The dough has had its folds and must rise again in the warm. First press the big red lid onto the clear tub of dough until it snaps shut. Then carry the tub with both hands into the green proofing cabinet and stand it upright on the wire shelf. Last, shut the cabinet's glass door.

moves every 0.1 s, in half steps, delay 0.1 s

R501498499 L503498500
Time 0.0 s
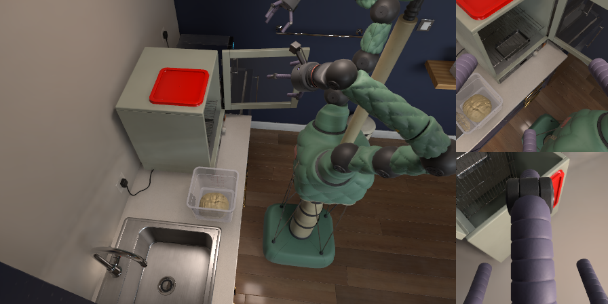C554 R545670547440564452530462412102e646642519 L543656442454559566551457574102e640658361

R501502499 L503502500
R503516500e500518500 L501516499e500518500
R503534500e500536500 L501534499e500538500
R503550500e500552500 L501550499e501552501
R501560499e500554497 L503560500e506556500
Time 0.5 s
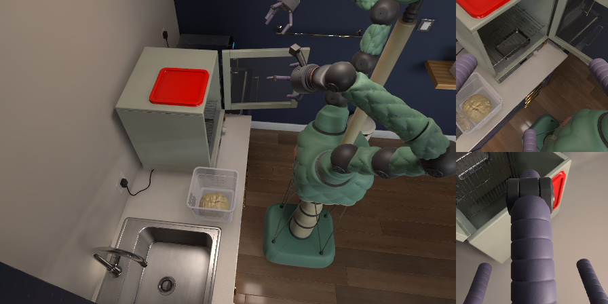C554 R545674547440564452530462412102e646647519 L543661442454559566551457574102e640663362

R501558499e500552497 L503558500e506552500
R503552500e501550499 L504552499e503550500
R503546500e500550500 L501548499e500550500
R503542500e501552501 L501544499e497550500
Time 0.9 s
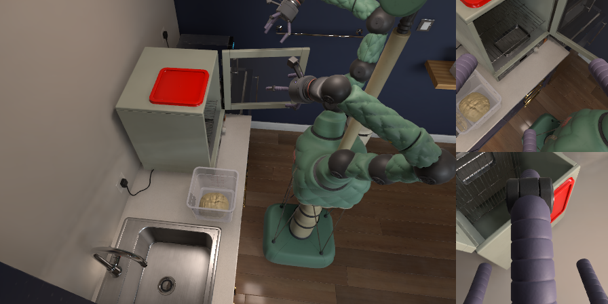C554 R545684547440564452530462412102e646656519 L543671442454559566551457574102e641672362

R501534499e500550503 L501534499e494548500
hold
hold
hold
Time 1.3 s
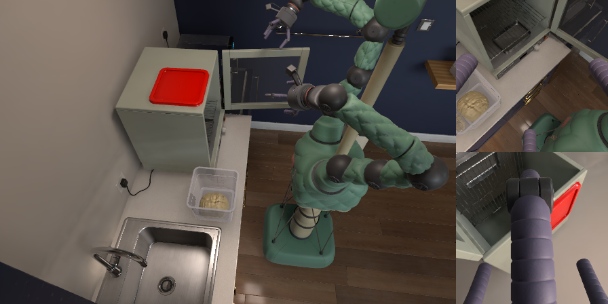C554 R545690547440564452530462412102e646662519 L543676442454559566551457574102e640678362

hold
hold
hold
R492500494504496499500 L479502487498492504500
R482500487510490499496 L455504473497482508496
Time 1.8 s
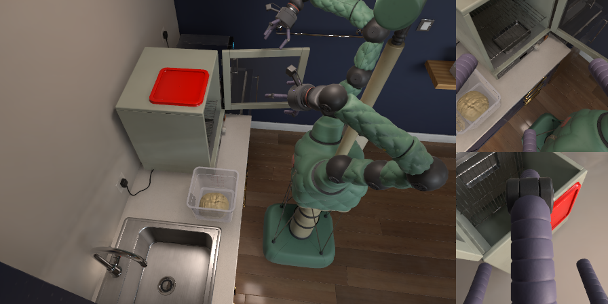C554 R545690547440564452530462412102e646662520 L543676441453559566551457574102e640678362

R467502476516484499500 L429508454494472514500
R457504469520480501492 L411510441491466517494
R449506463524476499500 L406510430488464519500
R446506460526472498497 L407510422487464521496
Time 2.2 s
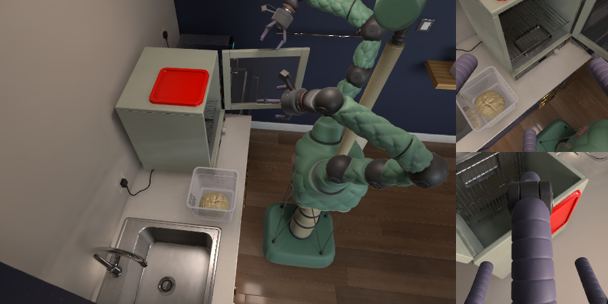C554 R539691543445569453538470412094e644663526 L531678434439557555542463583096e641675365

R442506459526472498500 L410508417485464525500
R442506459527472499497 L415506413484464526500
R442508459527472499500 L419504409481466526500
R443506460527472499497 L423502405479468528496
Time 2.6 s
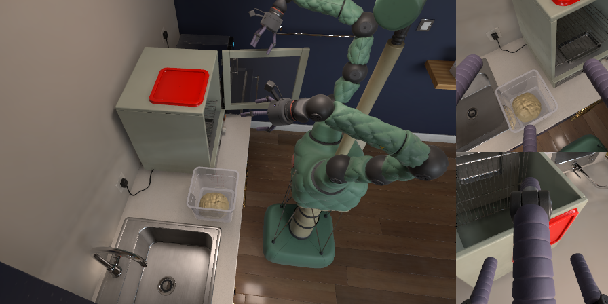C554 R528692536454577456552484416088e635663533 L515680420422551536527476593095e641673370

R443506460527472499500 L426502402477470528500
R443506460527472499497 L432502402475472529500
R443506457527470499500 L439500404472476529500
R443506457526470498497 L447502407469478529496
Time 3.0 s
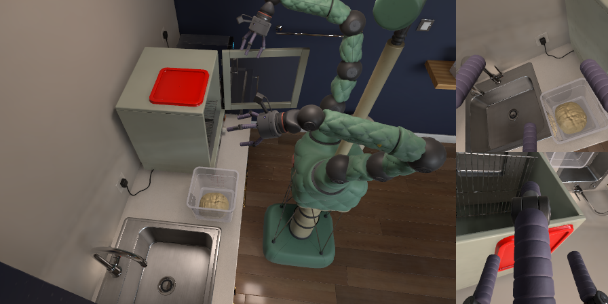C554 R518694530462585463566496425081e622663535 L502681403410541516514492599091e640671375

R442506459526472498500 L454502411467482526500
R443506460528472498497 L458504415465486525500
R443506460527472499500 L464506421463490524500
R443506460527472499496 L468512426461494523497
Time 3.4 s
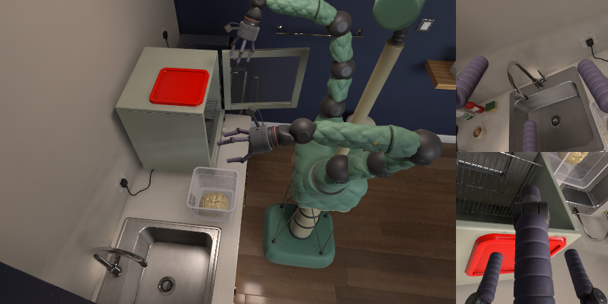C554 R507695522470591471578506438075e608664534 L493682388404528500504513599087e638669381

R443506460527472499500 L475520436458500520500
R442506462527472499497 L479528443457504516500
R442506462527472499500 L486538453457508510500
R442506462527472499497 L491548462459512506496
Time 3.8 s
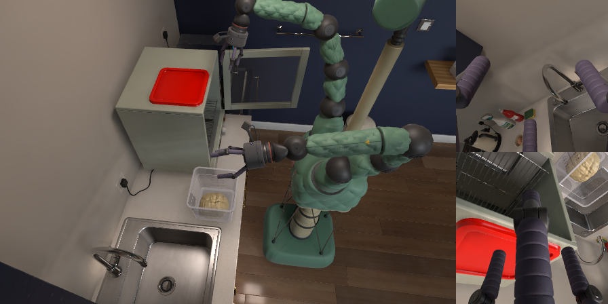C554 R497697516475595482588514454067e594666529 L487686377401516495501537593084e634673388

R442506462527472499500 L497558470459514503500
R442506462528472498500 L501568477462518500500
R440512463526472498497 L509580483463522496500
R440518466524474499496 L514592489463524491496
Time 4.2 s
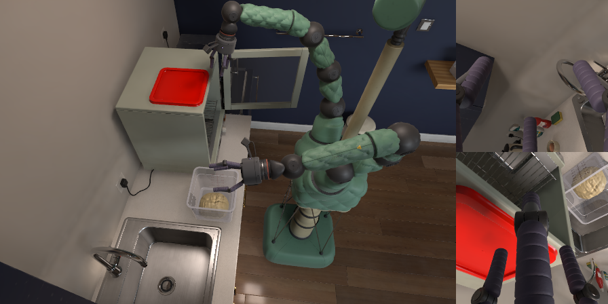C554 R486698509478597494594519473062e579670520 L486697372401514501508559581080e630676393

R443532474518480499500 L521602494466526488500
R448544486514486500500 L528606498469528485500
R458546496508492500500 L538612500474530481500
R467544501 L544610503476528481497
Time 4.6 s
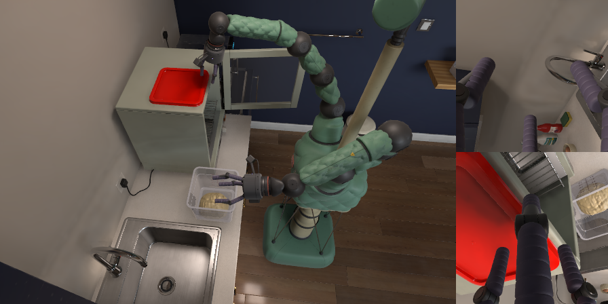C554 R476705505479598502597521486060e569675515 L490715371403522513525572565076e626675395

R477534505 L542592504482524481500
R486526502 L532566505488518487500
R493514504 L520534503
L511514503
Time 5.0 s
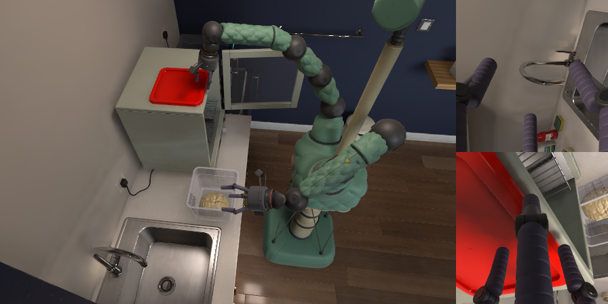C554 R471711505479598503597521488060e567677515 L496730371408533523540575552073e622675396

hold
hold
R504496502
hold
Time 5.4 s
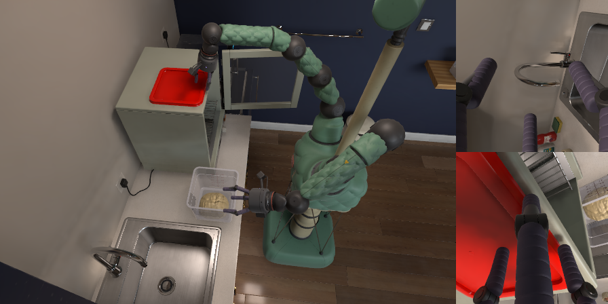C554 R471711505479598503597521488060e566677515 L496732371409534523541575552073e622675396

hold
hold
R507494502 L504494502
L504492502
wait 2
R503496503
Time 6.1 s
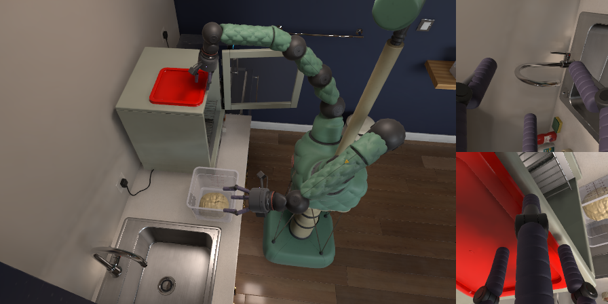C554 R471711505479598503597521488060e567677515 L497731371409534523541575552073e622675396

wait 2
R504508502
R504518502
R504526502
R503526503
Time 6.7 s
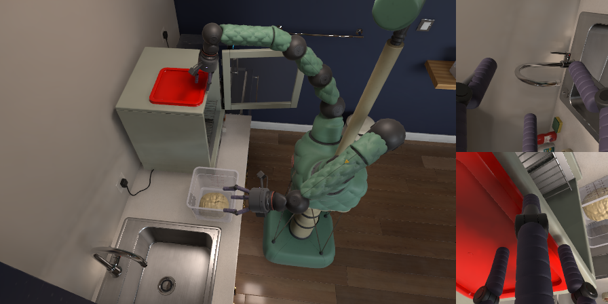C554 R471713505479598503597521488060e568676516 L497731371409534523541575552073e622675396

R504518502
hold
hold
R503502500500500500460
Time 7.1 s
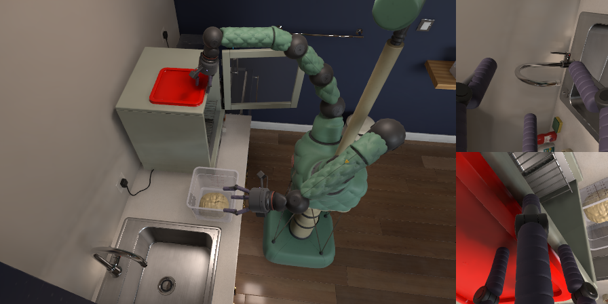C554 R471716505479598503597521487060e569676516 L497731371409534523541575552073e622675396

R503502500500500500460
R503502500500500500460
hold
R501502501500500500460
R500504503500500500460
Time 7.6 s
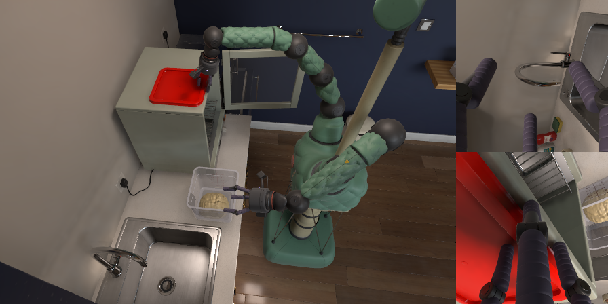C554 R472715505479598503597521487033e568676516 L497731371409534523541575552073e622675396

R498504504
hold
hold
hold
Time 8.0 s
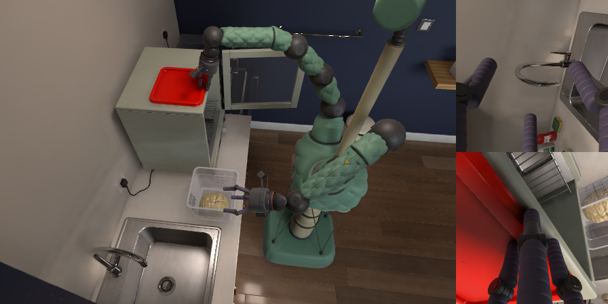C554 R472715505480598502597520487031e568677516 L497731371409534523541575552073e622675396

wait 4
R507486502
R516466496
R526448484
R536442466
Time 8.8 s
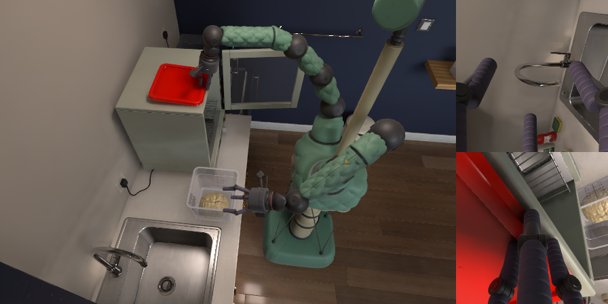C554 R473712504480598503597520487030e569675515 L496731371409534523541575552073e622675396

R544456436 L508496500500500500500
R545474408
R546488388
R546494380
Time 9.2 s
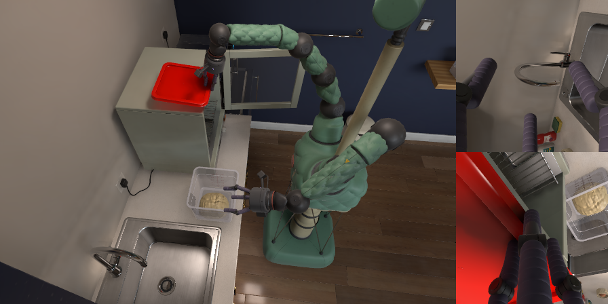C554 R480706490479598503597521487030e573672511 L497731371409534523541575552073e623675396

R547496378
R547496378
R549496380
R549494380
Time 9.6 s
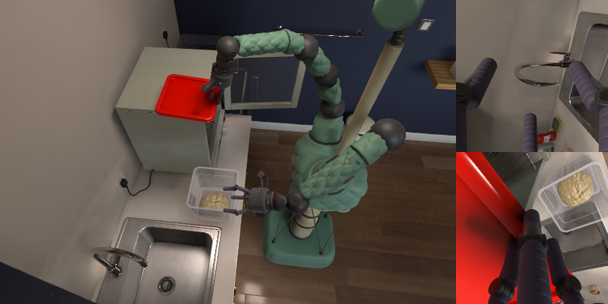C554 R488706468479598503597521487030e577670503 L497731371409534523541575552073e622675396

R547496378
R547496378
R547498378
R547496381
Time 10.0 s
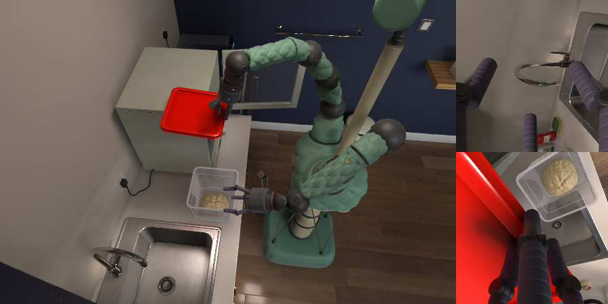C554 R495706447480598503597521487030e578670493 L497731371409534523541575552073e622675396

R546496388 L503496503
R541496398
R536496413
R530496430
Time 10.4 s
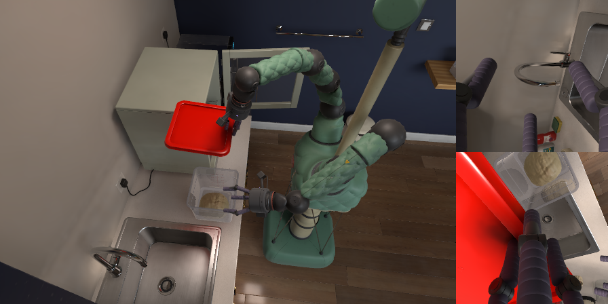C554 R502706428480598503597521487030e578672481 L497731371409534523541575552073e622675396

R523496448
R517496465
R512496481
hold
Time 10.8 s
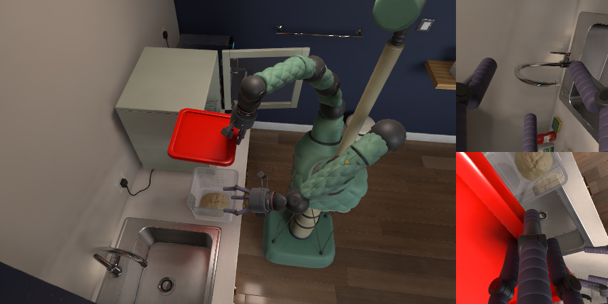C554 R505706420480598503597521487030e577674476 L497731371409534523541575552073e623675396

hold
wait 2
R503500503 L503500503
R503506503e499512499 L503506503e497514500
R503516503e497522497 L503516503e497524500
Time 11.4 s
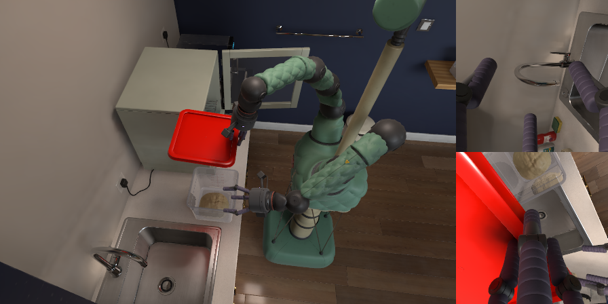C554 R505706420480598503597520487030e578674476 L497732371409534523541575552073e622675396

R503524503e497532497 L504524502e499532499
R503532503e497540497 L504534502e499538499
R503542503e497548497 L503542503e499546499
R504548502e499552499 L503550503e496552498
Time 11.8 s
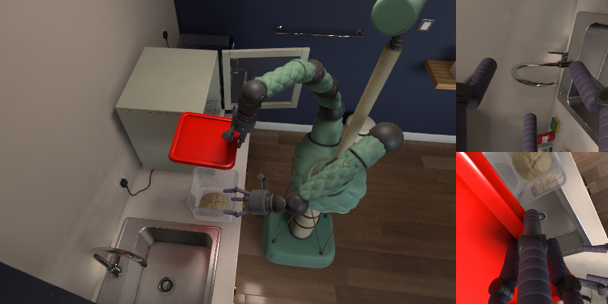C554 R505711420480598503597520487030e577681476 L497737371409534523541575552073e622682396

R506556503e501552501 L503556503e494554497
R504560504e500552503 L503560503e494556497
R504558504e500554500 L503558503e494558497
R503552503e499556499 L503552503e496556498
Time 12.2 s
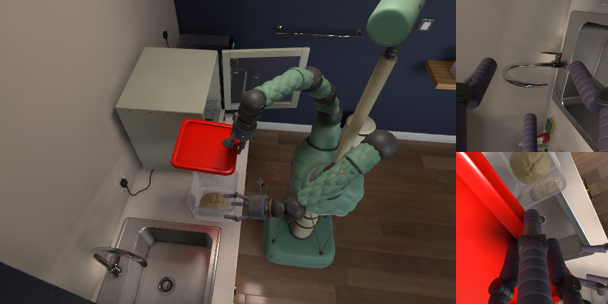C554 R505722420480598503597520487030e578690477 L497747371409534523541575552073e622691396

R501548501e497554497 L504546502e499552499
R504548502e497554497 L504546502e499552499
R504552502e499556499 L504552502e497556497
R504554502e499558499 L503554503e496558498
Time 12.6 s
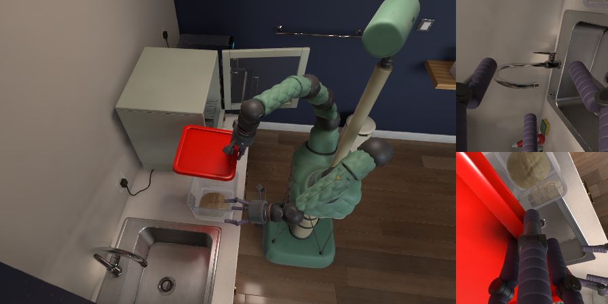C554 R505732420480598503597520487030e578699477 L497757371409534523541575552073e622701396

R503550503e497556497 L503550503e497554497
R503548503e497556497 L503548503e499554499
R503550503e497556497 L503552503e497556497
R503554503e497558497 L503554503e496558498
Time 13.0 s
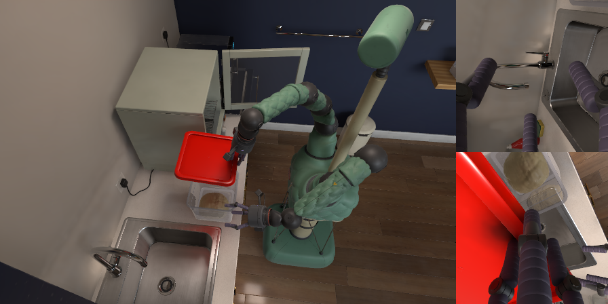C554 R505741420480598503597520487030e578709477 L497766371409534523541575552073e622710396

R503550503e499556499 L501550501e496554498
R503546503e499552499 L503546500e497550497
R503544503e497552497 L504546502e499552499
R504550502e497556497 L503550503e499554499
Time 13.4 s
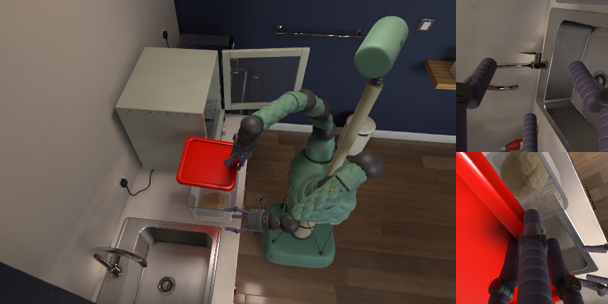C554 R505750420480598503597521487030e578718477 L497776371409534523541575552073e622719396

R504552502e497558497 L503552503e499556499
R503552503e499556499 L503552503e497556497
R503552503e499558499 L503552503e499556499
R503552503e497558497 L503552503e499556499
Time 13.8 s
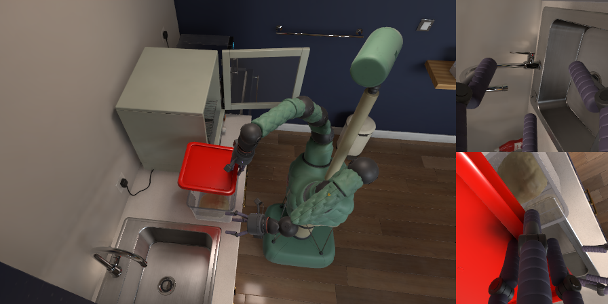C554 R505760420480598503597520487030e578728477 L497785371409534523541575552073e622729396

R503554503e499558499 L501554501e496558498
R503548503e499556499 L503550500e497554500
R503548503e499552499 L504546502e497552500
R504544502e499548499 L503544503e499548499
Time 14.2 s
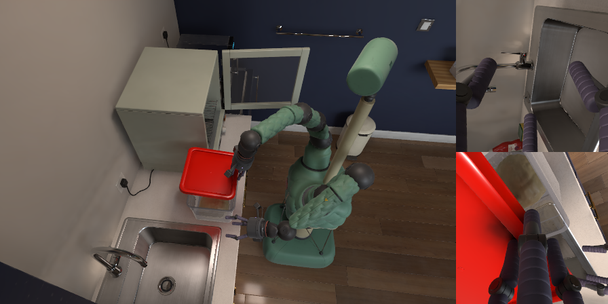C554 R505770420480598503597520487030e578737477 L497795371409534523541575552073e622739396

R504546502e497550497 L503546503e499550499
R503548500e497554497 L501550501e497552497
R501550501e497556497 L501550501e497554497
R501552501e499558499 L503552503e499556499
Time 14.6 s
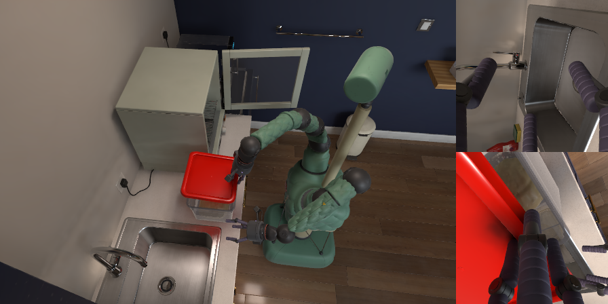C554 R505779420480598503597520487030e578746476 L497804371409534523541575552073e622748396

R503552503e499558499 L503552503e499556499
R503548503e499558496 L504548502e500556500
R503542503e499556496 L503542500e500554500
R503534503e497554494 L501534501e501548499
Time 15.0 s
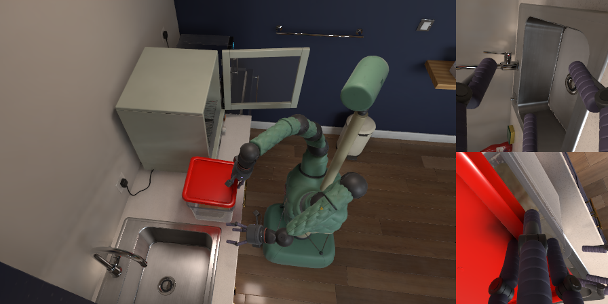C554 R505788420480598503597520487030e578756476 L497813371409534523541575552073e622757396

R504526502e497542494 L503526503e501534499
R504516502e499528496 L503518503e499524499
R503506503 Le496514498
R503502503
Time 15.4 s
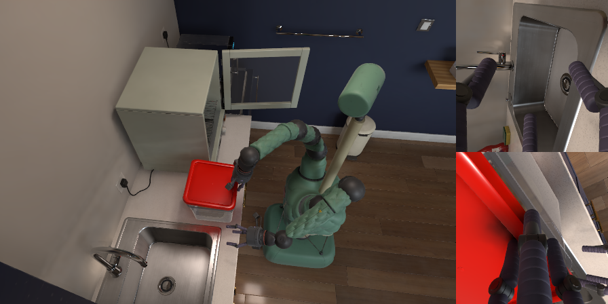C554 R505793420480598503597520487030e577762476 L497818371409534523541575552073e623762396

hold
hold
hold
hold
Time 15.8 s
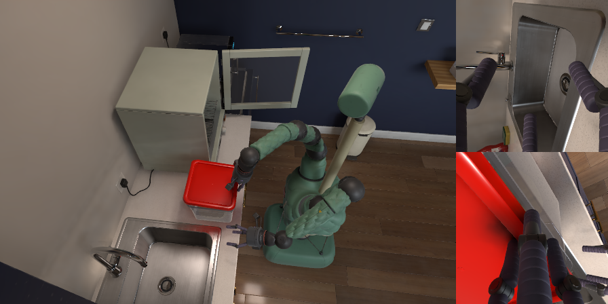C554 R505793420480598503597520487030e577762476 L497818371409534523541575552073e623763396

R507510504497498494500
R511522509495496489500
R512528510495496486500
R510526510495498489500
R507522507
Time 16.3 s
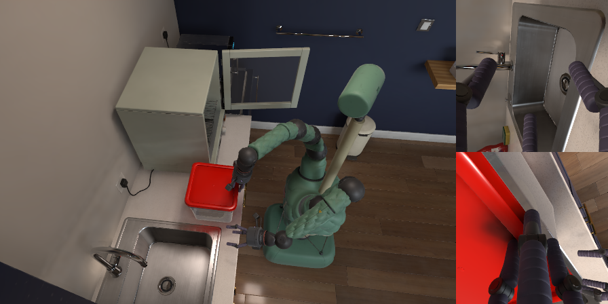C554 R507797421486599500598514489030e577762478 L497819371409534523541575552073e623763396

R506518503
R501512501500500500500
R499510499
R496510496
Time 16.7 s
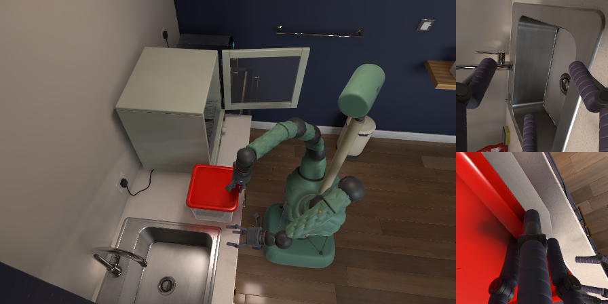C554 R507800421488599499599512489030e577761479 L497818371409534523541575552073e623763396

R492510494
R490510493
R490510493501498499500
R494504497503498497500
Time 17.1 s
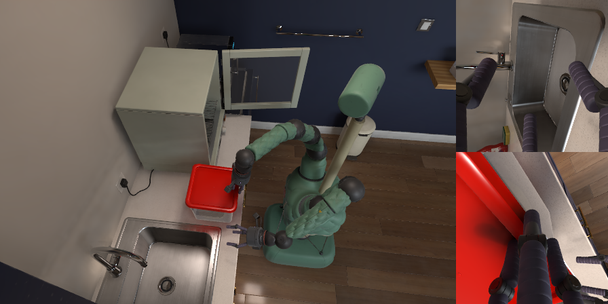C554 R506802420489599500599511488030e575763477 L497819371409534523541575552073e622763396

R497504497503498494525
hold
hold
hold
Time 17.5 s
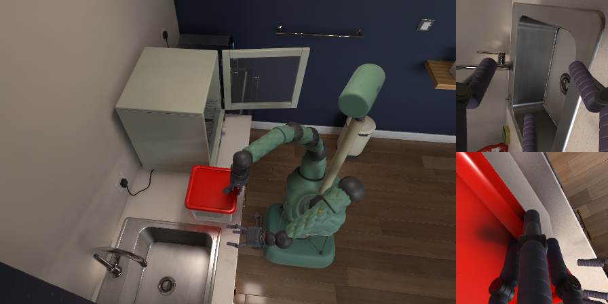C554 R505802420492600501599508489030e573765475 L497818371409534523541575552073e623763396

hold
hold
hold
hold
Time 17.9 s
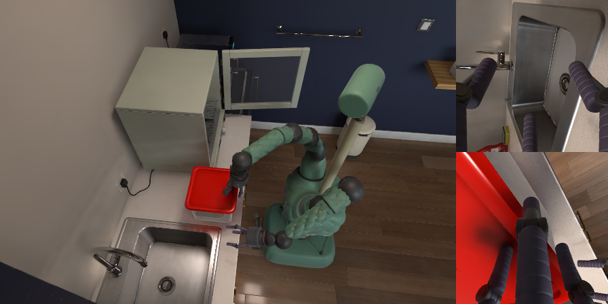C554 R505802419492600501599508489054e573765475 L497819371409534523541575552073e623763396

R503496503
R500480503
R497462503500498503489
R482454504500492508500
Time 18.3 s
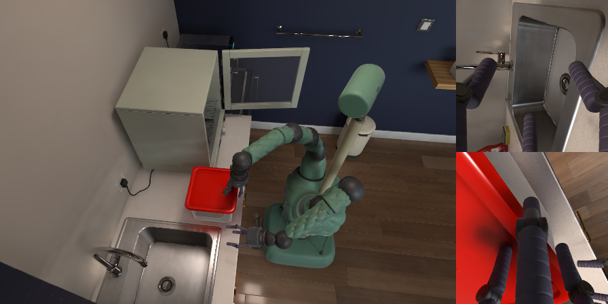C554 R505801419492600501599508489055e572766474 L497819371409534523541575552073e623763396

R464460506502486514475
R443476510505480523500
R429488512505476528466
R423494512505472531500
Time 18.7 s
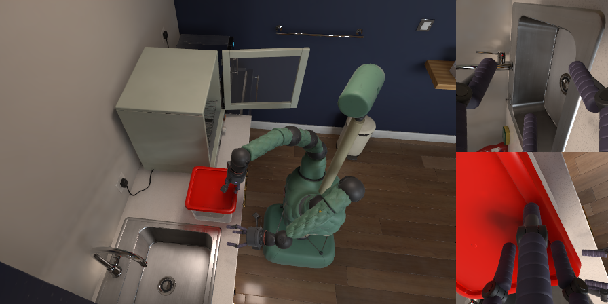C554 R497795420482598502598518498025e570768472 L497819371409534523541575552073e623763396

R423496512503472530491
R430498511504474527500
R437498510504478524491
R452506507504482521500
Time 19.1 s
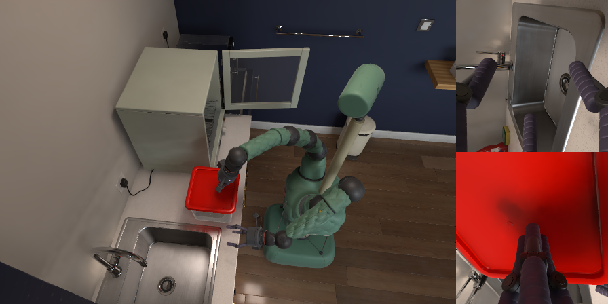C554 R484795422466594500593533515003e569768474 L497819371409534523541575552073e623763396

R464514506502486517500
R480522505
R491520503500496506500
R499514501
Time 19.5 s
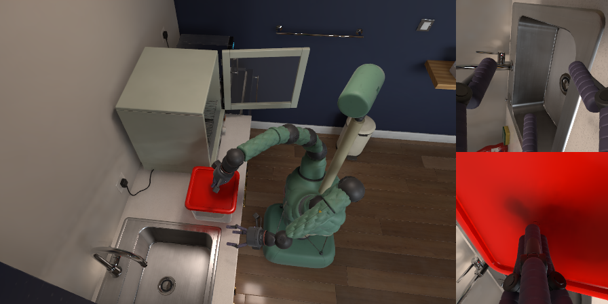C554 R478798423458591499588541522002e569767476 L497819371409534523541575552073e623763396

hold
R503500503
hold
hold
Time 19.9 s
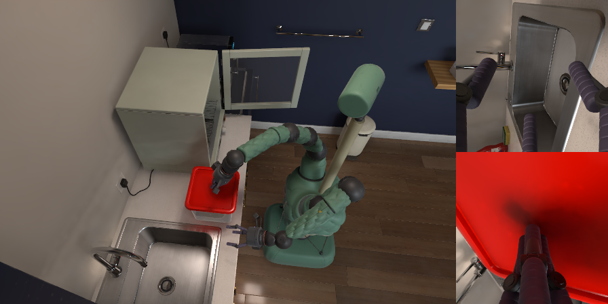C554 R478800423458591498588542522002e569767477 L497819371409534523541575552073e623763396

hold
R504500502
R504504502
R504510502
R501512501
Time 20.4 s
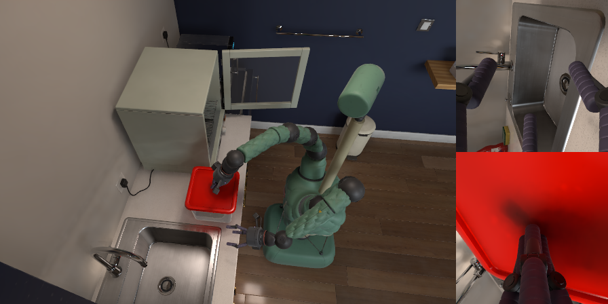C554 R478801423458591498588542522002e570767477 L497819371409534523541575552073e623763396

R501518501
R501524501
R501530501
R501536501
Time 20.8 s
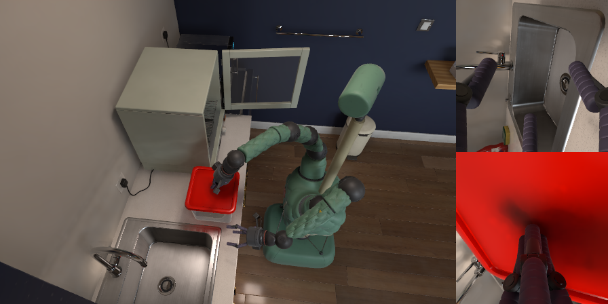C554 R478801423456590497588543522002e570766478 L497818371409534523541575552073e622763396

R501540501
R501544501
R501546501
hold
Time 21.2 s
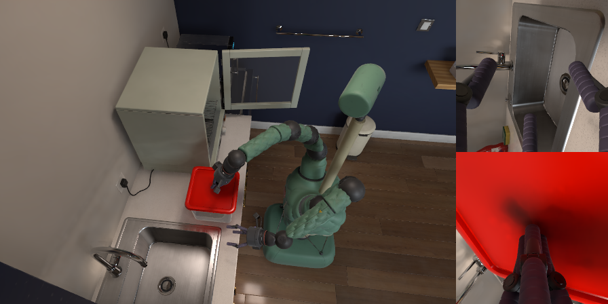C554 R478801423455589496587544521002e571765479 L497818371409534523541575552073e622763396

R501546501
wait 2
R501524501504500496500 L498498504
R503502503504500496510 L497498506
R507474507503498500505 L497498508
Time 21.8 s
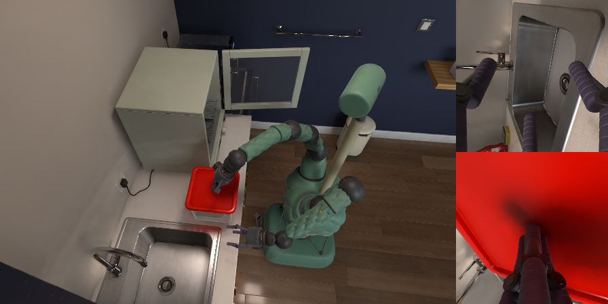C554 R478801423455589496587544521002e571766479 L497819371409534523541575552073e622763396

R515448519503498506517 L498496510
R534436539501496516500 L500494511
R555442558504494521533 L501494513
R572464573505492526500 L498496513
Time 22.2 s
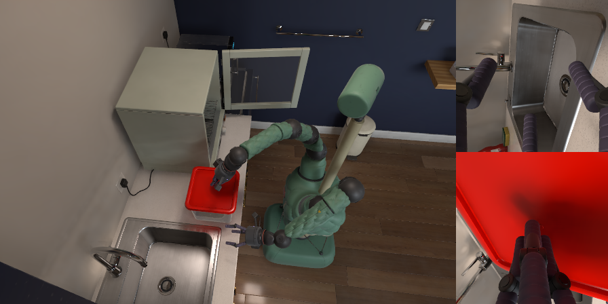C554 R481794426451587497585548523010e578760485 L496819372409534523541575552073e623763396

R581474583508490529540 L497498511
R588482590509490530540 L497498511
R589484594509488530540 L497496511
R582500593509490533500 L497496511
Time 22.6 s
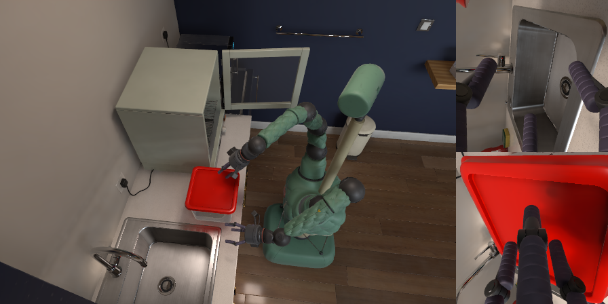C554 R494790441437578497573561530059e598751505 L495819374409534524541575552073e623763395

R571520590509492538504 L498496510
R549554578509496541500 L497498508
R528580562507498543500 L498498507
R507596545507500540500 L498498507
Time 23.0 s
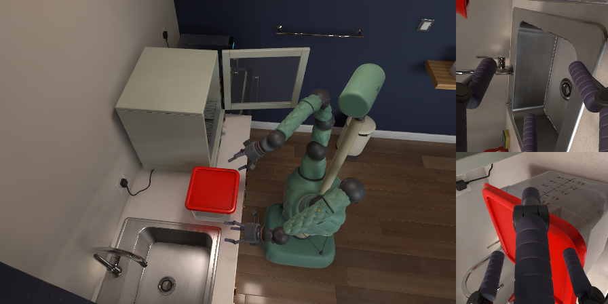C554 R505795455421561498556574537072e614753521 L494819376409534524541575552073e623763395

R498600532505500537500
R494588522502500531500 L500496506
R494570517502500526500e506552495
R497552514502500520500e510562493 L500496506
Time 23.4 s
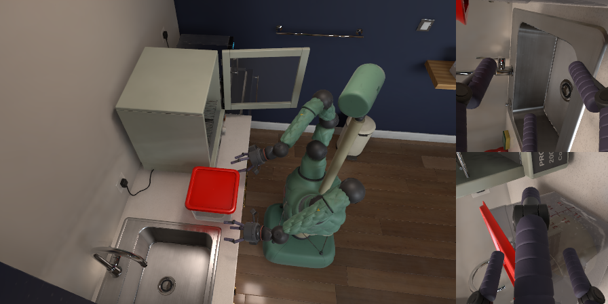C554 R505812461410543499539584539072e617760522 L494819377409534523541575552073e623763395

R497538511501502516500e517572495
R500528508500502511500e516560496 L500496506
R500516506
hold
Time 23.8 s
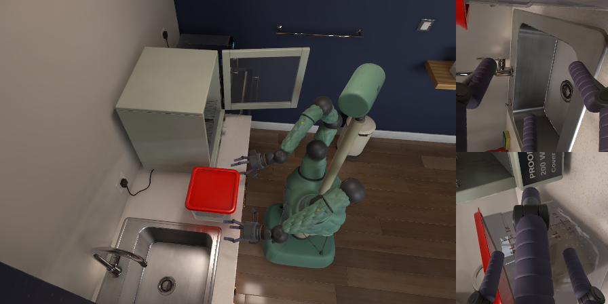C554 R504819463406534500532587539073e619771522 L493819377409534523541575552073e623763394

hold
L503498500
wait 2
R503498500
hold
R501498499
hold
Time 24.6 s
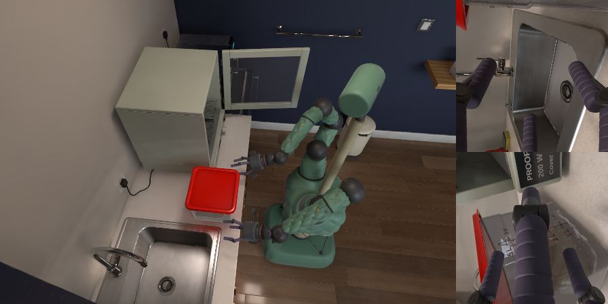C554 R504820463406534500531587539072e619771521 L493819377409534523541575552073e623763394

hold
hold
R485504495 L486504511e493512496
R465510489e472512477 L467512523e482524490
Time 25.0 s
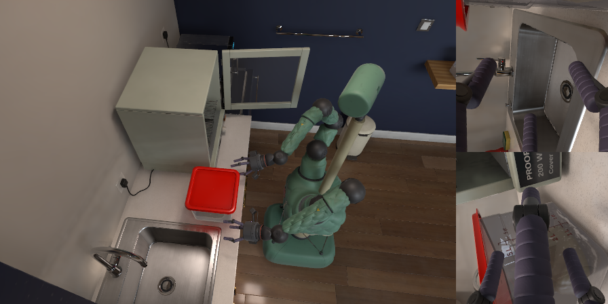C554 R503820463406534500531587539073e618771521 L493819378409534523541575552073e623764394

R447516482e460518466 L451518533e472536488
R440516477e454520463 L445520538e468542489
R445514477e454518463 L451516538e472542494
R454512478e458516468 L459514536e476538498
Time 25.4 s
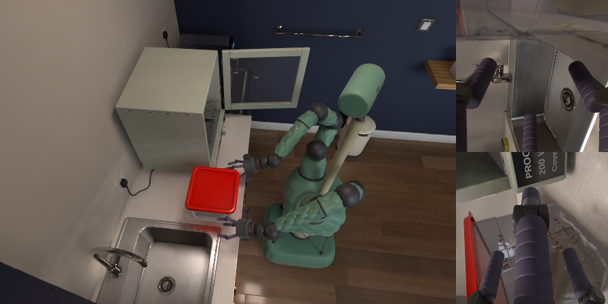C554 R493823459406534501532586539072e611774515 L484823384409534524542575552073e617770392

R462508478e465514472 L468510533e482532501
R471506478 L478508532e490530504
R481504480500498500500 L488504528e496524504
R492502480e489512486 L498502527500500500500e501518504
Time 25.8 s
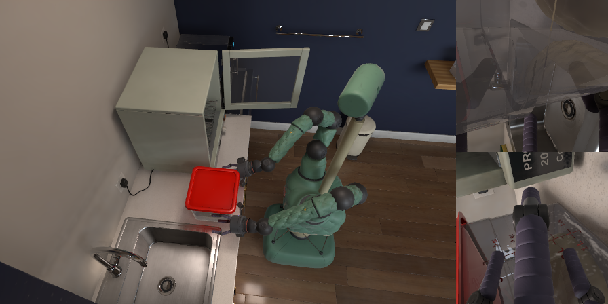C554 R487825455406534500532586539073e605776510 L479825389409534523541575552073e615776393

R501498480e495514489 L502502526e504512504
R503498477500498500500e497514489 L505502528501502499500
R504498475 L505504534
R504496469 L506502538503508500500
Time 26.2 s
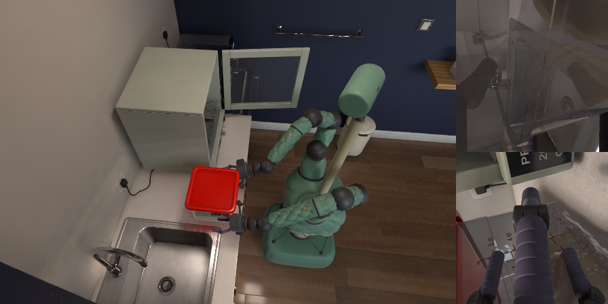C554 R487825454406535503533586539072e605778509 L479825390408534520540575552073e616777393

R505482470498492504500 L506490538504510502500
R507468469498490507500 L507476537504510504500
R508458471 L510466537505510506500
R509456469 L513462537
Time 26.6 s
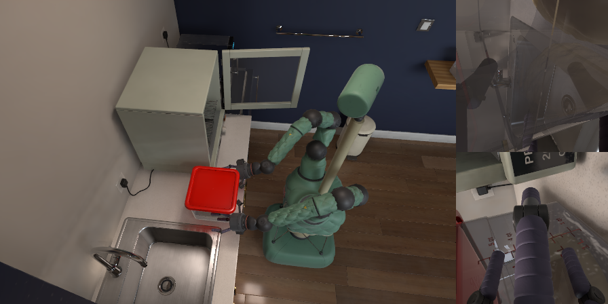C554 R487823454406533503532586540072e606777509 L479823390408533519539576552072e618777393

R511464471497490506500 L512470536
R508472471 L509478536506512503500
hold
R505484470 L506490536
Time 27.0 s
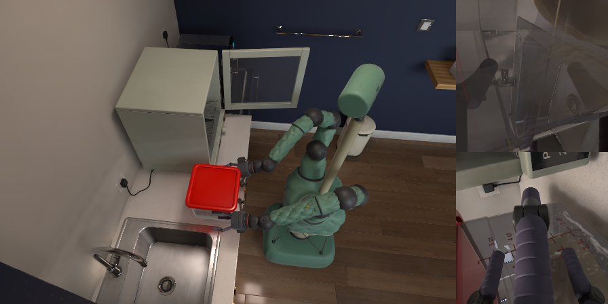C554 R488819454406533503531586540072e607776510 L480820390408533520538576553072e619775393

L506492536
hold
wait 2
R504484472e497498494 L506488536e499500501
R504472472e497486494 L506478536e499490501
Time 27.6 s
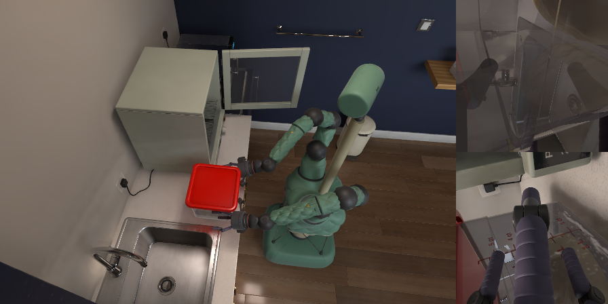C554 R488819454406533503531586540072e607776510 L480819390408533520538576552072e619775393

R502456470e496470493 L506462536e497474500
R502444470e497458494 L506448536e497460500
R504432472e497450494 L505436537e499448499
R505424470e499446496 L505428537e497442497
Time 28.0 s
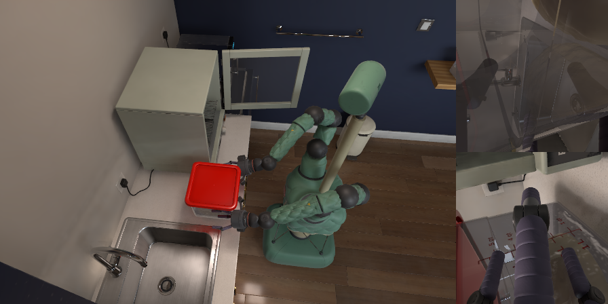C554 R488813454406533503531586540072e607769510 L480813389408533520538576553072e619768393

R505428470e497446494 L506432536e497444497
R505434470e497448494 L506440536e499450499
R504438472e497452494 L506444536e497454500
R504438472e497452494 L505444537e497454500
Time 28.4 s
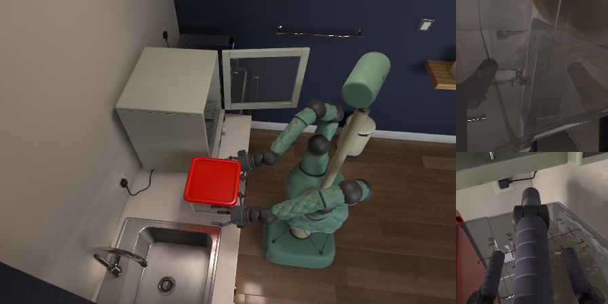C554 R488803454406533503531586540072e607760510 L480803389408533520538576552072e619758393

R504436472e497450494 L506442536e497452500
R504438472e496450493 L506442536e497452500
R504438472e496450493 L506444536e497452500
R504438472e496450493 L506442536e497452500
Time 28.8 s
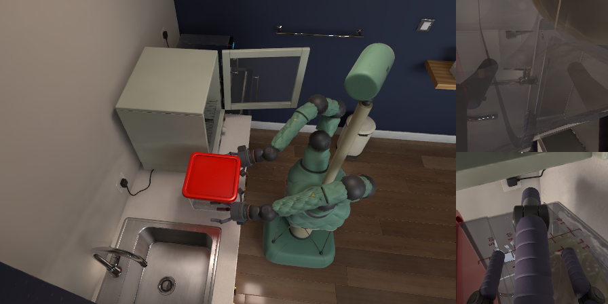C554 R488793454406533503531586540072e607751510 L480793390408533520538576552072e619749393

R504436472e496450493 L506442536e497450500
R505436470e496448493 L506442536e497450500
R505436470e496448493 L506442536e497450500
R505440470e496450493 L506446536e497452500
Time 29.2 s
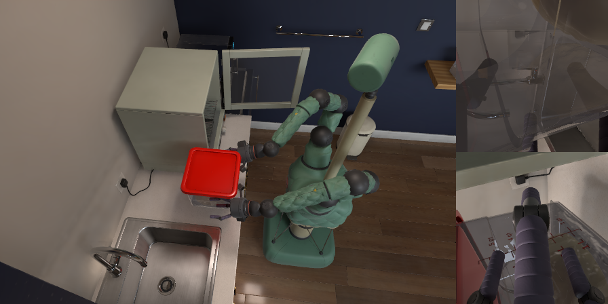C554 R488784454406533503531586540072e607741510 L480784389408533520538576552072e619740393

R504446472e496454493 L505452537e496456501
R504458472e496464493 L506464538e496468501
Le496484501
hold
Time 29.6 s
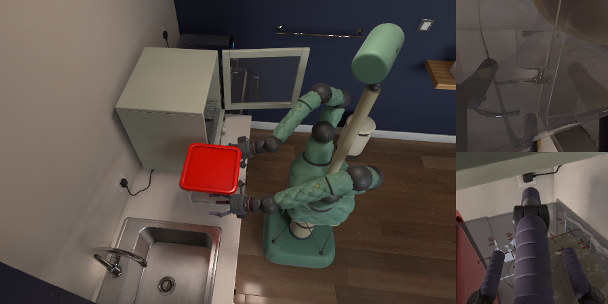C554 R488777454406533503531586540072e607734510 L480777390408533520538576552072e619733393

L506494536
hold
hold
R522488477 L524494540
R542486483496492504500 L544492546
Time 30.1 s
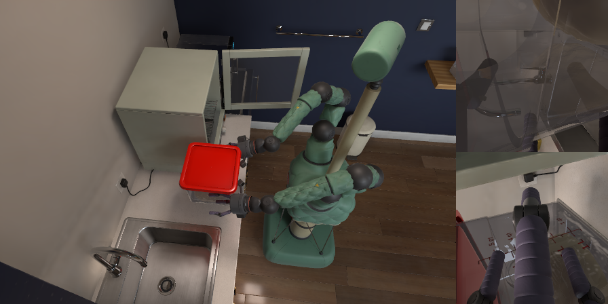C554 R488777454406533503531586540072e607734510 L480777390408533520538576552072e620733394

R567484492 L569490553
R582482499 L586488562
R590484511 L594490570
R591484521 L595490580
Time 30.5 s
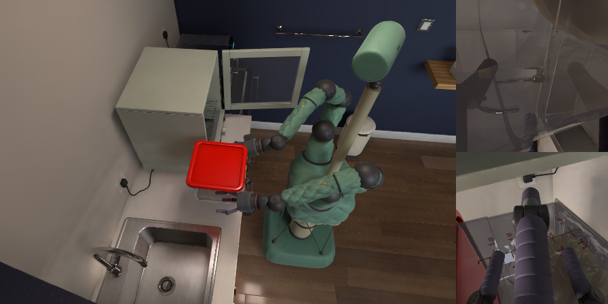C554 R498776457405532503531586540072e617734517 L490776393407532520538576552072e632733397

R585486535 L589492594
R577484546 L581492605
R563486561 L568492618504512499500
R550486571e586534562 L555494627
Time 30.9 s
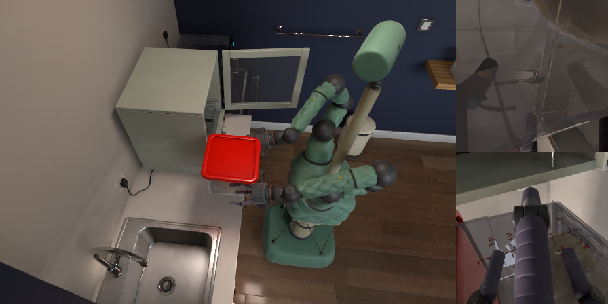C554 R513775468405532503531587540072e631736529 L504775404407532520538576552072e647735395

R535488577e585534549 L542494634
R526488580e587532536 L533494637
R520490583 L526492638
R518490583 L524490639
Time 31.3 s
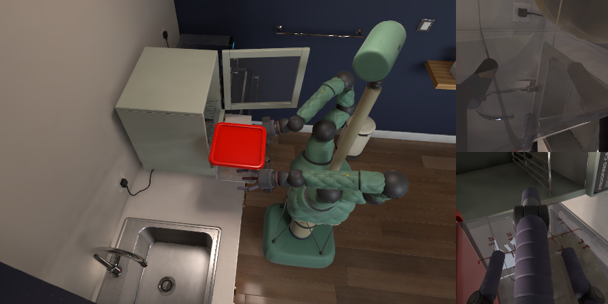C554 R518774486406533503531586540072e646741537 L510774421408533520538576553072e645734379

R516490584 L524490639
R516492584 L524488639
R516492584 L523488638504512502500
R516492584 L522488639
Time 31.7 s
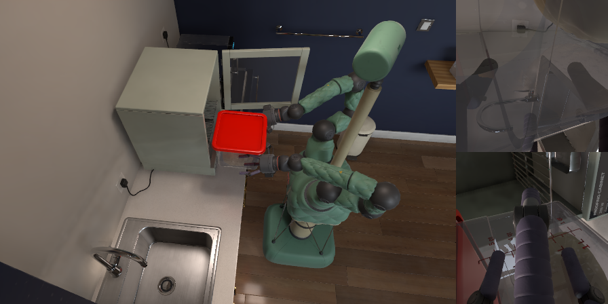C554 R521773505406533503531586540072e660740533 L513774441408533519538576552072e631733372

R516492584 L522488639
R515492582 L522486639e420488546
R512492582 L520486638
R505492581 L513486636
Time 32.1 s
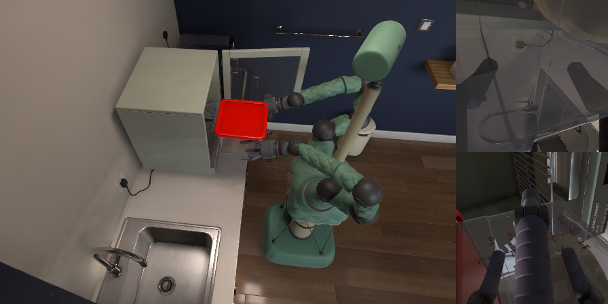C554 R523773524406533503531586539071e666733520 L515773460408533519538576552072e617731379

R489494576 L496486633
R471492569e431476474 L477486627
R448494552e421488503 L456488611
R428496535e416496527 L439490593506510503500
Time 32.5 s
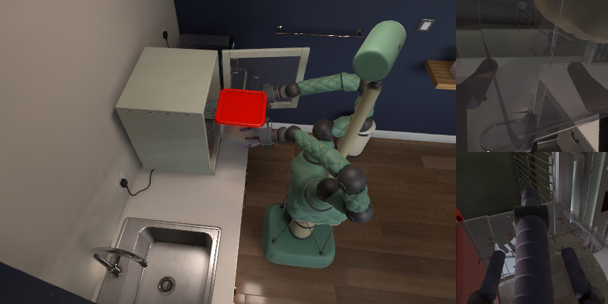C554 R521772542406533503531586539071e656726514 L512772478408533520539576552072e606727393

R415496512e414504540 L426490573
R405496496e414508546 L416490557
R403494485e411512546 L412490547
R400496479e413514541 L413490541
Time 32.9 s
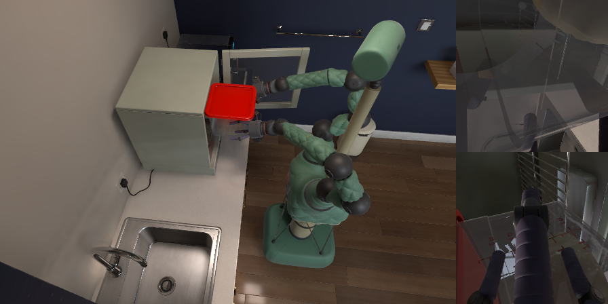C554 R506773550406533503531586539071e641726522 L498773486408533520539576552072e597726404

R400496476e410516539 L411490540
R399496475e409516534 L411490540
R403498473496490504500e410518530 L414492540
R405496472e412518526 L420492540
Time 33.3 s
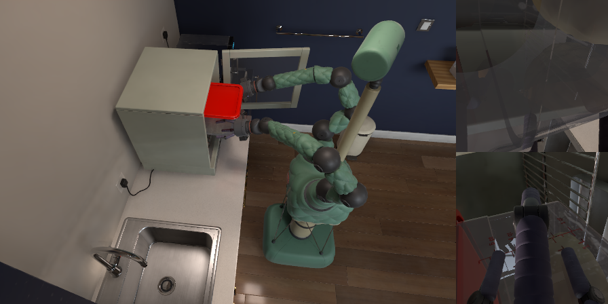C554 R489773553406533504532586539071e625727528 L481773489408533520539576552072e588728411

R410498472 L425494540
R413498469 L428492540
R415498468 L428494540503510503500
R415498468 L431494541
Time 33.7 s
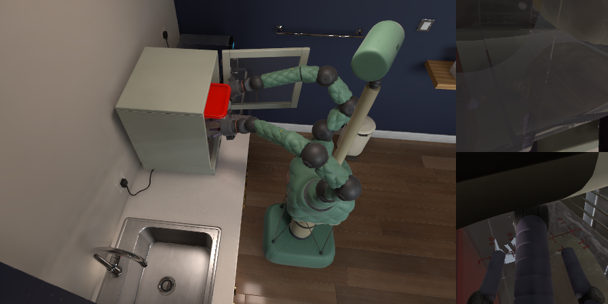C554 R474774555406533503531586540071e612729533 L466774491408533520539576552072e578729417

R417500468 L434496541
R422498467 L438496542
R430496464 L448494541
R440498463 L458494540
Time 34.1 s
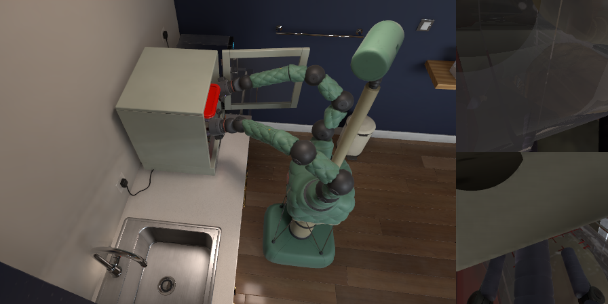C554 R460775556406533503532586539071e599730536 L452775492408533520539576552072e569732422

R456502462 L473498539
R470506460 L486504538504510502500
R481510457496490501500 L498508535
R490512457 L508510534503510500500
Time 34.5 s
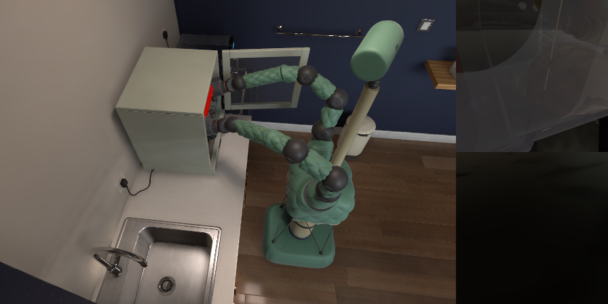C554 R453776557406533504532586539071e594732537 L445777493408533520539576552072e565734424

R494514459496490498500 L512510533501510499500
R497514462 L512510530501510499500
R499508467496492498500 L511506523501510499500
R499504476 L507504516
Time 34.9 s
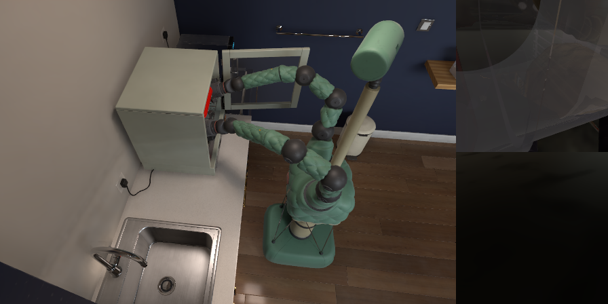C554 R453778557406534503532586539071e592732537 L445778493408534520540576552072e564735424

R499500487497494500500 L505502506503508500500
R501498499 L502500496501506499500
R503496500500496500500e493504504 L502498493501504499500
R503496500500498500500
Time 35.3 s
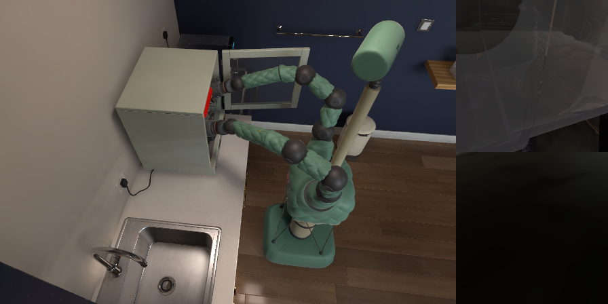C554 R453779557406534501532587539072e592731538 L445779493409534522541575552072e564735424

hold
hold
hold
hold
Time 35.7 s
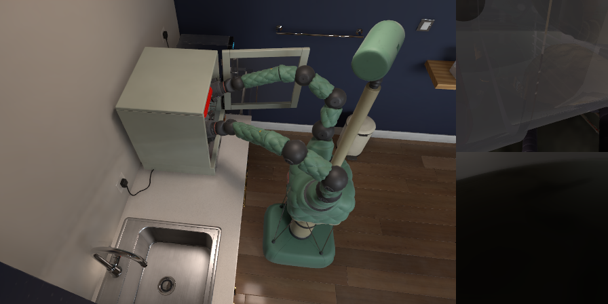C554 R453779558406534501532586539072e592732538 L444779493409534523542575552073e564734423

hold
hold
R503494494 L502496493
hold
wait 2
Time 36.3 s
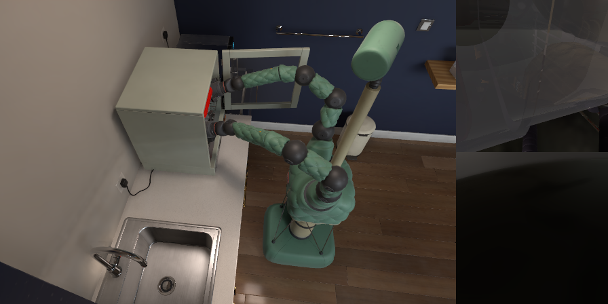C554 R453779558406534501532586539072e592732538 L444779492409534523542575552073e564734423

R521492491500500500467 L514496495500500500479
R541492488500500500460 L527494494500500500460
R565490485500500500460 L540492493
R581492484500500500460 L545492493500500500460
R598492481500500500469 L550496491500500500466
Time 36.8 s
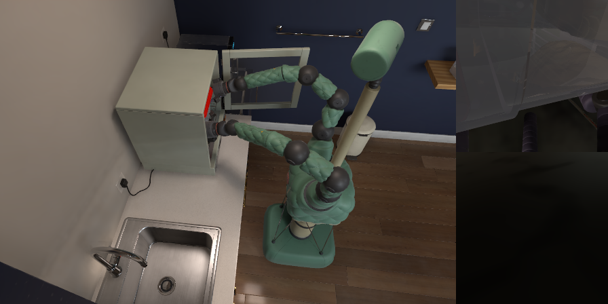C554 R460778556406534501532586539052e601730536 L449778492409534523542575552057e568733421

R612494479 L555496492
R624488477500502500500 L567496489e546494476
R628480478500506500500 L578492487
R626464482501512501500 L584494487
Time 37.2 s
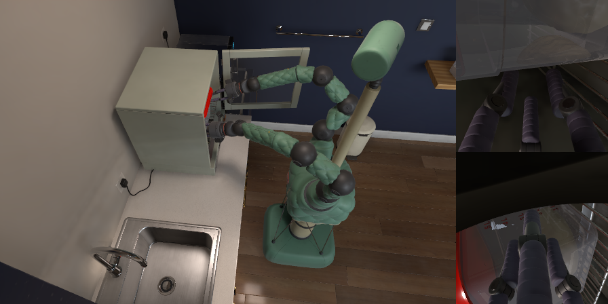C554 R479776553406534502532587539030e620728530 L459778490409534523542575552030e576731417

R619450489500520503500 L585494485
R612432496501528504500 L583496480
R606420501503534506500 L583494474501498499506
R603412507503538506500e614512483 L577494463
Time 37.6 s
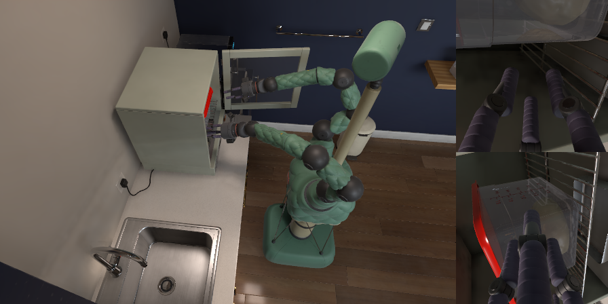C554 R499768551406531514534587535030e642728522 L473777488409534523541575552030e586729410

R602410508503540506500e605514500 L573494452503496497513
R603408510501538504500 L564496442504494496500
R603408510500538503497 L557496435504494493521
R603408513497534497500 L551496429504494493500
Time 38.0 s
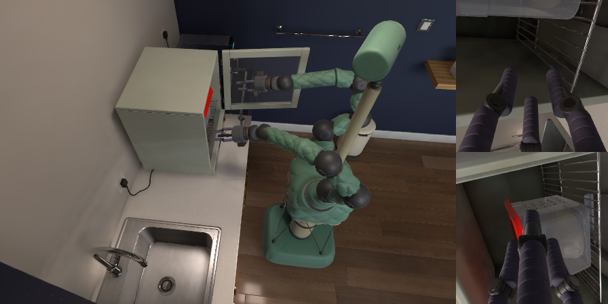C554 R517753553411528535538588528030e660731523 L485777480409535522541573554042e595727401

R603410516493530490491 L547494425504492493508
R603412518488526481500 L546496423506492495500
R603416521482520475487 L546496423506492495508
R598422523477514470500 L546496423504492493500
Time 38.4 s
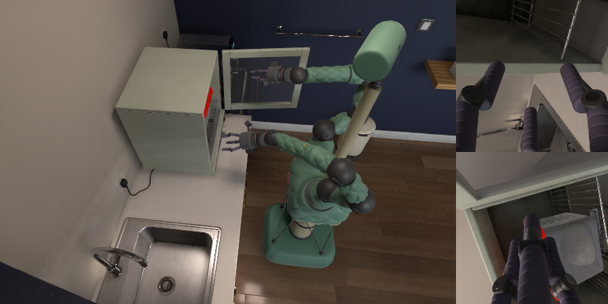C554 R534738556420535549548586517019e669733533 L494777467409538520542570558060e605727391

R594426521474508464495 L546494423504492493508
R589430521473506462500 L545494422504492493500e564508448
R586432521473504462497 L545496422507492493508
R585432529471504464500 L545496422507492493500
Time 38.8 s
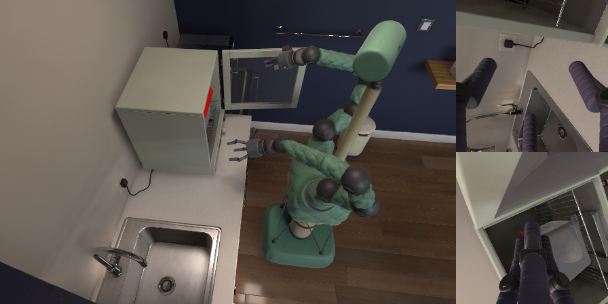C554 R550726560431557546564577502007e669730538 L502776454410540517542567562075e616728382

R582432540473504465495 L545496425504492493508
R566444561478504471500 L542496430504492493500
R549458578485502478500 L537496437
R530474590490502487500 L533496444504494496505
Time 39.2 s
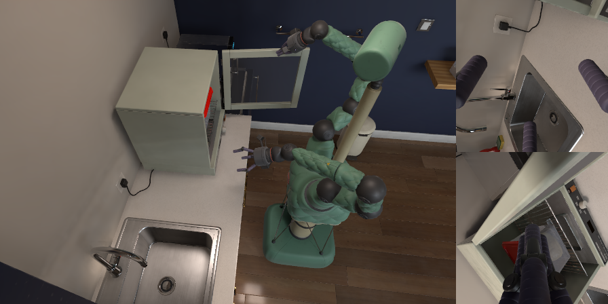C554 R563716568445575537578562490002e664721532 L509776442411543515541563566088e628730375

R514484594496502493500 L528498448503494494500
R506492594 L527498455503496494504
R500514588 L524498458503496494500
R501538576 L525496460503496497503
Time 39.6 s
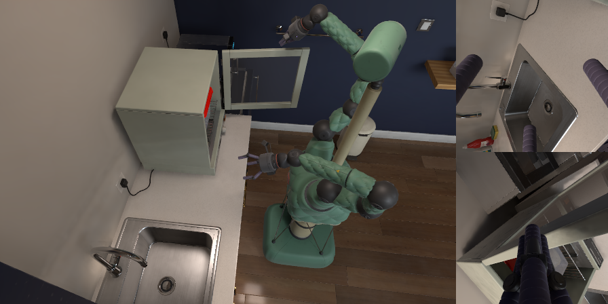C554 R566714584449579534580558487002e655712520 L514776433412545513541560568097e636731371

R503556550 L522496462503496497500
R504562524 L521496467503496497500
R503554506 L516496474
R503542497 L513498479
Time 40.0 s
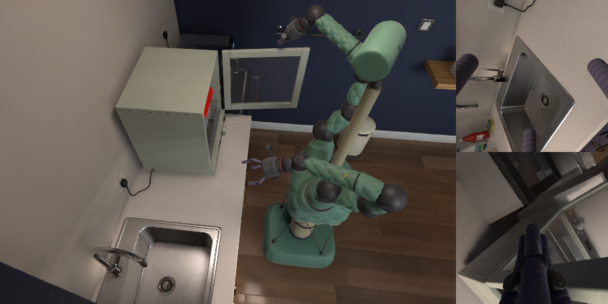C554 R566723592448578535580558487002e652711513 L518776427412546512541558570101e642732370

R503524497 L507498487
hold
hold
hold
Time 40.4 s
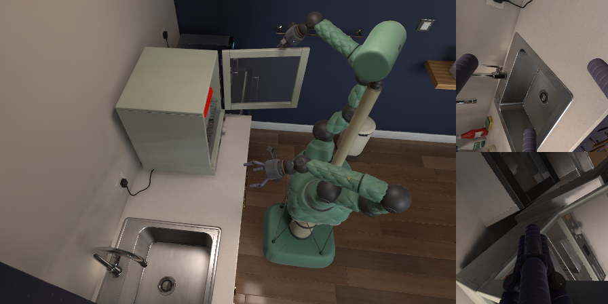C554 R566728592449578535580558487002e653711512 L519776425412547512541558571101e644732370

hold
hold
R500498500
R499498501 L500498500
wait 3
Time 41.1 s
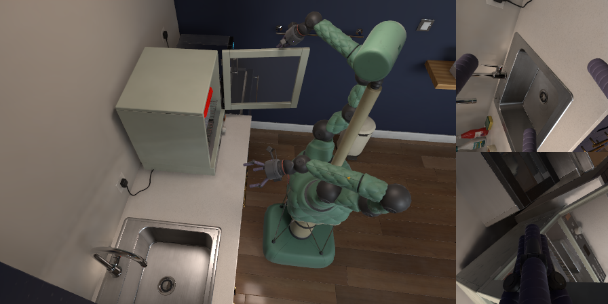C554 R565728593449578535580558487002e652711512 L519776425412547512541558571101e644732370

R502498479
R504498458500498500500
R505498438500496500500
R506498425500494500500
R504496411500490503500
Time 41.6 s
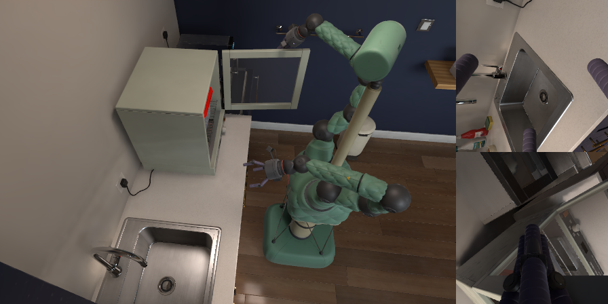C554 R566728585448578534581558488002e660714513 L519776425412547512541558571101e644732370

R501496400500488503500
R497496395500486503500
R492498395501484501500 L501498501500498500500
R486498395500482500500
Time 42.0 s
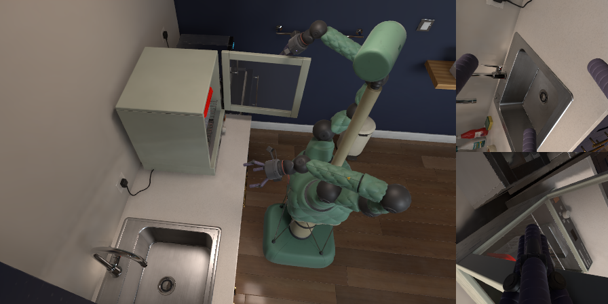C554 R566728568445577531580560494002e671724525 L519776425412547512541558571101e643732370

R480498395499482501500
R475496392499480501500
R470496390500478503500
R465496390501476501500
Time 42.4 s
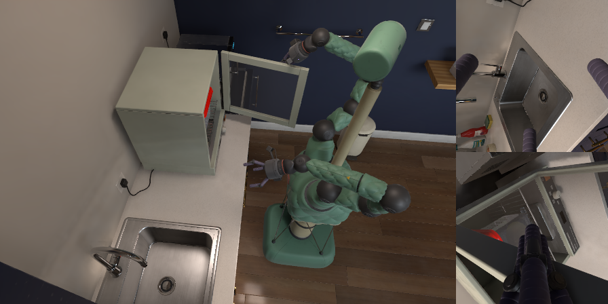C554 R562728550441577525580560503002e668730543 L519776425412547511540558571101e643732369

R459498390501476501500
R453498393500476503500
R449496394500476503500
R443496399500476503500
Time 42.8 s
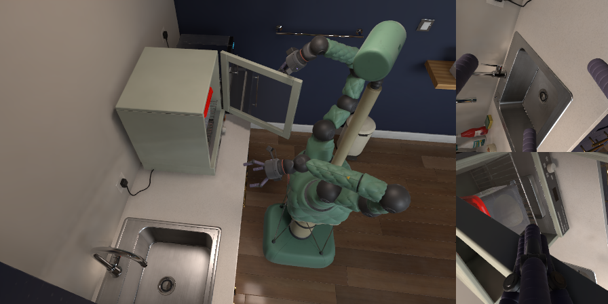C554 R555727532437576518578561515002e658729550 L519776425412547511540558571101e643732369

R438496402500476503500
R433496406500478503500
R429496410500480503500
R425496414500482503500 L501498499
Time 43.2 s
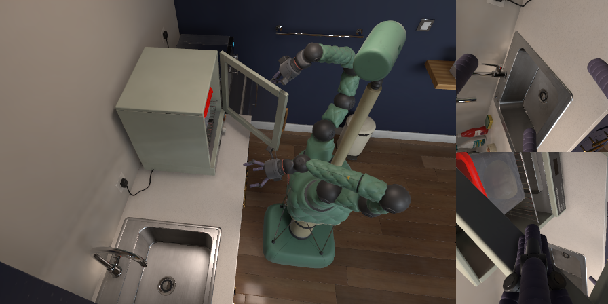C554 R544727515434575509574562525002e648723546 L519776425412547511540558571101e643732369

R422498420500484503500
R421496426498486504500
R423496433498488504500
R424496440500490503500
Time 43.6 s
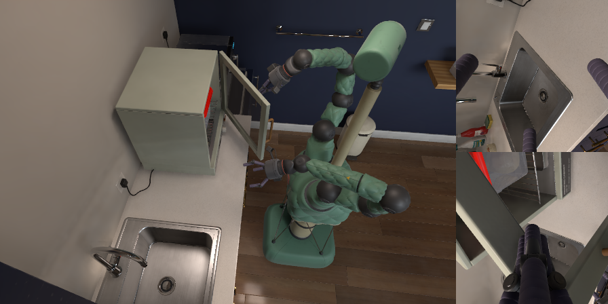C554 R530727501433574503571563532002e637717539 L519776425412547511540558571101e643732369

R425498447500492503500
R429496454500494503500
R435496460500494503500
R441496467500496503500
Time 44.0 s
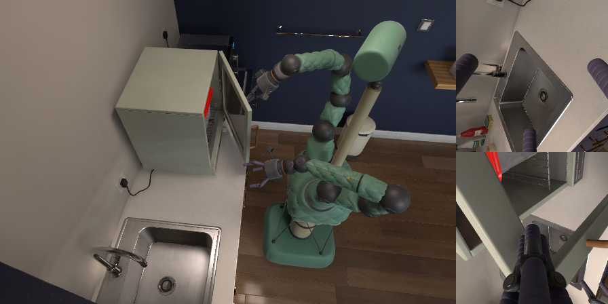C554 R516727492432574500569563535002e626713533 L519776425412547511540558571101e643732369

R444496470
R446496474500498503500
R447496476
R452496479500498503500
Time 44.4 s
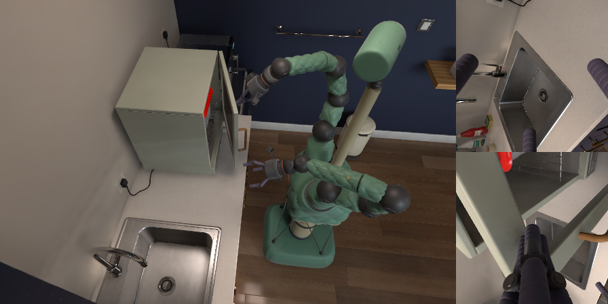C554 R506727487432573498568564537002e618712527 L519776425412547511540558571101e643732369

R459496483500498503500
R464496488
R468496489
R468496489
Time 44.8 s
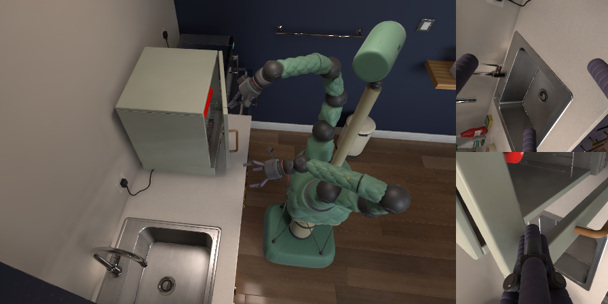C554 R498726484431573498567564537002e612711524 L519776425412547511540558571101e643732369

R468496489
R468498489
R469498491
R472498494500498503500
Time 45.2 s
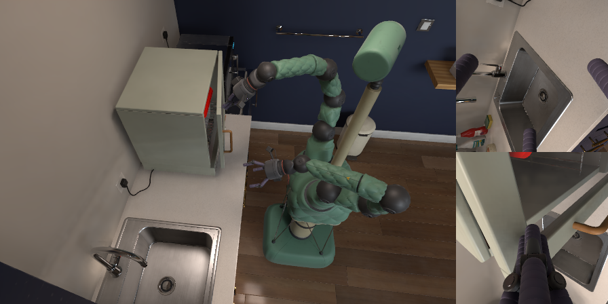C554 R492726482431573498567564537002e607711521 L519776425412547511540558571101e643732369

R476496495
R477496497
R479496495
R479496495
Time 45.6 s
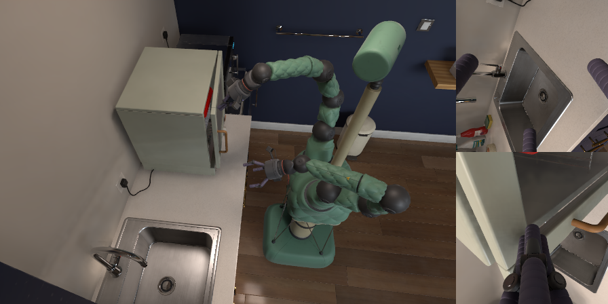C554 R487726481431572497566565538002e603711519 L519776425412547511540558571101e643732369

R482496495
R486498497
hold
hold
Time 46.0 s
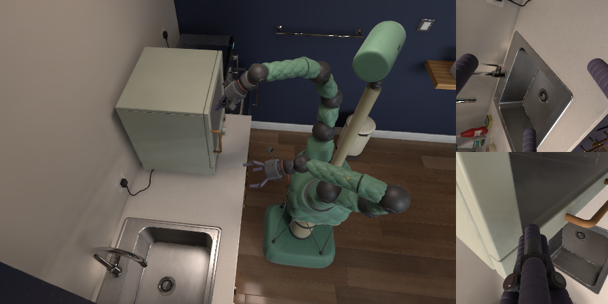C554 R484726480431572497566565538002e600711517 L519776425412547511540558571101e643732369

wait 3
R504496502
R506496503
hold
hold
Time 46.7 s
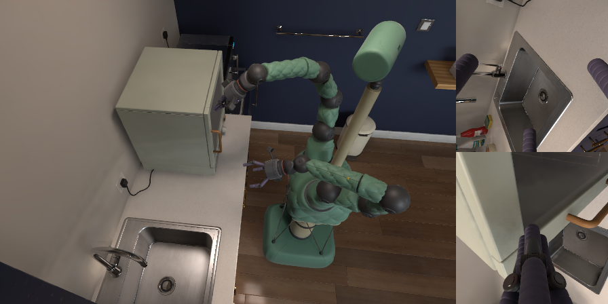C554 R484726480430572497566565538002e601711518 L519776425412547511540558571101e643732369

hold
R521498499
R541498497500500500514
R568496493
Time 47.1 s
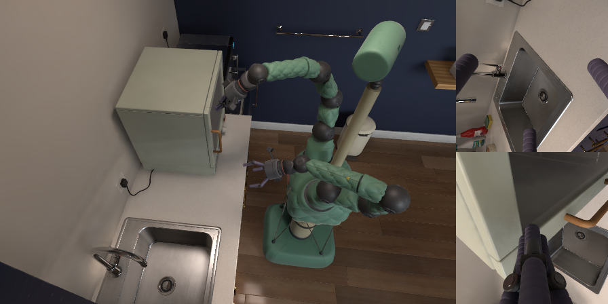C554 R486727480430572497566565538002e603711519 L519776425412547511540558571101e643732369

R587492490500500500540
R592490490500500500540
R589488490499500499540
R575490492499500499540
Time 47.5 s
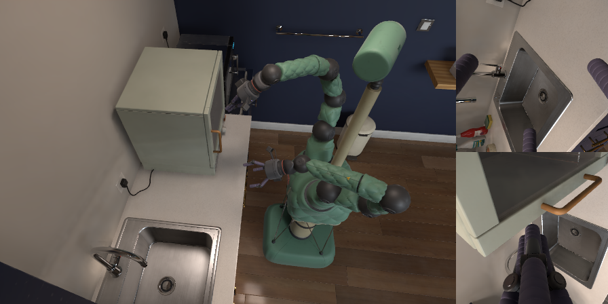C554 R501725478430572497565566538004e613711523 L519776425412547511540558571101e643732369

R562488493500500500540
R548490496500500500540
R537492495500500500540
R521494499499500499540
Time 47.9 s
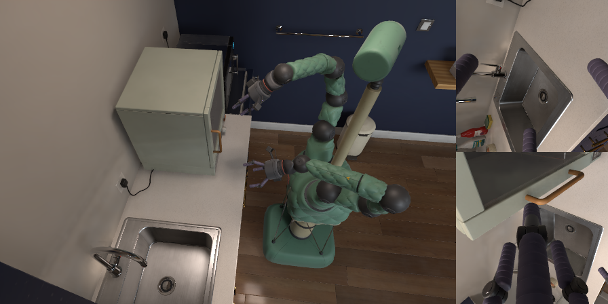C554 R510724477430571497565566537054e619711527 L519776425412547511540558571101e643732369

R511498500500500497540
R504498502501500499531
R503498500500500500500
hold
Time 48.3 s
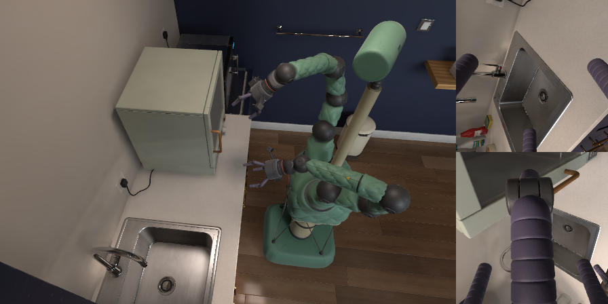C554 R511724477431572497566565538102e619711527 L519776425412547511540558571101e643732369

hold
hold
hold
hold
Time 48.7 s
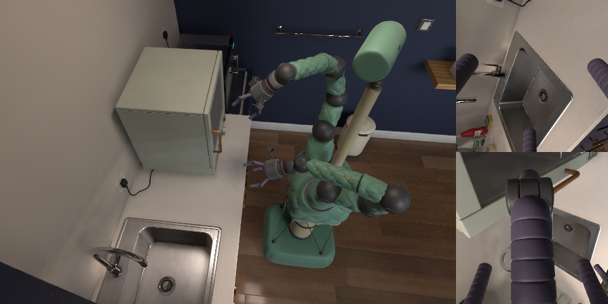C554 R511724477430572497566565537102e619711527 L519776425412547511540558571101e643732369

hold
hold
hold
hold
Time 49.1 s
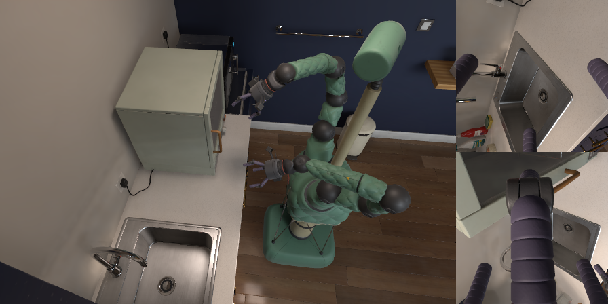C554 R511724477430572497566565537102e619711527 L519776425412547511540558571101e643732369

done
